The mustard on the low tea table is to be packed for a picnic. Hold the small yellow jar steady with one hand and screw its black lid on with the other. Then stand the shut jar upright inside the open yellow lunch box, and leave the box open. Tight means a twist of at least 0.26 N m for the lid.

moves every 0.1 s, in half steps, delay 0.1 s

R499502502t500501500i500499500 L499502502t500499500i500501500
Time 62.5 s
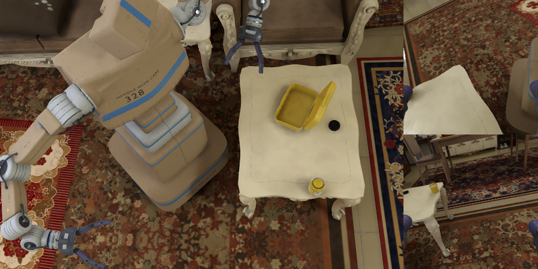C565 R374850308597526496490522403126t500426646i500574647e296818365 L497831471473557422413520545126t500575646i500426647e482758561

R509500510t500512500i500488500 L508514503498502493500t500488500i500512500
R526498523498498499500 L522530503498508480500t500488500i500512500
R545494541496496499500t500510499i500490499 L534552505498514468500t500489500i500511500
R562492555496494499500t500507499i500490499 L544568506499520460500t500493500i500511500
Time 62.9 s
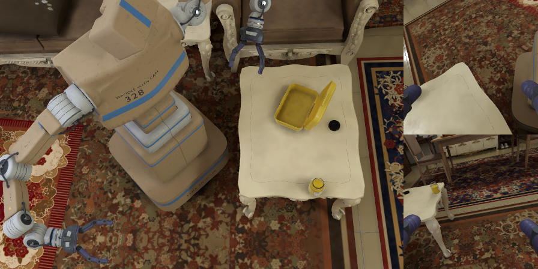C565 R377850311597526497491522403109t500437646i500562647e296820366 L500834471475558423417528548109t500563646i500437647e483759560

R573492565496494499500t500506500i500489500 L546586507501528452500t500494500i500511500
R579492571494494498500t500506500i500489500 L546598507506536445500t500495500i500511500
R585490575494494498500t500506500i500495500 L542606508509544442500t500495500i500504500
R586490576494494498500t500507500i500496500 L535610508513550441500t500493500i500503500
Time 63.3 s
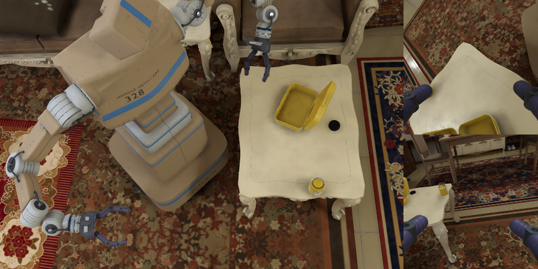C565 R393848324597525500495518402089t500445646i500550647e298829372 L510853472480567429443552564089t500555647i500450647e494767557

R586492576494492498500t500500501i500493500 L529608508515556444500t500501500i500505500
R585490575494492498500t500510501i500477498e528528499 L523602508516560446500t500491500i500522498
R585490575496492499500t500502500i500501500e532526494 L516592508517562451500t500498500i500501500
R585492575496494499500t500502499i500507500 L512584508519564456500t500497500i500501500
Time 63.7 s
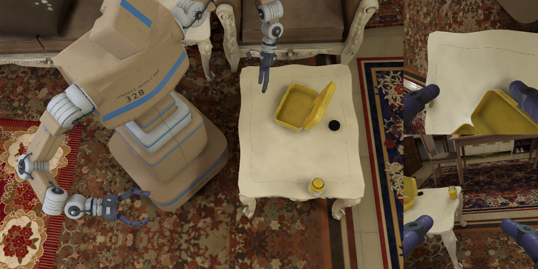C565 R411846339597525504500515401068t500452647i500537646e303837375 L516875474483580443495557582071t500549647i500462646e504781552

R586492576495494496500 L512578508520570458500t500501499i500490500
R586492576495492496500 L510570508519570462500
R585492575494492498500 L509562510520570467500i500495500
R585492575494492498500 L511556510521572469500
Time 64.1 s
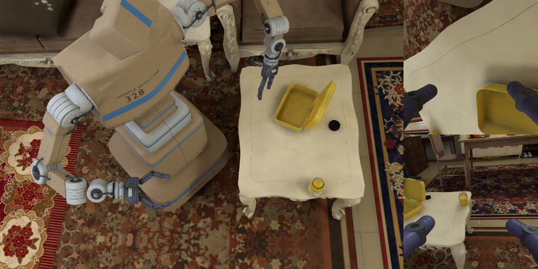C565 R429843355597523507505511401080t500452646i500548646e313844374 L518891476484591463550540577078t500549646i500454647e509798546

R585492575494494498500 L514548509520574471500
R586492577496492499500 L516542510522576474500
R586492577496492499500 L518536508521576475500
R585494575494492498500 L521530507522576478500
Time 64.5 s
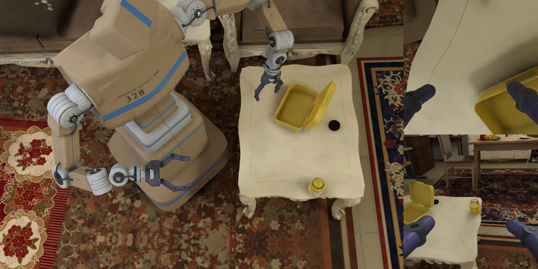C565 R447841370597523511510508401080t500452646i500548646e330852373 L522900479488598484588518544080t500549646i500452647e512810537

R586494576494494498500 L523524508523576480500e522514440
R585494575494494498500 L525516506525574483500e527494439
R585494573494494498500 L528508505522568484500e526484441
R588494572494494498500 L527504503521560488500e520484446
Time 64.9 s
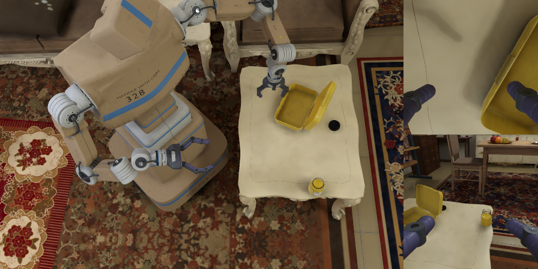C565 R466839386597522515514504401080t500452646i500548646e350857379 L527905481497600504600503493080t500549646i500452647e516814525

R587498567496494499500 L523502501518548491500e515488455
R588502559496494499500 L519500500515538492500e513486462
R580508544 L511500499510524495500e509488473
R569512527498498499500 L504500499505510497500
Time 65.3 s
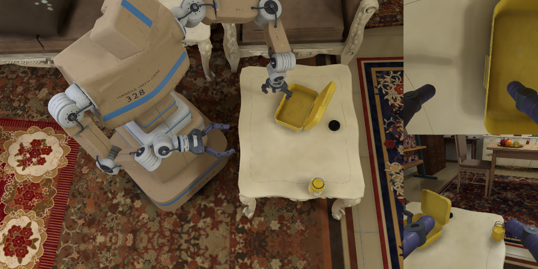C565 R484838399596521518519500402080t500452646i500548646e368858388 L532905481506599515592500461080t500549646i500452647e519811516

R544514513
R520510504 L497500501
hold
hold
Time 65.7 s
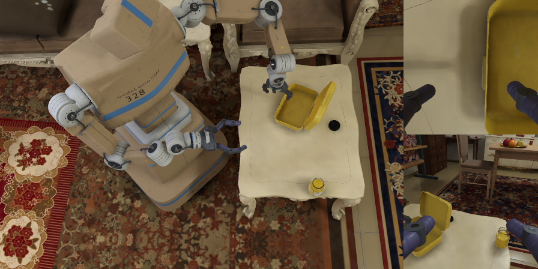C565 R492839402596521519519500402080t500452646i500548646e376856392 L533905481507598516591500459080t500549646i500452647e520810515

hold
hold
R496502499
hold
R496502499
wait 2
L497504501
L499520502
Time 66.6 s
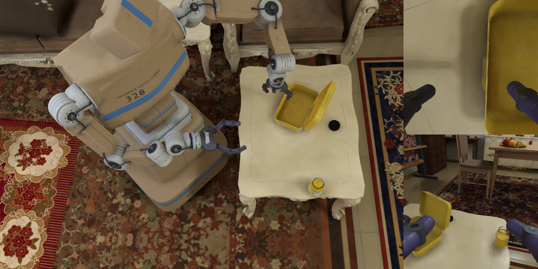C565 R492840401596521519519500402080t500452646i500548646e376856392 L533905481507598516591500459080t500549646i500452647e520810515

L503536505500502500500
L504546506
L504548508499504497500
L499546510
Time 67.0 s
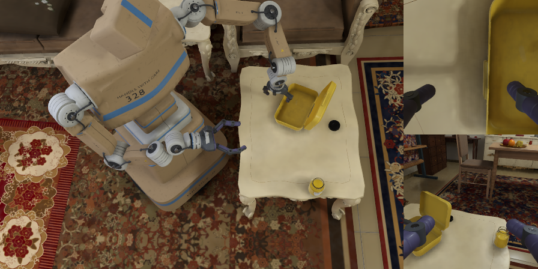C565 R492840401596521519519500402080t500452646i500548646e376856392 L534912482507598516591501458080t500549646i500452647e519813514

L491540514
L475526517500502500500
L461512521
L455504521498502499500
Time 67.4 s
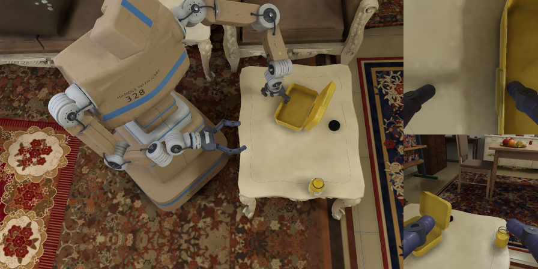C565 R492840402596521519519500402080t500452646i500548646e376856392 L531919485508598516590500457080t500549646i500452647e518817514

L454502523500502500500
L463500517500502500500
L472500514500502500500t500498501
L485502508
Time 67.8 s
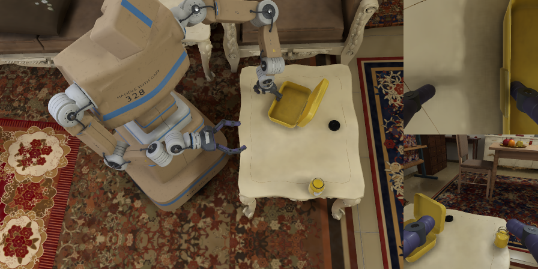C565 R492840402596521519519500402080t500452646i500548646e376856392 L523919489508598515590499456081t500550646i500452647e517817519

L492502504
hold
hold
hold
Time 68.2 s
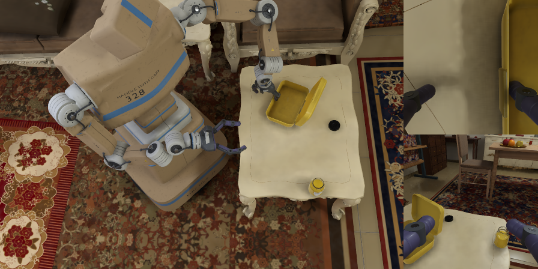C565 R492840401596521519519500402080t500452646i500548646e376856392 L521919490508599515589499455080t500549646i500452647e516817520

hold
L508488496
L514474490
L513454485t500501500
L508440477500502500500
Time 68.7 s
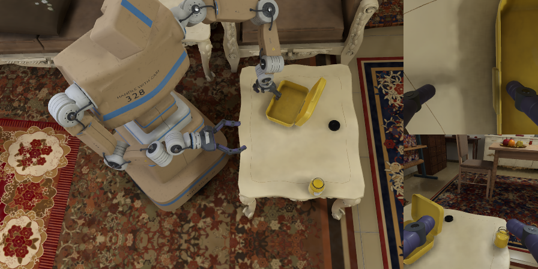C565 R492840402596521519519500402080t500452646i500548646e376856392 L523917489508599515589500455079t500548647i500452647e517815520

L511434455498514499500
L516442434496528499500e520468460
L525460413494544498500e520474448
L531476401492558497500e513488443
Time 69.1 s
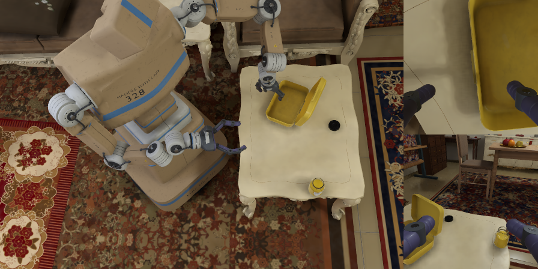C565 R492840402596521518519500402080t500452646i500548646e376856392 L526905481510599512585498447080t500549647i500452647e520810517

L533486395491564495500e508496446
R497502501 L534488398492562493500e506494445
L534488400493562489500e504492444
L534488398494562487500
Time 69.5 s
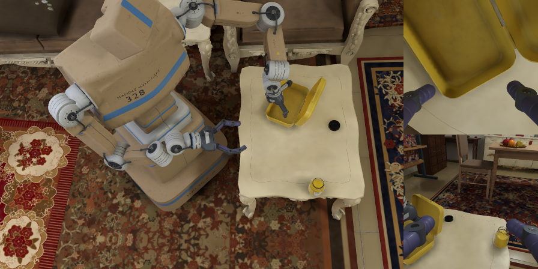C565 R492840402596521519519500402080t500452646i500548646e376856392 L533900459515599502555493417080t500549647i500452647e522808505

L533486395494564487500
L534488400494562485500
L534488400496562482500
L534486398496562480500
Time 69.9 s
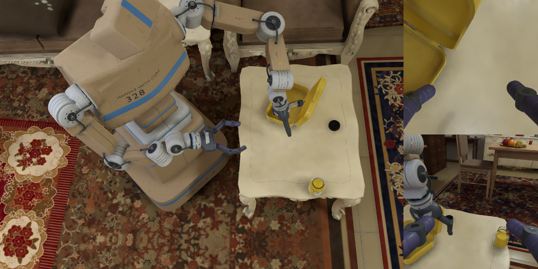C565 R492840401596521518519500402080t500452646i500548646e376856392 L540898438521597490513487402080t500549647i500452647e521807493

L533486397497562478500
L534488400497560478500
L534488400499558477500
L534488400500558475500
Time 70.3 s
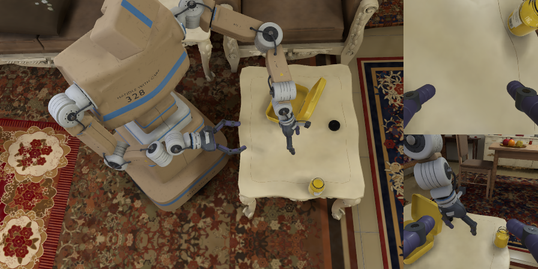C565 R492840402596521518519500402080t500452646i500548646e376856392 L548895416528593477468487406080t500549647i500452647e519806480

L530488405501554473500
L529490413501548473500
L524494430500532481500
L517496444499518489500
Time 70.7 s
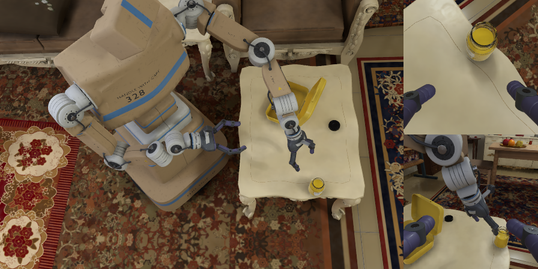C565 R492840401596521518519500402080t500452646i500548646e376856392 L555892396533588467433496425080t500549647i500452647e511806464

L506496468500508494500
L500496487
hold
hold
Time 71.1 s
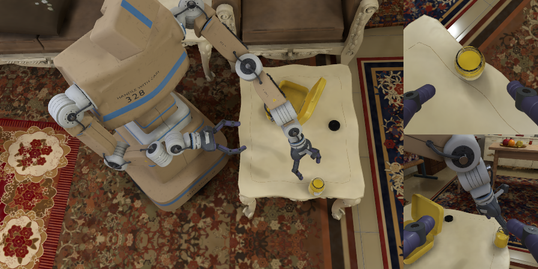C565 R492840401596521519519500402080t500452646i500548646e376856392 L558891388534587464427500432080t500549647i500452647e501809453

hold
R498504499 Le507494504
R498506499
R497510501e504508499 L496498505e515496507
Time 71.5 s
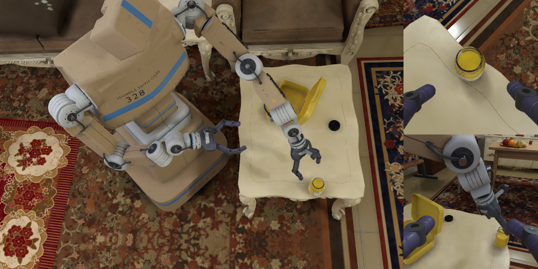C565 R492840401596521519519500402080t500452646i500548646e376856392 L558891388534587464427500432080t500549647i500452647e502809453

R497512501e504512499 Le516498510
R497518501e505516497 Le518498510
R498518499e506516496 Le516498508
R498522499e506520496 L497498501e518500508
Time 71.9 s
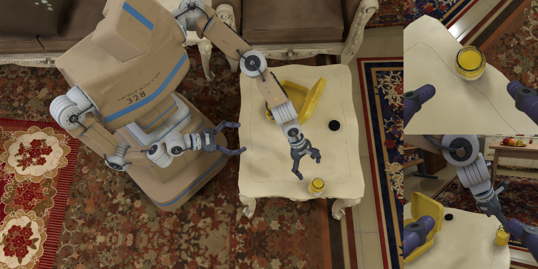C565 R492843401596521519519500402080t500452646i500548646e376859392 L558891388534587464427500431080t500549647i500452647e505809456

R497526501e508524496 Le518502508
R497530501e505528497 Le518504508
R497532501e505530497 L497496501e518506508
R500534500e508532496 Le518508508
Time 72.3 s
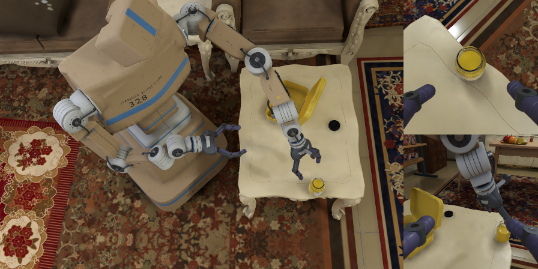C565 R492849401596521519519500402080t500452646i500548646e376864392 L558891388534587464427500432080t500549647i500452647e510809459

R499538502e508536496 Le518510508
R497538501e508538496 Le515510507
R497540501e505540497 Le515510505
R498544499e507544498 Le515512505
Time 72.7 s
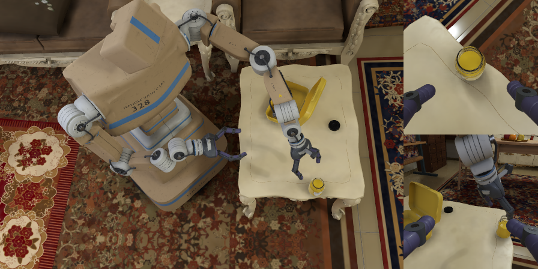C565 R492856402596521519519500402080t500452646i500548646e376872392 L558891388534587464427500432080t500549647i500452647e514811461

R498544499e508544496 Le513514504
R498546499e506544496 Le513516504
R497546501e505544497 Le511516504
R497550501e504546499 Le510516501
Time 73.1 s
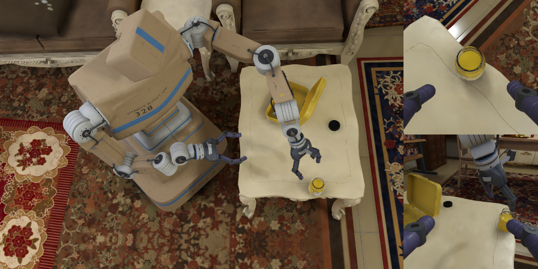C565 R492866401596521519519500402080t500452646i500548646e376882392 L558891388534587464427500432080t500549647i500452647e518814463

R497548501e504546499 L499498502500500500500e510516501
R497548501e505544497 Le508516501
R497552501e504546499 L497500501e508518501
R498548499e505546497 Le507518498
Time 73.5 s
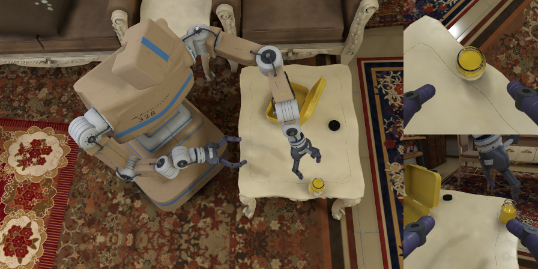C565 R492876402596521519519500402080t500452646i500548646e376892392 L558891388534587464427500431080t500549647i500452647e520818465

R498546499e507546498 Le505520497
R497546501e507546498 Le505520497
R499546502502500501500e507546498 Le505520497
R499544502e508544496 Le504520495
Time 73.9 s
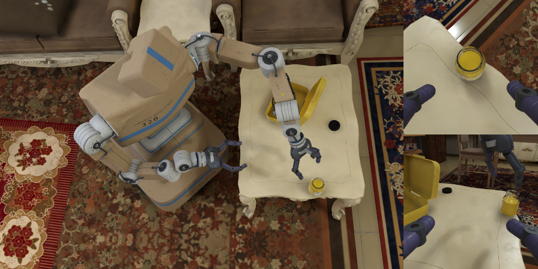C565 R492886401596521519519500402080t500452646i500548646e376902393 L558891388534587463427500431080t500549647i500452647e522822466

R498540499e507542498 Le504518495
R498542499e507544498 Le504520495
R498540499e508544496 Le502520494
R499542502e508546496 Le502522494
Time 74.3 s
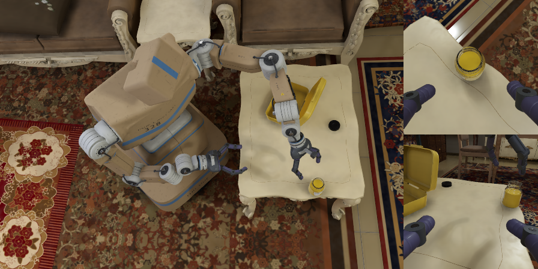C565 R492894401596521519519501402080t500452646i500548646e377911393 L558891388534586463427500432080t500549647i500452647e524826466

R499538502e509544497 Le503520492
R497536501e509544497 L497502501e501520492
R498532499e509542497 Le501520492
R498530499e509534497 Le499516491
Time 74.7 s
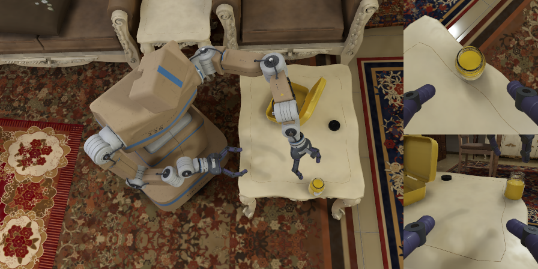C565 R492902402596522519519501402080t500452646i500548646e377921393 L558891388534587464427500432080t500549647i500452647e525831466

R499530502e507530498 L498502499e499514491
R499524502e505524497 Le499512491
R498522499498500499500e504522499 Le499512491
R498518499e504518499 L497502501e498508493
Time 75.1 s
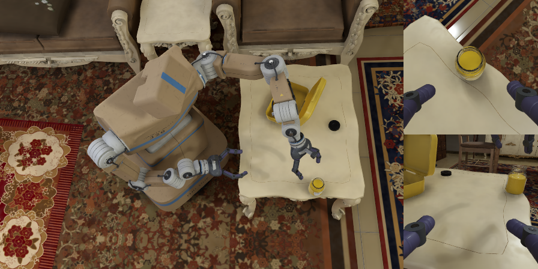C565 R492907402596521519519501402080t500452646i500548646e378927393 L558891388534587463427500432080t500549647i500452647e525834466

R498516499e505516497 Le498508493
R499514502e505512497
Re503508497 L497504501
hold
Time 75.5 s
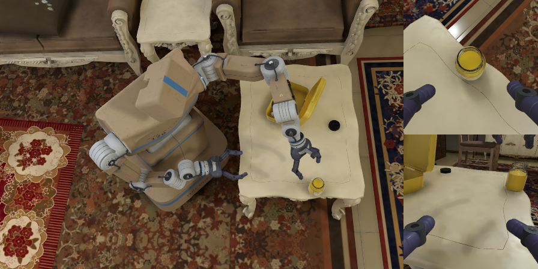C565 R492909402596521519519500402080t500452646i500548646e378931393 L558891388534587464427500431080t500549647i500452647e525835465

hold
R498504499 L498506499
R498504499 L504522493
L511542485e496510482
L518564477
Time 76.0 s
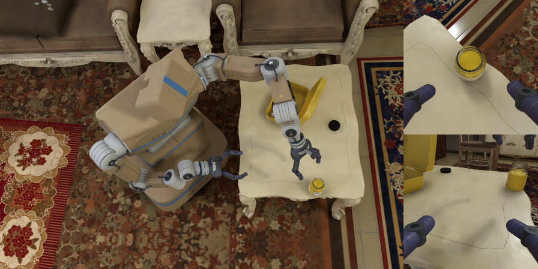C565 R492909401596521519519500402080t500452646i500548646e378931393 L558892388534587464427500432080t500549647i500452647e525836465

R499502502501500498500 L522576472
L524580472
L524574472t500495500i500505500
R498502499 L518558477
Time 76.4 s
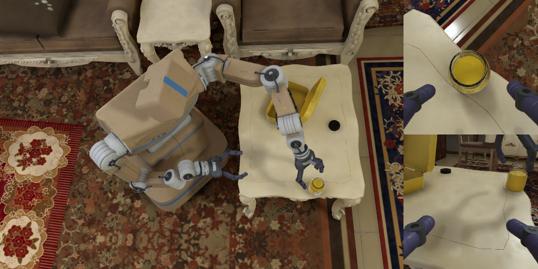C565 R492910402596521519519500402080t500452646i500548646e378932393 L563907382534587464427500431080t500549647i500452647e525843459

L514544484
L506522494i500505500
L501508498t500499500i500505500
Lt500498500i500505500
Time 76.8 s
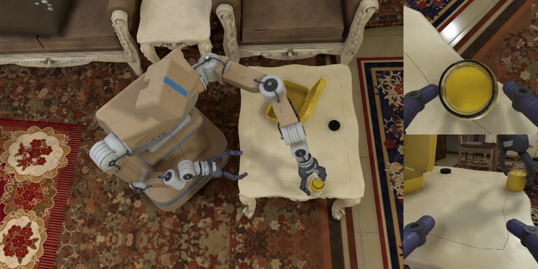C565 R492910401596521519519500402080t500452646i500548646e378932393 L567916378534587464427500432070t500544647i500457647e524849454

Lt500496500i500505500
Lt500496500i500505500
L497502501t500496500i500505500
Lt500495500i500500499
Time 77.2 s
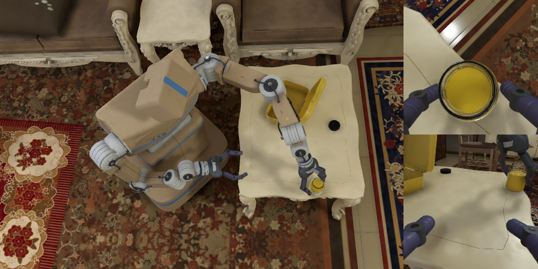C565 R492910401596521519519500402080t500452646i500548646e378932393 L567916378534587464427500432062t500541647i500462647e524849454

Lt500495500i500499500
Lt500495500
L497498501t500494499
L497482503t500494499i500510499
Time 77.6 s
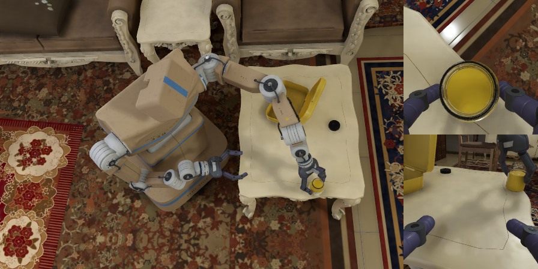C565 R492910401596521519519500402080t500452646i500548646e378932393 L567916378534587464427500432056t500535647i500462647e524849454

L494464504t500483495i500527493
L479452512500502500500t500474491i500542485
L461452521500506500500t500471489i500543483
L438464534500508500500t500470489i500545482
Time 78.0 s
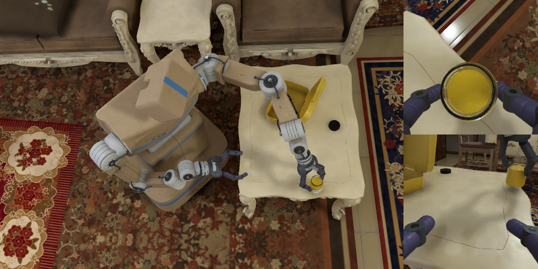C565 R492910401596521519519500402080t500452646i500548646e378932393 L564909380534587463426500432051t500532646i500464646e524845456

L418480542500508500500
L408492549500510500500
L405498550502510501500
L407502551502510501500e506480538
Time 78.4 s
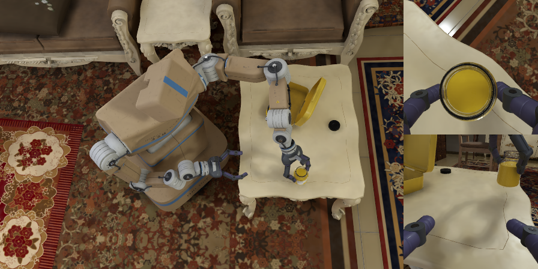C565 R492910401596521519519500402080t500452646i500548646e378932393 L548905388532586461422500437051t500532645i500464646e528842467

L402504552501512503500e499464535
L402504552501512503500e493458527
L402506552502510501500e492462518
L411512546502510501500e489468507
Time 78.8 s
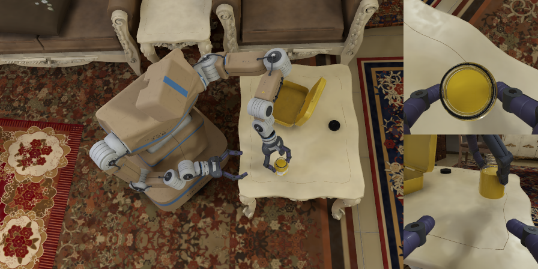C565 R492909401596521519519500402080t500452646i500548646e378932393 L529906399529586458418500443051t500532645i500464646e529836475

L423524542501508503500e492482499
L444536530501506503500e496500488
L465544518e500514481
L482542509
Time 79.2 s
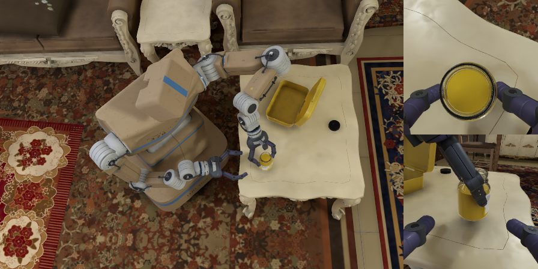C565 R492910401596521519519500402080t500452646i500548646e378931393 L515911406526586457415500447051t500532645i500464646e527832475

L492532504
L496516501
hold
hold
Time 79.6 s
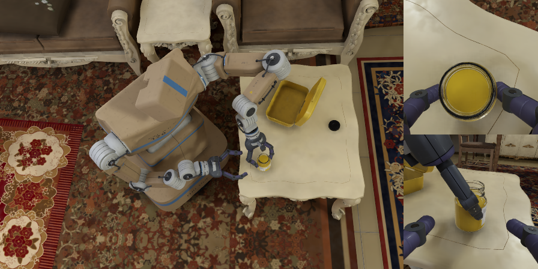C565 R492910401596521519519500402080t500452646i500548646e378931393 L514915406526586457415500447051t500531645i500464646e528835473

L497510501t500485496i500525494
Lt500501500i500501500
Lt500502500i500498500
Lt500504500i500497500
Lt500512500i500491500
Lt500517500i500486500
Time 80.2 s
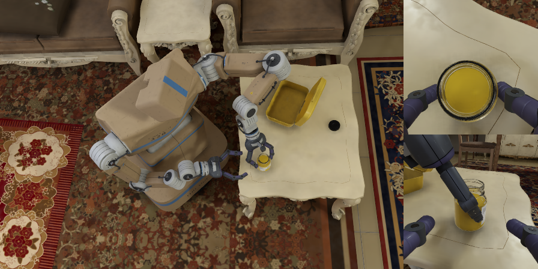C565 R492910401596521519519500402080t500452646i500548646e378932393 L514917406526587457415500447057t500534645i500461646e528836472

Lt500512500i500492500
Lt500505500
Li500501500
hold
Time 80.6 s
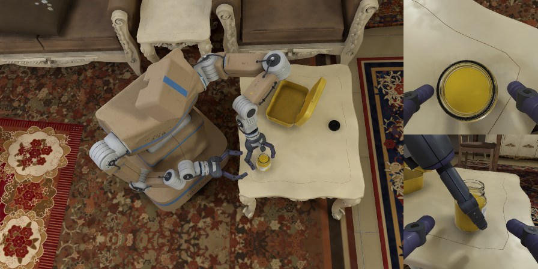C565 R492910401596521519519500402080t500452646i500548646e378931393 L514916406526587457415500447081t500549645i500451646e528836472

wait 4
L496490505
L491472514
L491450520
L499432527502498501500
L526432528503490505500t500495500i500505500
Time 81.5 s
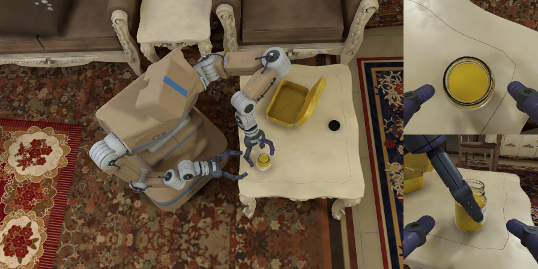C565 R492910401596521519519500402080t500452646i500548646e378931393 L513911409526587457415499448081t500549645i500451646e527832475

L565444520506482508500
L594462509506476513500i500505500e504498546
L606474504506472513500t500497500i500504500
L609480501505472510500
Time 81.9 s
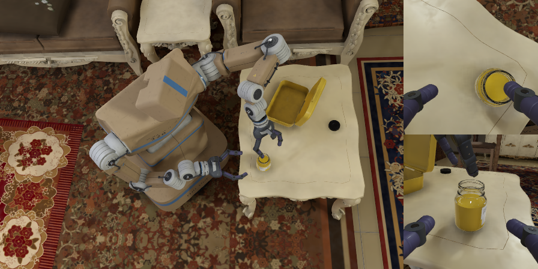C565 R492910401596521519519500402080t500452646i500548646e378931393 L525899413525589463421496438072t500545645i500456646e527829487

L612482500505470510500t500498500i500504500e494490487
L610482499506470508500t500493500i500510499e489482471
L610480499506472506500t500499500i500500501e487484456
L611482502506472506500i500497500
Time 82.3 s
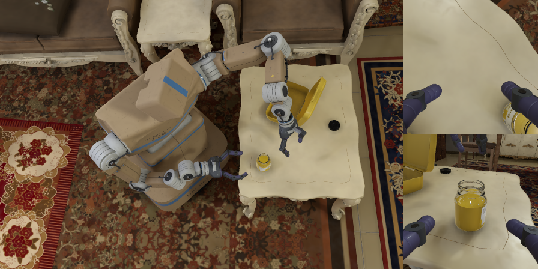C565 R492910401596521519519500402080t500452646i500548646e378931393 L548895413523593472436493423063t500541646i500461646e527827486

L613484504506470506500
L606492519507470504500i500498500
L591504543507470504500
L576518570508470503500
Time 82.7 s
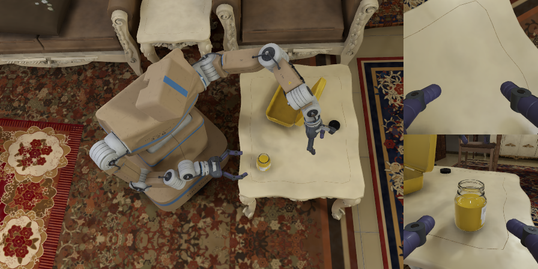C565 R492910401596521519519500402080t500452646i500548646e378931393 L571892415522596480454493412066t500541645i500459647e524827473

L555528588508470503500
L541536598508470503500
L535538603508468503500
L530544592508470503500
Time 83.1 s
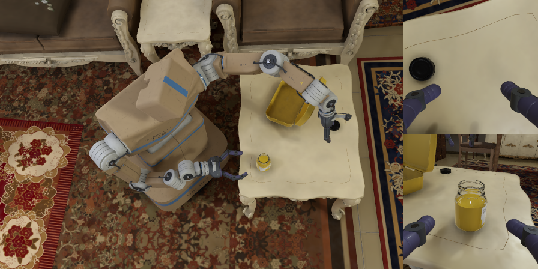C565 R492910401596521519519500402080t500452646i500548646e378931393 L584897432522597490474495404066t500542645i500458647e526831472

L529554584508472503500
L526560560506478502500
L519560532504484499500
L509546511503492499500
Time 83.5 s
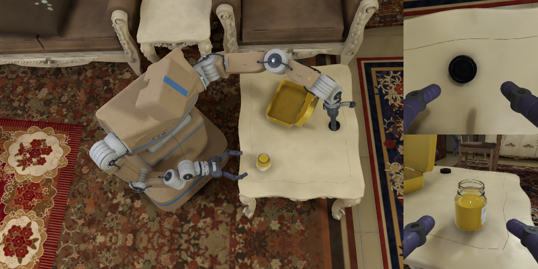C565 R492910401596521519519500402080t500452646i500548646e378931393 L591907449520598498493499400066t500542645i500458647e530838477

L501524504
L496506501
hold
hold
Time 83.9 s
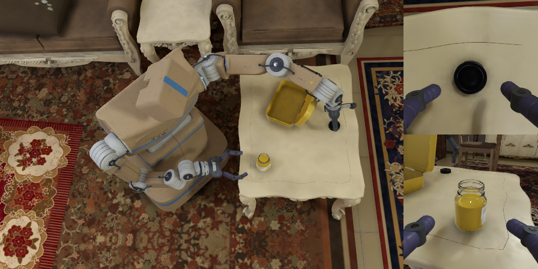C565 R492910401596521519519500402080t500452646i500548646e378931393 L593913451520598500497501400066t500542645i500458647e531841476

hold
hold
L495500503
L493500502
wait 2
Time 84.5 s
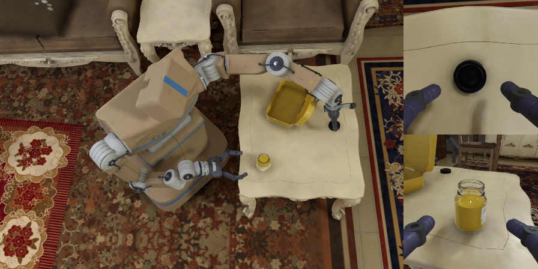C565 R492910401596521519519500402080t500452646i500548646e378931393 L593913451521598500497501400066t500542645i500458647e531841477

L496500501
R501502503 L496502501
R515508505 L497516503
R531514508 L497532503
R549518510e536488487 L499540504
R561520514e544484475 L501540503t500495501i500505500
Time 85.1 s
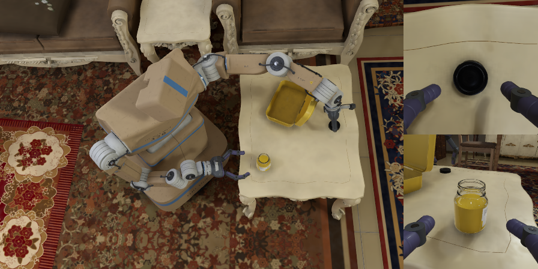C565 R495911402596521519519500402080t500452646i500548646e380931394 L593916451521598500496501400066t500542645i500458647e531842478

R563522513e549480468 L502536501
R559520512t500506500i500495500e548480476 L502528501t500495501i500505500
R547514510e542482487 L499514502t500495500i500505500
R535510510i500495500e533484490 Lt500495500i500505500
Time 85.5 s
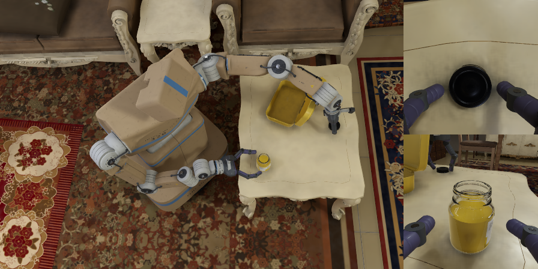C565 R508915405596521519519500402078t500453646i500547646e389928389 L594924451521598500497501400057t500537646i500463647e532847477

R520506504t500504500i500495500e520488490 Lt500495500i500505500
Rt500504500i500495500 Lt500494500i500505500
Rt500504500i500495500 Lt500494500i500505500
Rt500505500i500495500 Lt500497499i500504499
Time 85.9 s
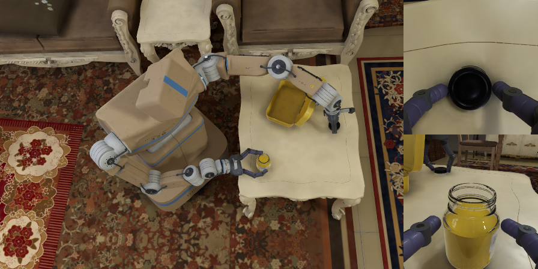C565 R513916406596521519519500402065t500459646i500541646e393926388 L594924451521598500497500400049t500532647i500467647e532847477

Rt500505500i500495500 Lt500493498i500512498
Rt500505500i500495500 L496500501t500488496i500519495
Rt500501500i500499500 L494480500t500486496i500521494
Rt500505499i500492499 L489456496500504500500t500486496i500521494
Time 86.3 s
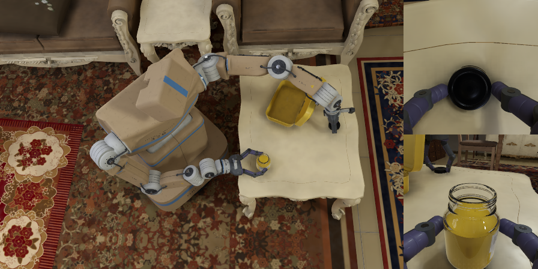C565 R513916406596521519519500402057t500464646i500537646e393926388 L594924451521598500497501400045t500530646i500468647e532847477

Rt500510498i500484497 L475432492500520500500
Rt500514497i500479495 L463420485500538500500
Ri500480496 L449414476500550500500
Rt500514497i500479495 L439416467500558500500
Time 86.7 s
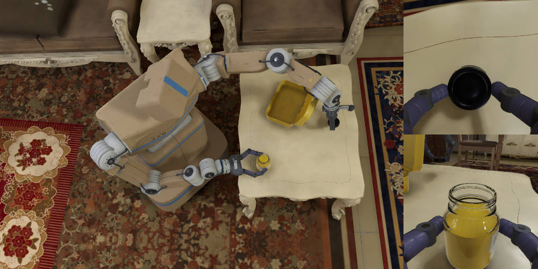C565 R513916406596521519519500402054t500465646i500535646e393926388 L590911449521598497483500402044t500530646i500469646e531838481

L429428449500562500500
L423452434501562503500
L421472423501562503500
L415484419499564502500
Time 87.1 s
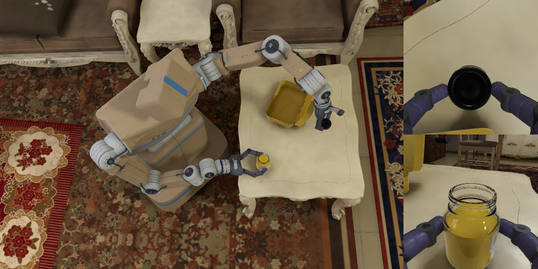C565 R513916406596521519519500402053t500465646i500535646e393926388 L577897439518598489444501417044t500530646i500469646e527829485

L410492428499562502500
L399492436499562502500
L391492453499562502500
L390494469499560502500e490482509
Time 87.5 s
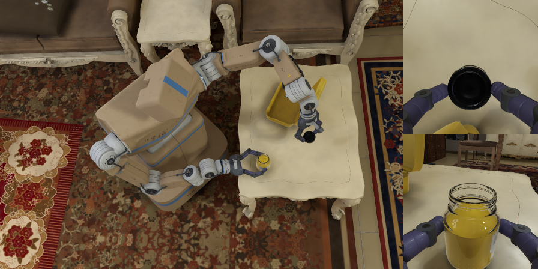C565 R513916406596521519519500402053t500465646i500535646e393926388 L558894423511598483413501451044t500530646i500469646e525825483

L386496476499562502500
L382494481499562502500
L391496484499558502500
L401496486499552502500
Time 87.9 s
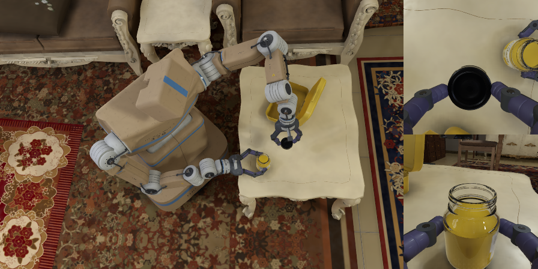C565 R513916406596521519519500402053t500465646i500535646e393926388 L535892418502598480400501493044t500530646i500469646e523822485

L418496487501540503500
L437498492501526503500
L466500495
L484502499
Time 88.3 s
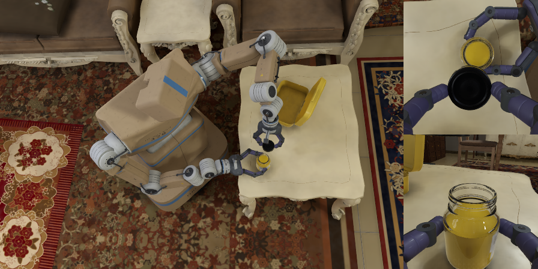C565 R513916406596521519519500402053t500465646i500535646e393926388 L518891415496598481402501522044t500530646i500469646e522820483

L496500501499500502500
hold
hold
hold
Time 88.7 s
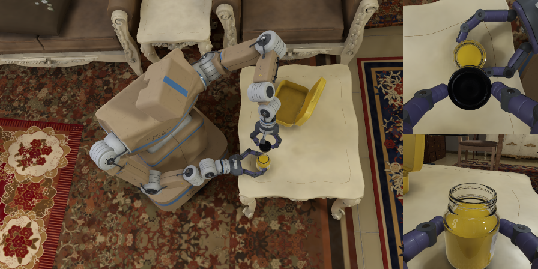C565 R513916406596521519519500402053t500465646i500535646e393926388 L516891415495598480403500523044t500530646i500469646e522820483

hold
L500502500
R499500502 L501502498
hold
hold
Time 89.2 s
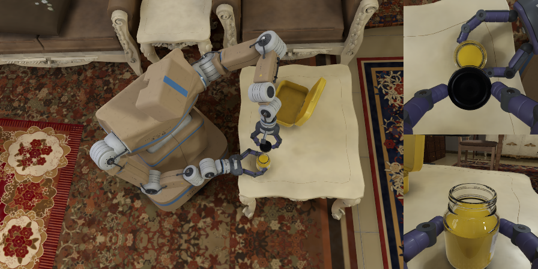C565 R513916406596521519519500402053t500465646i500535646e393926388 L517891415495598480403499523044t500530646i500469646e522820483

hold
L492510485
L489518469
L488528466
L490532473
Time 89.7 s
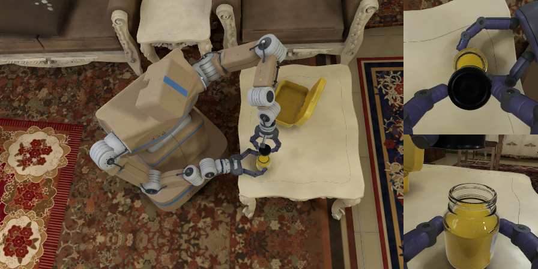C565 R513916406596521519519500402053t500465646i500535646e393926388 L516894411495598481403499523044t500530646i500469646e522821480

L491536482
L495534490
L497530497
L498524499
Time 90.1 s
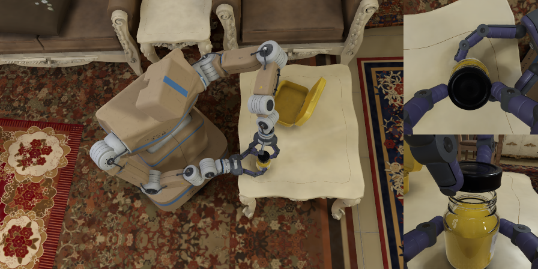C565 R513916406596521519519500402053t500465646i500535646e393926388 L515901407495598481403499523044t500530646i500469646e523824475

L497520501
L498516499
hold
hold
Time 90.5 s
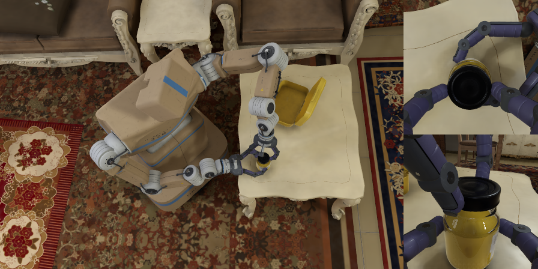C565 R513916406596521519519500402053t500465646i500535646e393926388 L515904407495598481403500523044t500529646i500469646e524826474

hold
Rt500522495i500468491 Lt500493499i500511498
Rt500530491i500458484 L497500501t500499500i500501500
Rt500530490i500457483 Lt500502500i500498500
Rt500530490i500456482 Lt500504500i500496500
Lt500510500i500491500
L498500499500492500500t500509500i500491500
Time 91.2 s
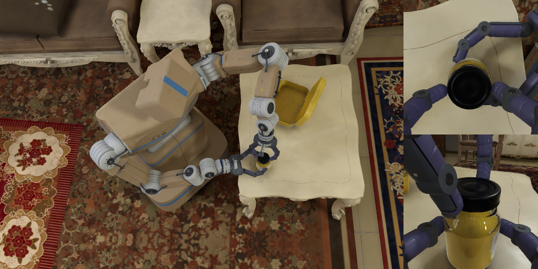C565 R513916406596521519519500402052t500467645i500535646e393926388 L515904407495598480403500523049t500532646i500466646e524826474

L498500499506456506500i500495500
L498502499510416514500i500499500e493502477
L497502497511394516500
L497500497512388515500
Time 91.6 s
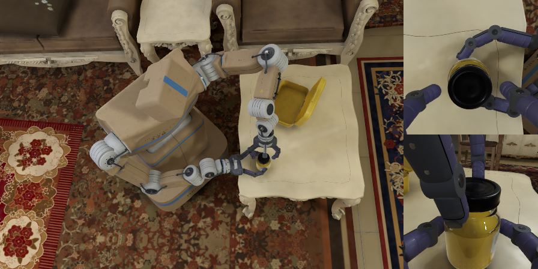C565 R513916406596521519519500402052t500467645i500535646e393926388 L515904407496598483400495494065t500541646i500459646e523826472

L496500499513388513500e484490471
L496502499513386511500
L496500499512388508500e480484472
L498502499512388508500e480488472
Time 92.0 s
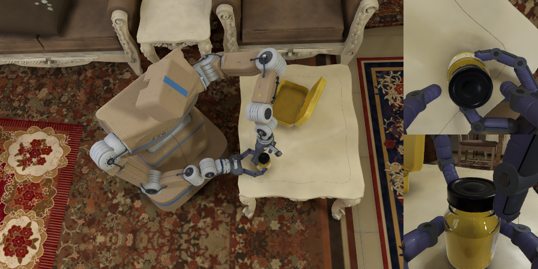C565 R513916406596521519519500402052t500467645i500535646e393926388 L515904407498599489436490424065t500541646i500459646e521826467

L498500499511386506500e479486474
L497502497509386503500e482492473
L497500497510386501500e480492472
L498504499508388501500e479492474
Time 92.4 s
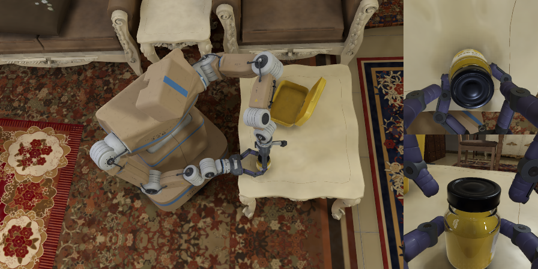C565 R513916406596521519519500402052t500467645i500535646e393925388 L514904406499600496513496401065t500541646i500459646e518823463

L498502499504388499500
L498500499502386501500e492496491
L497500501500386500500e496498494
L497500501500388500500e497500495
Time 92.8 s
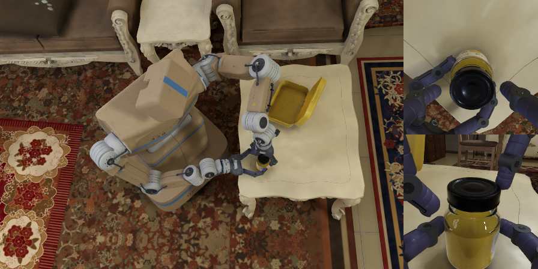C565 R513916406596521519519500402052t500467645i500535646e393926388 L514905406500600500580500440065t500541646i500459646e515823460

L497502501500388500500e497498497
L499502502500386500500
L497502501500388500500e497498497
L497502501500384500500
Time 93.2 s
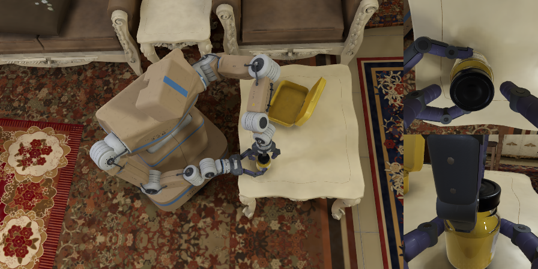C565 R513916406596521519519500402052t500467645i500535646e393926388 L514905406500600500599500516065t500541646i500459646e515822459

L498500499500388500500e497498497
L498502499498386499500
L497502501498388499500t500495500i500507500e496496499
L497502501499386502500t500498500i500503500
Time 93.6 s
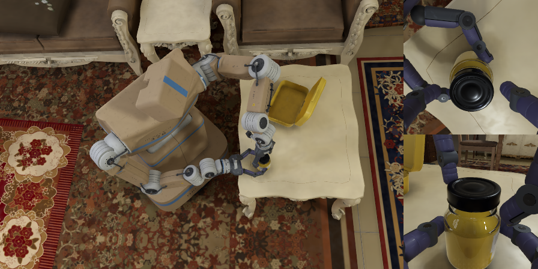C565 R513916406596521519519500402052t500467645i500535646e393925388 L514905406501600500556500583065t500541646i500459646e515823459

L497500501499386502500t500494499i500509499e497498497
L499502502500386500500t500495500i500505500e497498497
L499502502500386500500i500505500
L497502501500392500500t500496501i500504501e503508497
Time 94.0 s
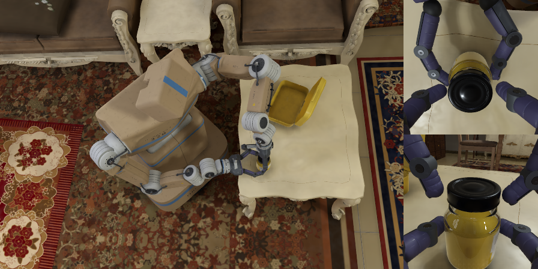C565 R513916406596521519519500402052t500467645i500535646e393925388 L514905406500600500479500598052t500535645i500467646e515822459

L497502501500432500500t500496500i500499500
Lt500495500i500499500
Lt500495500
Lt500495499i500510499
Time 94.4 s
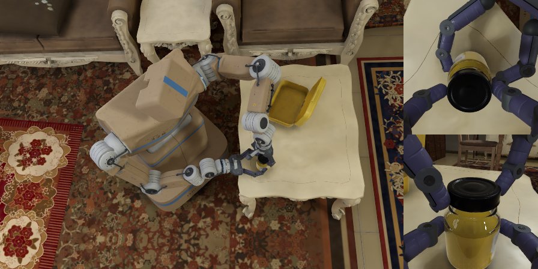C565 R513916406596521519519500402052t500467645i500535646e393926388 L514905406500600500434500575048t500531646i500466647e516824459

Lt500485495i500527493
Lt500474490i500541484
L498504499t500471488i500543481
Lt500470488i500543481e493494496
hold
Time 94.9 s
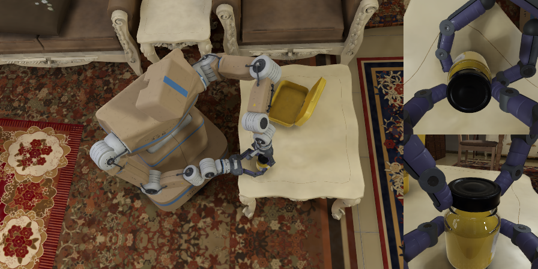C565 R513916406596521519519500402052t500467645i500535646e393926388 L514905406500600500434500575043t500528645i500469646e516824459

hold
hold
L499504502500530500500
L497504501500564500500
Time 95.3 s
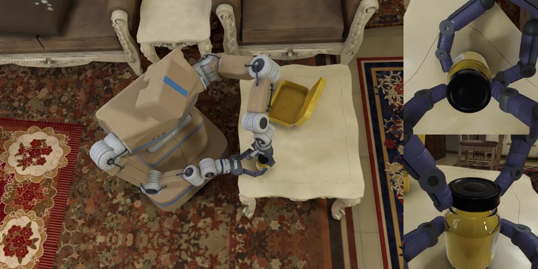C565 R513916406596521519519500402052t500467645i500535646e393926388 L514905406500600500435500576042t500528646i500469646e515823459

L497504501501592498500e488484498
L498504499501608498500
L498504499500614500500e493494496
L498504499500616500500
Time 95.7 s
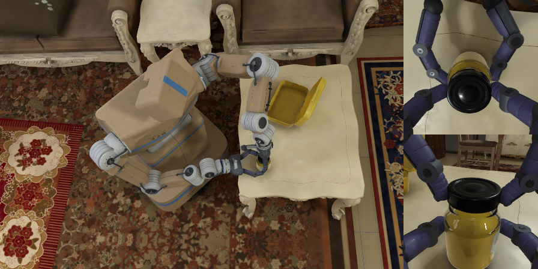C565 R513916406596521518519500402052t500467645i500535646e393925388 L514905406501600500496500600042t500528646i500469646e514820459

L498504499500618500500e499504496
L496502499500616500500
L496504499500614500500e501506496
L496504501500616500500
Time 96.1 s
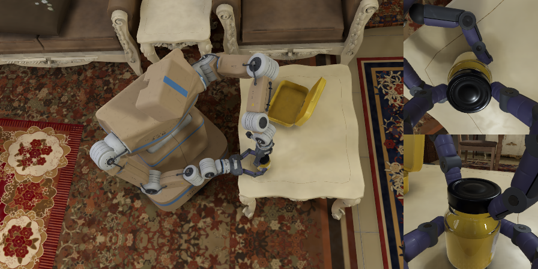C565 R513916406596521518519500402052t500467645i500535646e393926388 L515905406500600500570500571042t500528646i500469646e514820460

L496504501500616500500e501504496
L496504501500616500500
L496504501500616500500e499502496
L496504501500618500500
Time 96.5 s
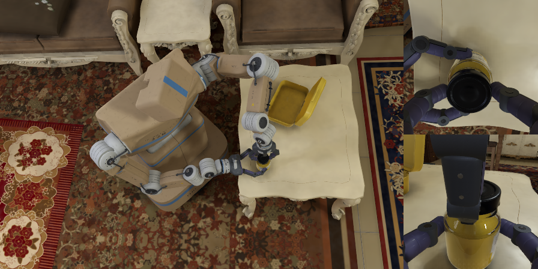C565 R513916406596521519519500402052t500467645i500535646e393926388 L515905406500600500600500498042t500528646i500469646e514820460

L496504501500616500500e502506494
R500500500 L496504501500616500500
L496504501500618500500e500506494
L495504503501616498500
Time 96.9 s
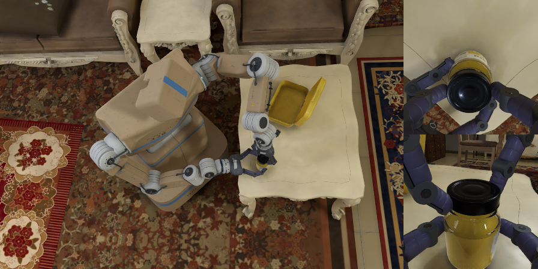C565 R513916406596521519519500402052t500467645i500535646e393925388 L515906406500600499566499425042t500528646i500469646e514820460

L495504503501616498500e501506496
L495502503503614499500
L497504503502618501500e502506494
L497504503502616501500
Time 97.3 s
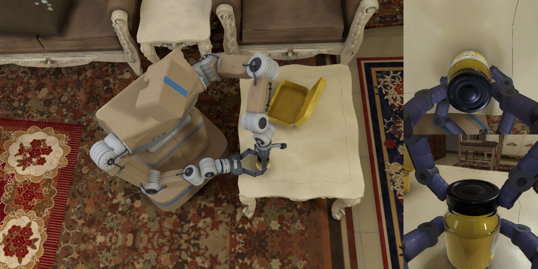C565 R513916406596521519519499402052t500467645i500535646e393926388 L515906406501600500491500400042t500528646i500469646e514820459

L497504503500608500500e501502498
L497502503500596500500
L497502503500580500500
L497502501500564500500e499502496
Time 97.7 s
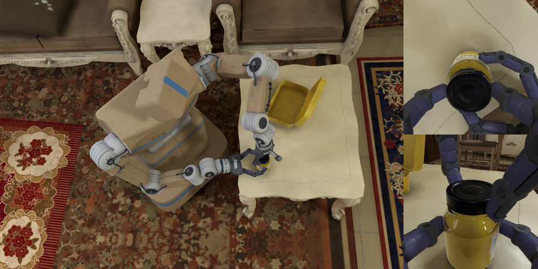C565 R513916406596521518519500402052t500466646i500534645e393926388 L515906406500600500428500431042t500528646i500469646e514820459

L497502501500538500500
L497502501500516500500
Ri500458484
hold
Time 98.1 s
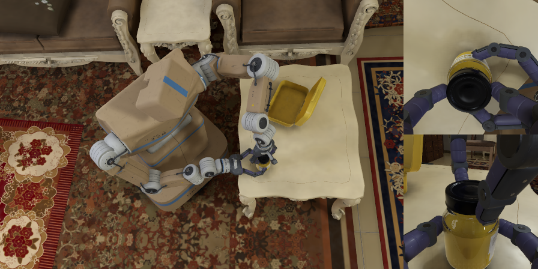C565 R513916406596521517517500402052t500465646i500534645e393926388 L514906406500600500414500448042t500528646i500469646e514820459

Rt500524493i500467490 L497502501500502500500
Rt500508498i500488498 L497502501500498500500
Rt500499500i500501500 L497500501500494500500
Rt500497500i500503500 L498500499500494500500
Rt500496500i500505500
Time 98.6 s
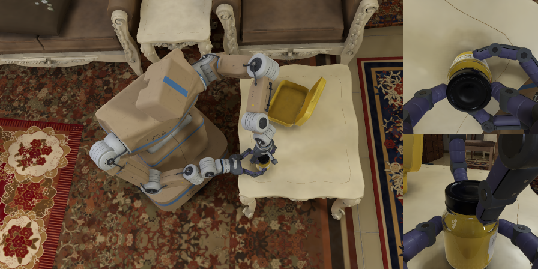C565 R513916406596521517518500402055t500463646i500535645e393926388 L514906406500600500416500445042t500528646i500469646e514820459

Rt500487500i500513501
Rt500489500i500513501
Rt500493500i500508501
R496500501t500499500 L499498502
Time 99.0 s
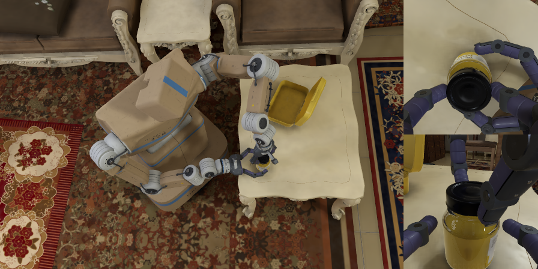C565 R513916406596521518519500402077t500452646i500546646e393925388 L514906406500600500417500444042t500528646i500469646e514821459

R478496497 L499482502
R456490492 L499462504
R434482488 L499440508
R422474486 L506430521
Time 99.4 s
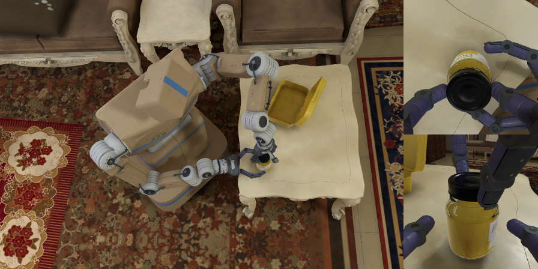C565 R509915405596521519519500402081t500451646i500549646e390927387 L515902406500600500417500445042t500528646i500469646e513819460

R425464485 L518436548
R437462487 L523454569
R464476494 L516478552
R484492499 L507492523
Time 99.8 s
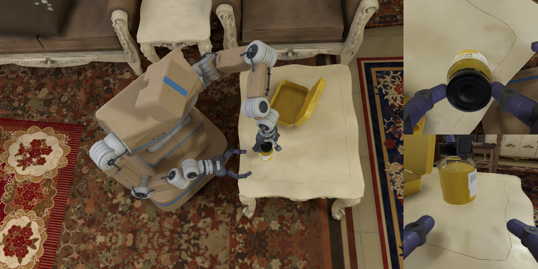C565 R495908402596521518519500402081t500451646i500549646e381930385 L518890414500600499417499445042t500528646i500469646e512812470

hold
R500500500500500500500
hold
hold
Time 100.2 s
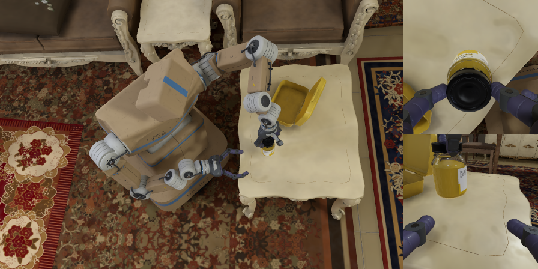C565 R493907402596521518519500402081t500451646i500549646e380930384 L519889417500600500417500445042t500528646i500469646e513812472

hold
hold
R497504501
Re499492491 L498502499
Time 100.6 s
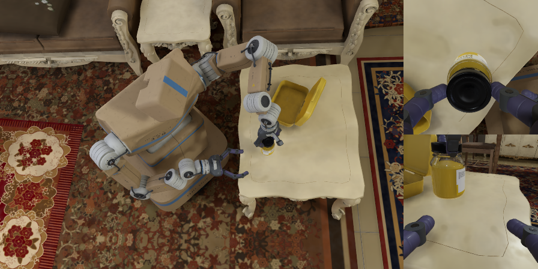C565 R493907402596521518519500402081t500451646i500549646e380930384 L519889417500600500417500445042t500528646i500469646e513812472

Re496486492 Le498492493
Re492478497 Le501488492
Re489474502 L497502501e503486492
Re486468504 L497502501e503482492
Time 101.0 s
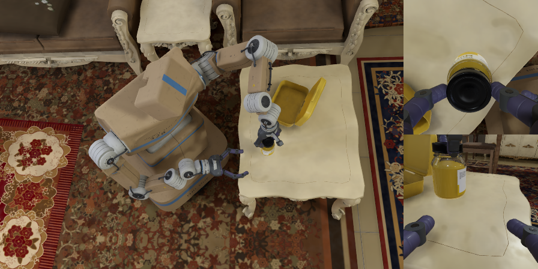C565 R493907402596521518519500402081t500451646i500549646e379928384 L519889417500600500417500445042t500528646i500469646e513811472

R499506502e484464503 Le503480491
Re484460505 Le503480491
Re484458505 Le503478491
Re486456504 Le501478490
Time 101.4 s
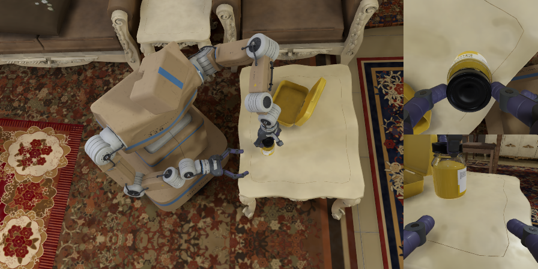C565 R493907402596521519519500402081t500451646i500549646e375921385 L519889417500600500417500445042t500528646i500469646e514807471

R498502499e488454504 Le501478490
Re490456505 Le501480490
Re492458504 L497500501e501480492
R497500501e495460503 L497498501e499480491
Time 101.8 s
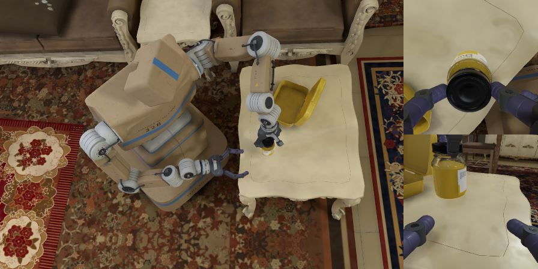C565 R493907402596521518519500402081t500451646i500549646e371912386 L519889417500600500417500445042t500528646i500469646e515802470

Re497466501 Le499484491
R498500499e499472502 Le498486493
Re500478500 L498498499e497488495
L498496499e497492495
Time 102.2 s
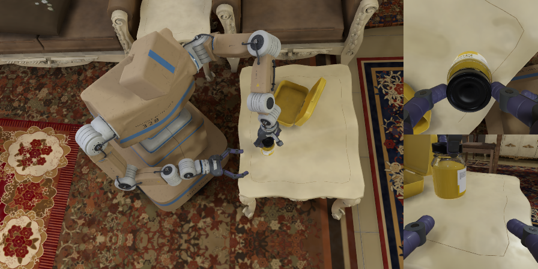C565 R493907402596521518519500402081t500451646i500549646e370905387 L519889417500600500417500445042t500528646i500469646e515799469

hold
hold
hold
hold
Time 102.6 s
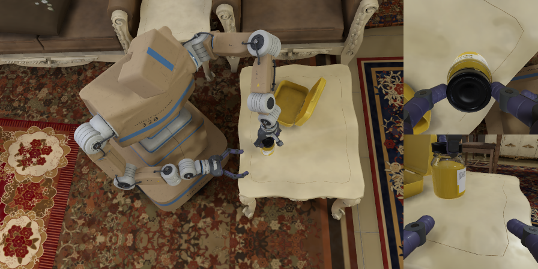C565 R493907402596521518519500402081t500451646i500549646e369903387 L519889417500600500417500445042t500528646i500469646e515798468

hold
hold
L500498506
R499500502500502500500 L514498541501500498500e520508534
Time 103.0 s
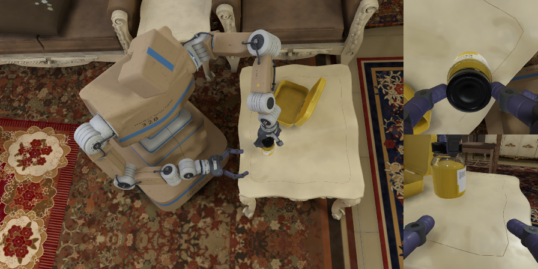C565 R493907402596521518519500402081t500451646i500549646e369903387 L519889417500600500417500445042t500528646i500469646e515798468

L529496577
R499500504500502500500 L536498599
R497500501 L538498601
L536500599
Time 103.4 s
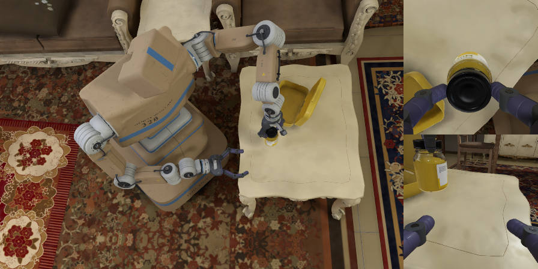C565 R493907402596521517518500402081t500451646i500549646e369903388 L524889430501600500417500445042t500528646i500469646e520799481

L537500597
L537502597
L537500597501502498500
L531500589
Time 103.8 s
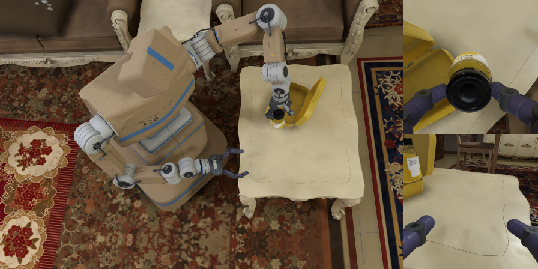C565 R493907402596521517518500402081t500451646i500549646e369903388 L532889451500600499417500445042t500528646i500469646e523802501

L528502579e499528567
L523504563
L518506548
L508504526
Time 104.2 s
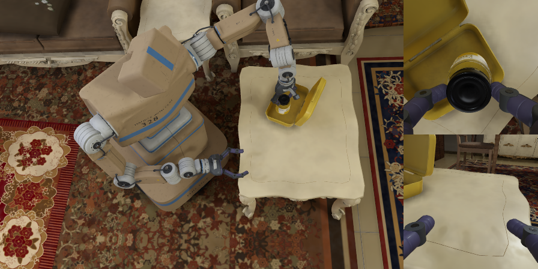C565 R493907402596521517518500402081t500451646i500549646e369903388 L539890467500600499416500445042t500528646i500469646e522808517

hold
hold
L498498499
hold
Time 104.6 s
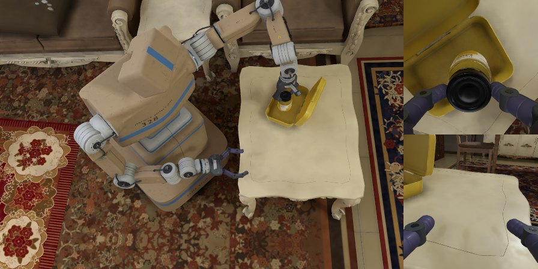C565 R493907402596521517518500402081t500451646i500549646e369903388 L540890470501600500416500445042t500528646i500469646e522809519

hold
hold
hold
hold
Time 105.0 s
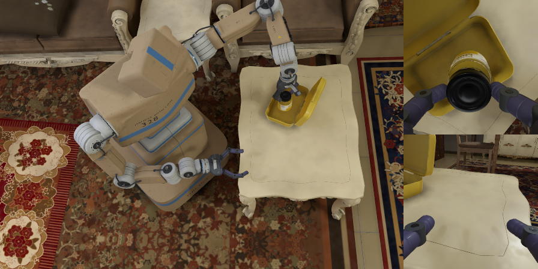C565 R493907402596521517518500402081t500451646i500549646e369903388 L540890470501600500416501445042t500528646i500469646e522809519

hold
hold
hold
hold
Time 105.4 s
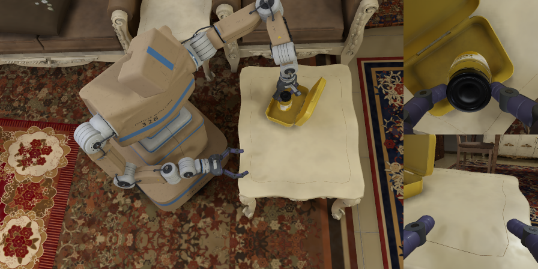C565 R493907402596521517518500402081t500451646i500549646e369903388 L540890470501600500416501445042t500528646i500469646e522809519

hold
L498502499
L498512499
L498526499
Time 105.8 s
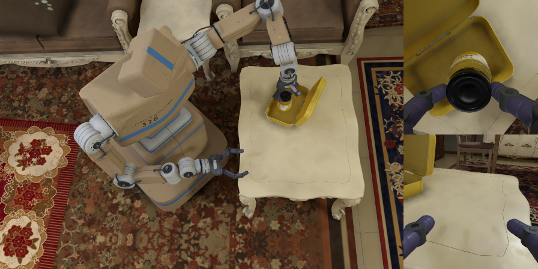C565 R493907402596521517518500402081t500451646i500549646e369903388 L540891470501600500416501445042t500528646i500469646e522809519

L498538499
L498544499
L498544499
L498538499
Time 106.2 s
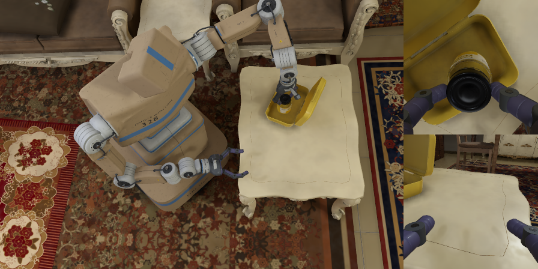C565 R493907402596521517518500402081t500451646i500549646e369903388 L540898470501600500416501445042t500528646i500469646e524812518

L498528499
L498520499e504516499
L497510501
hold
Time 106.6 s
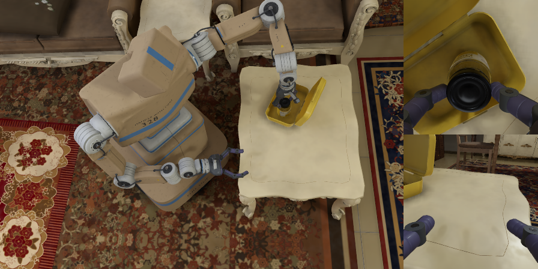C565 R493907402596521517518500402081t500451646i500549646e369903388 L540904470501600500416501445042t500528646i500469646e525815517

hold
hold
hold
L498502499t500485495i500524493
Lt500501500i500501500
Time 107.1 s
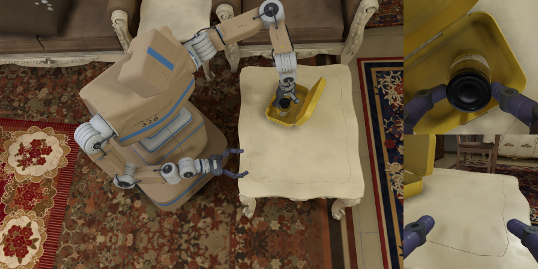C565 R493907402596521517518500402081t500451646i500549646e369903388 L540905470501600500416501445042t500528646i500469646e525816518

L497500501t500502500i500498500
Lt500503500i500496500
Lt500511500i500490500
Lt500513500i500489500
Lt500509500i500494500
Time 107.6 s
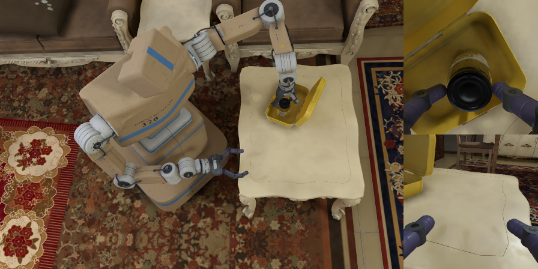C565 R493907402596521517518500402081t500451646i500549646e369903388 L540905470501600500416501445053t500534646i500464646e525816518

Lt500503500i500499500
hold
Lt500499500
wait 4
L498490499
L497470497
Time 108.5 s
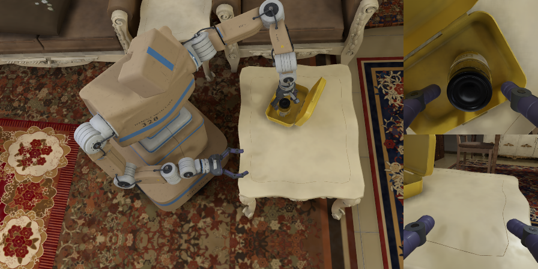C565 R493907402596521517518500402081t500451646i500549646e369903388 L540905470501600500416501445067t500542646i500458647e525816518

L489450482
L481440458
L470442433
L462454418
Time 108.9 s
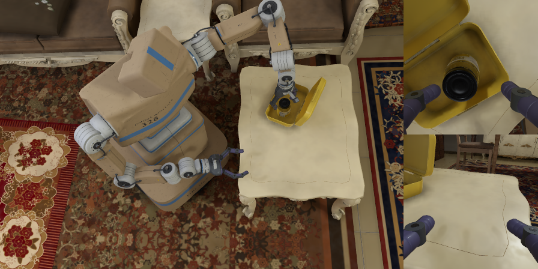C565 R493907402596521517518500402081t500451646i500549646e369903388 L538894464501600499416501445067t500542646i500458647e524812515

L459462414
L465472423
L473480442
L486492474
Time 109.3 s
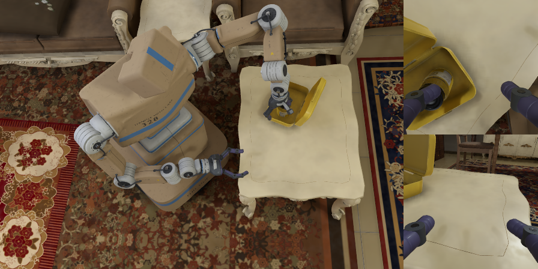C565 R493907402596521517518500402081t500451646i500549646e369903388 L530887448501600500416501445067t500542646i500458647e524804500

hold
hold
hold
hold
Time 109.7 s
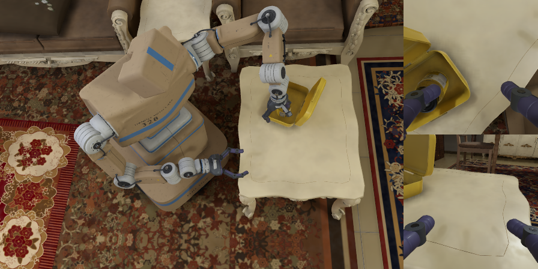C565 R493907402596521517518500402081t500451646i500549646e369903388 L529886446501600500416501445067t500542646i500458647e524804497

hold
hold
hold
hold
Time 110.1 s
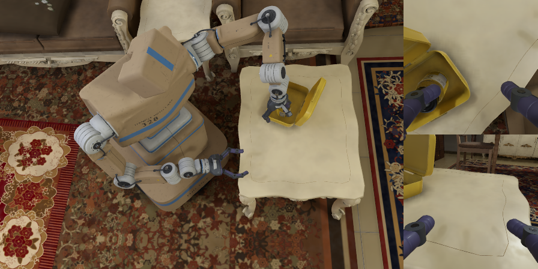C565 R493907402596521517518500402081t500451646i500549646e369903388 L529886446501600500416501445067t500542646i500458647e524804497

hold
hold
hold
hold
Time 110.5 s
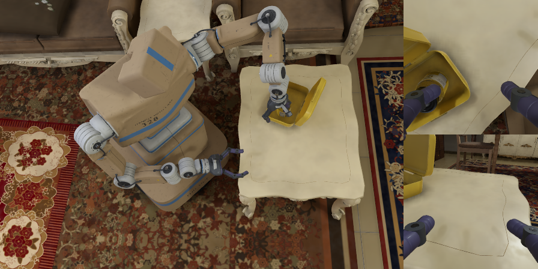C565 R493907402596521517518500402081t500451646i500549646e369903388 L529886446501600500416501445067t500542646i500458647e524804498

done
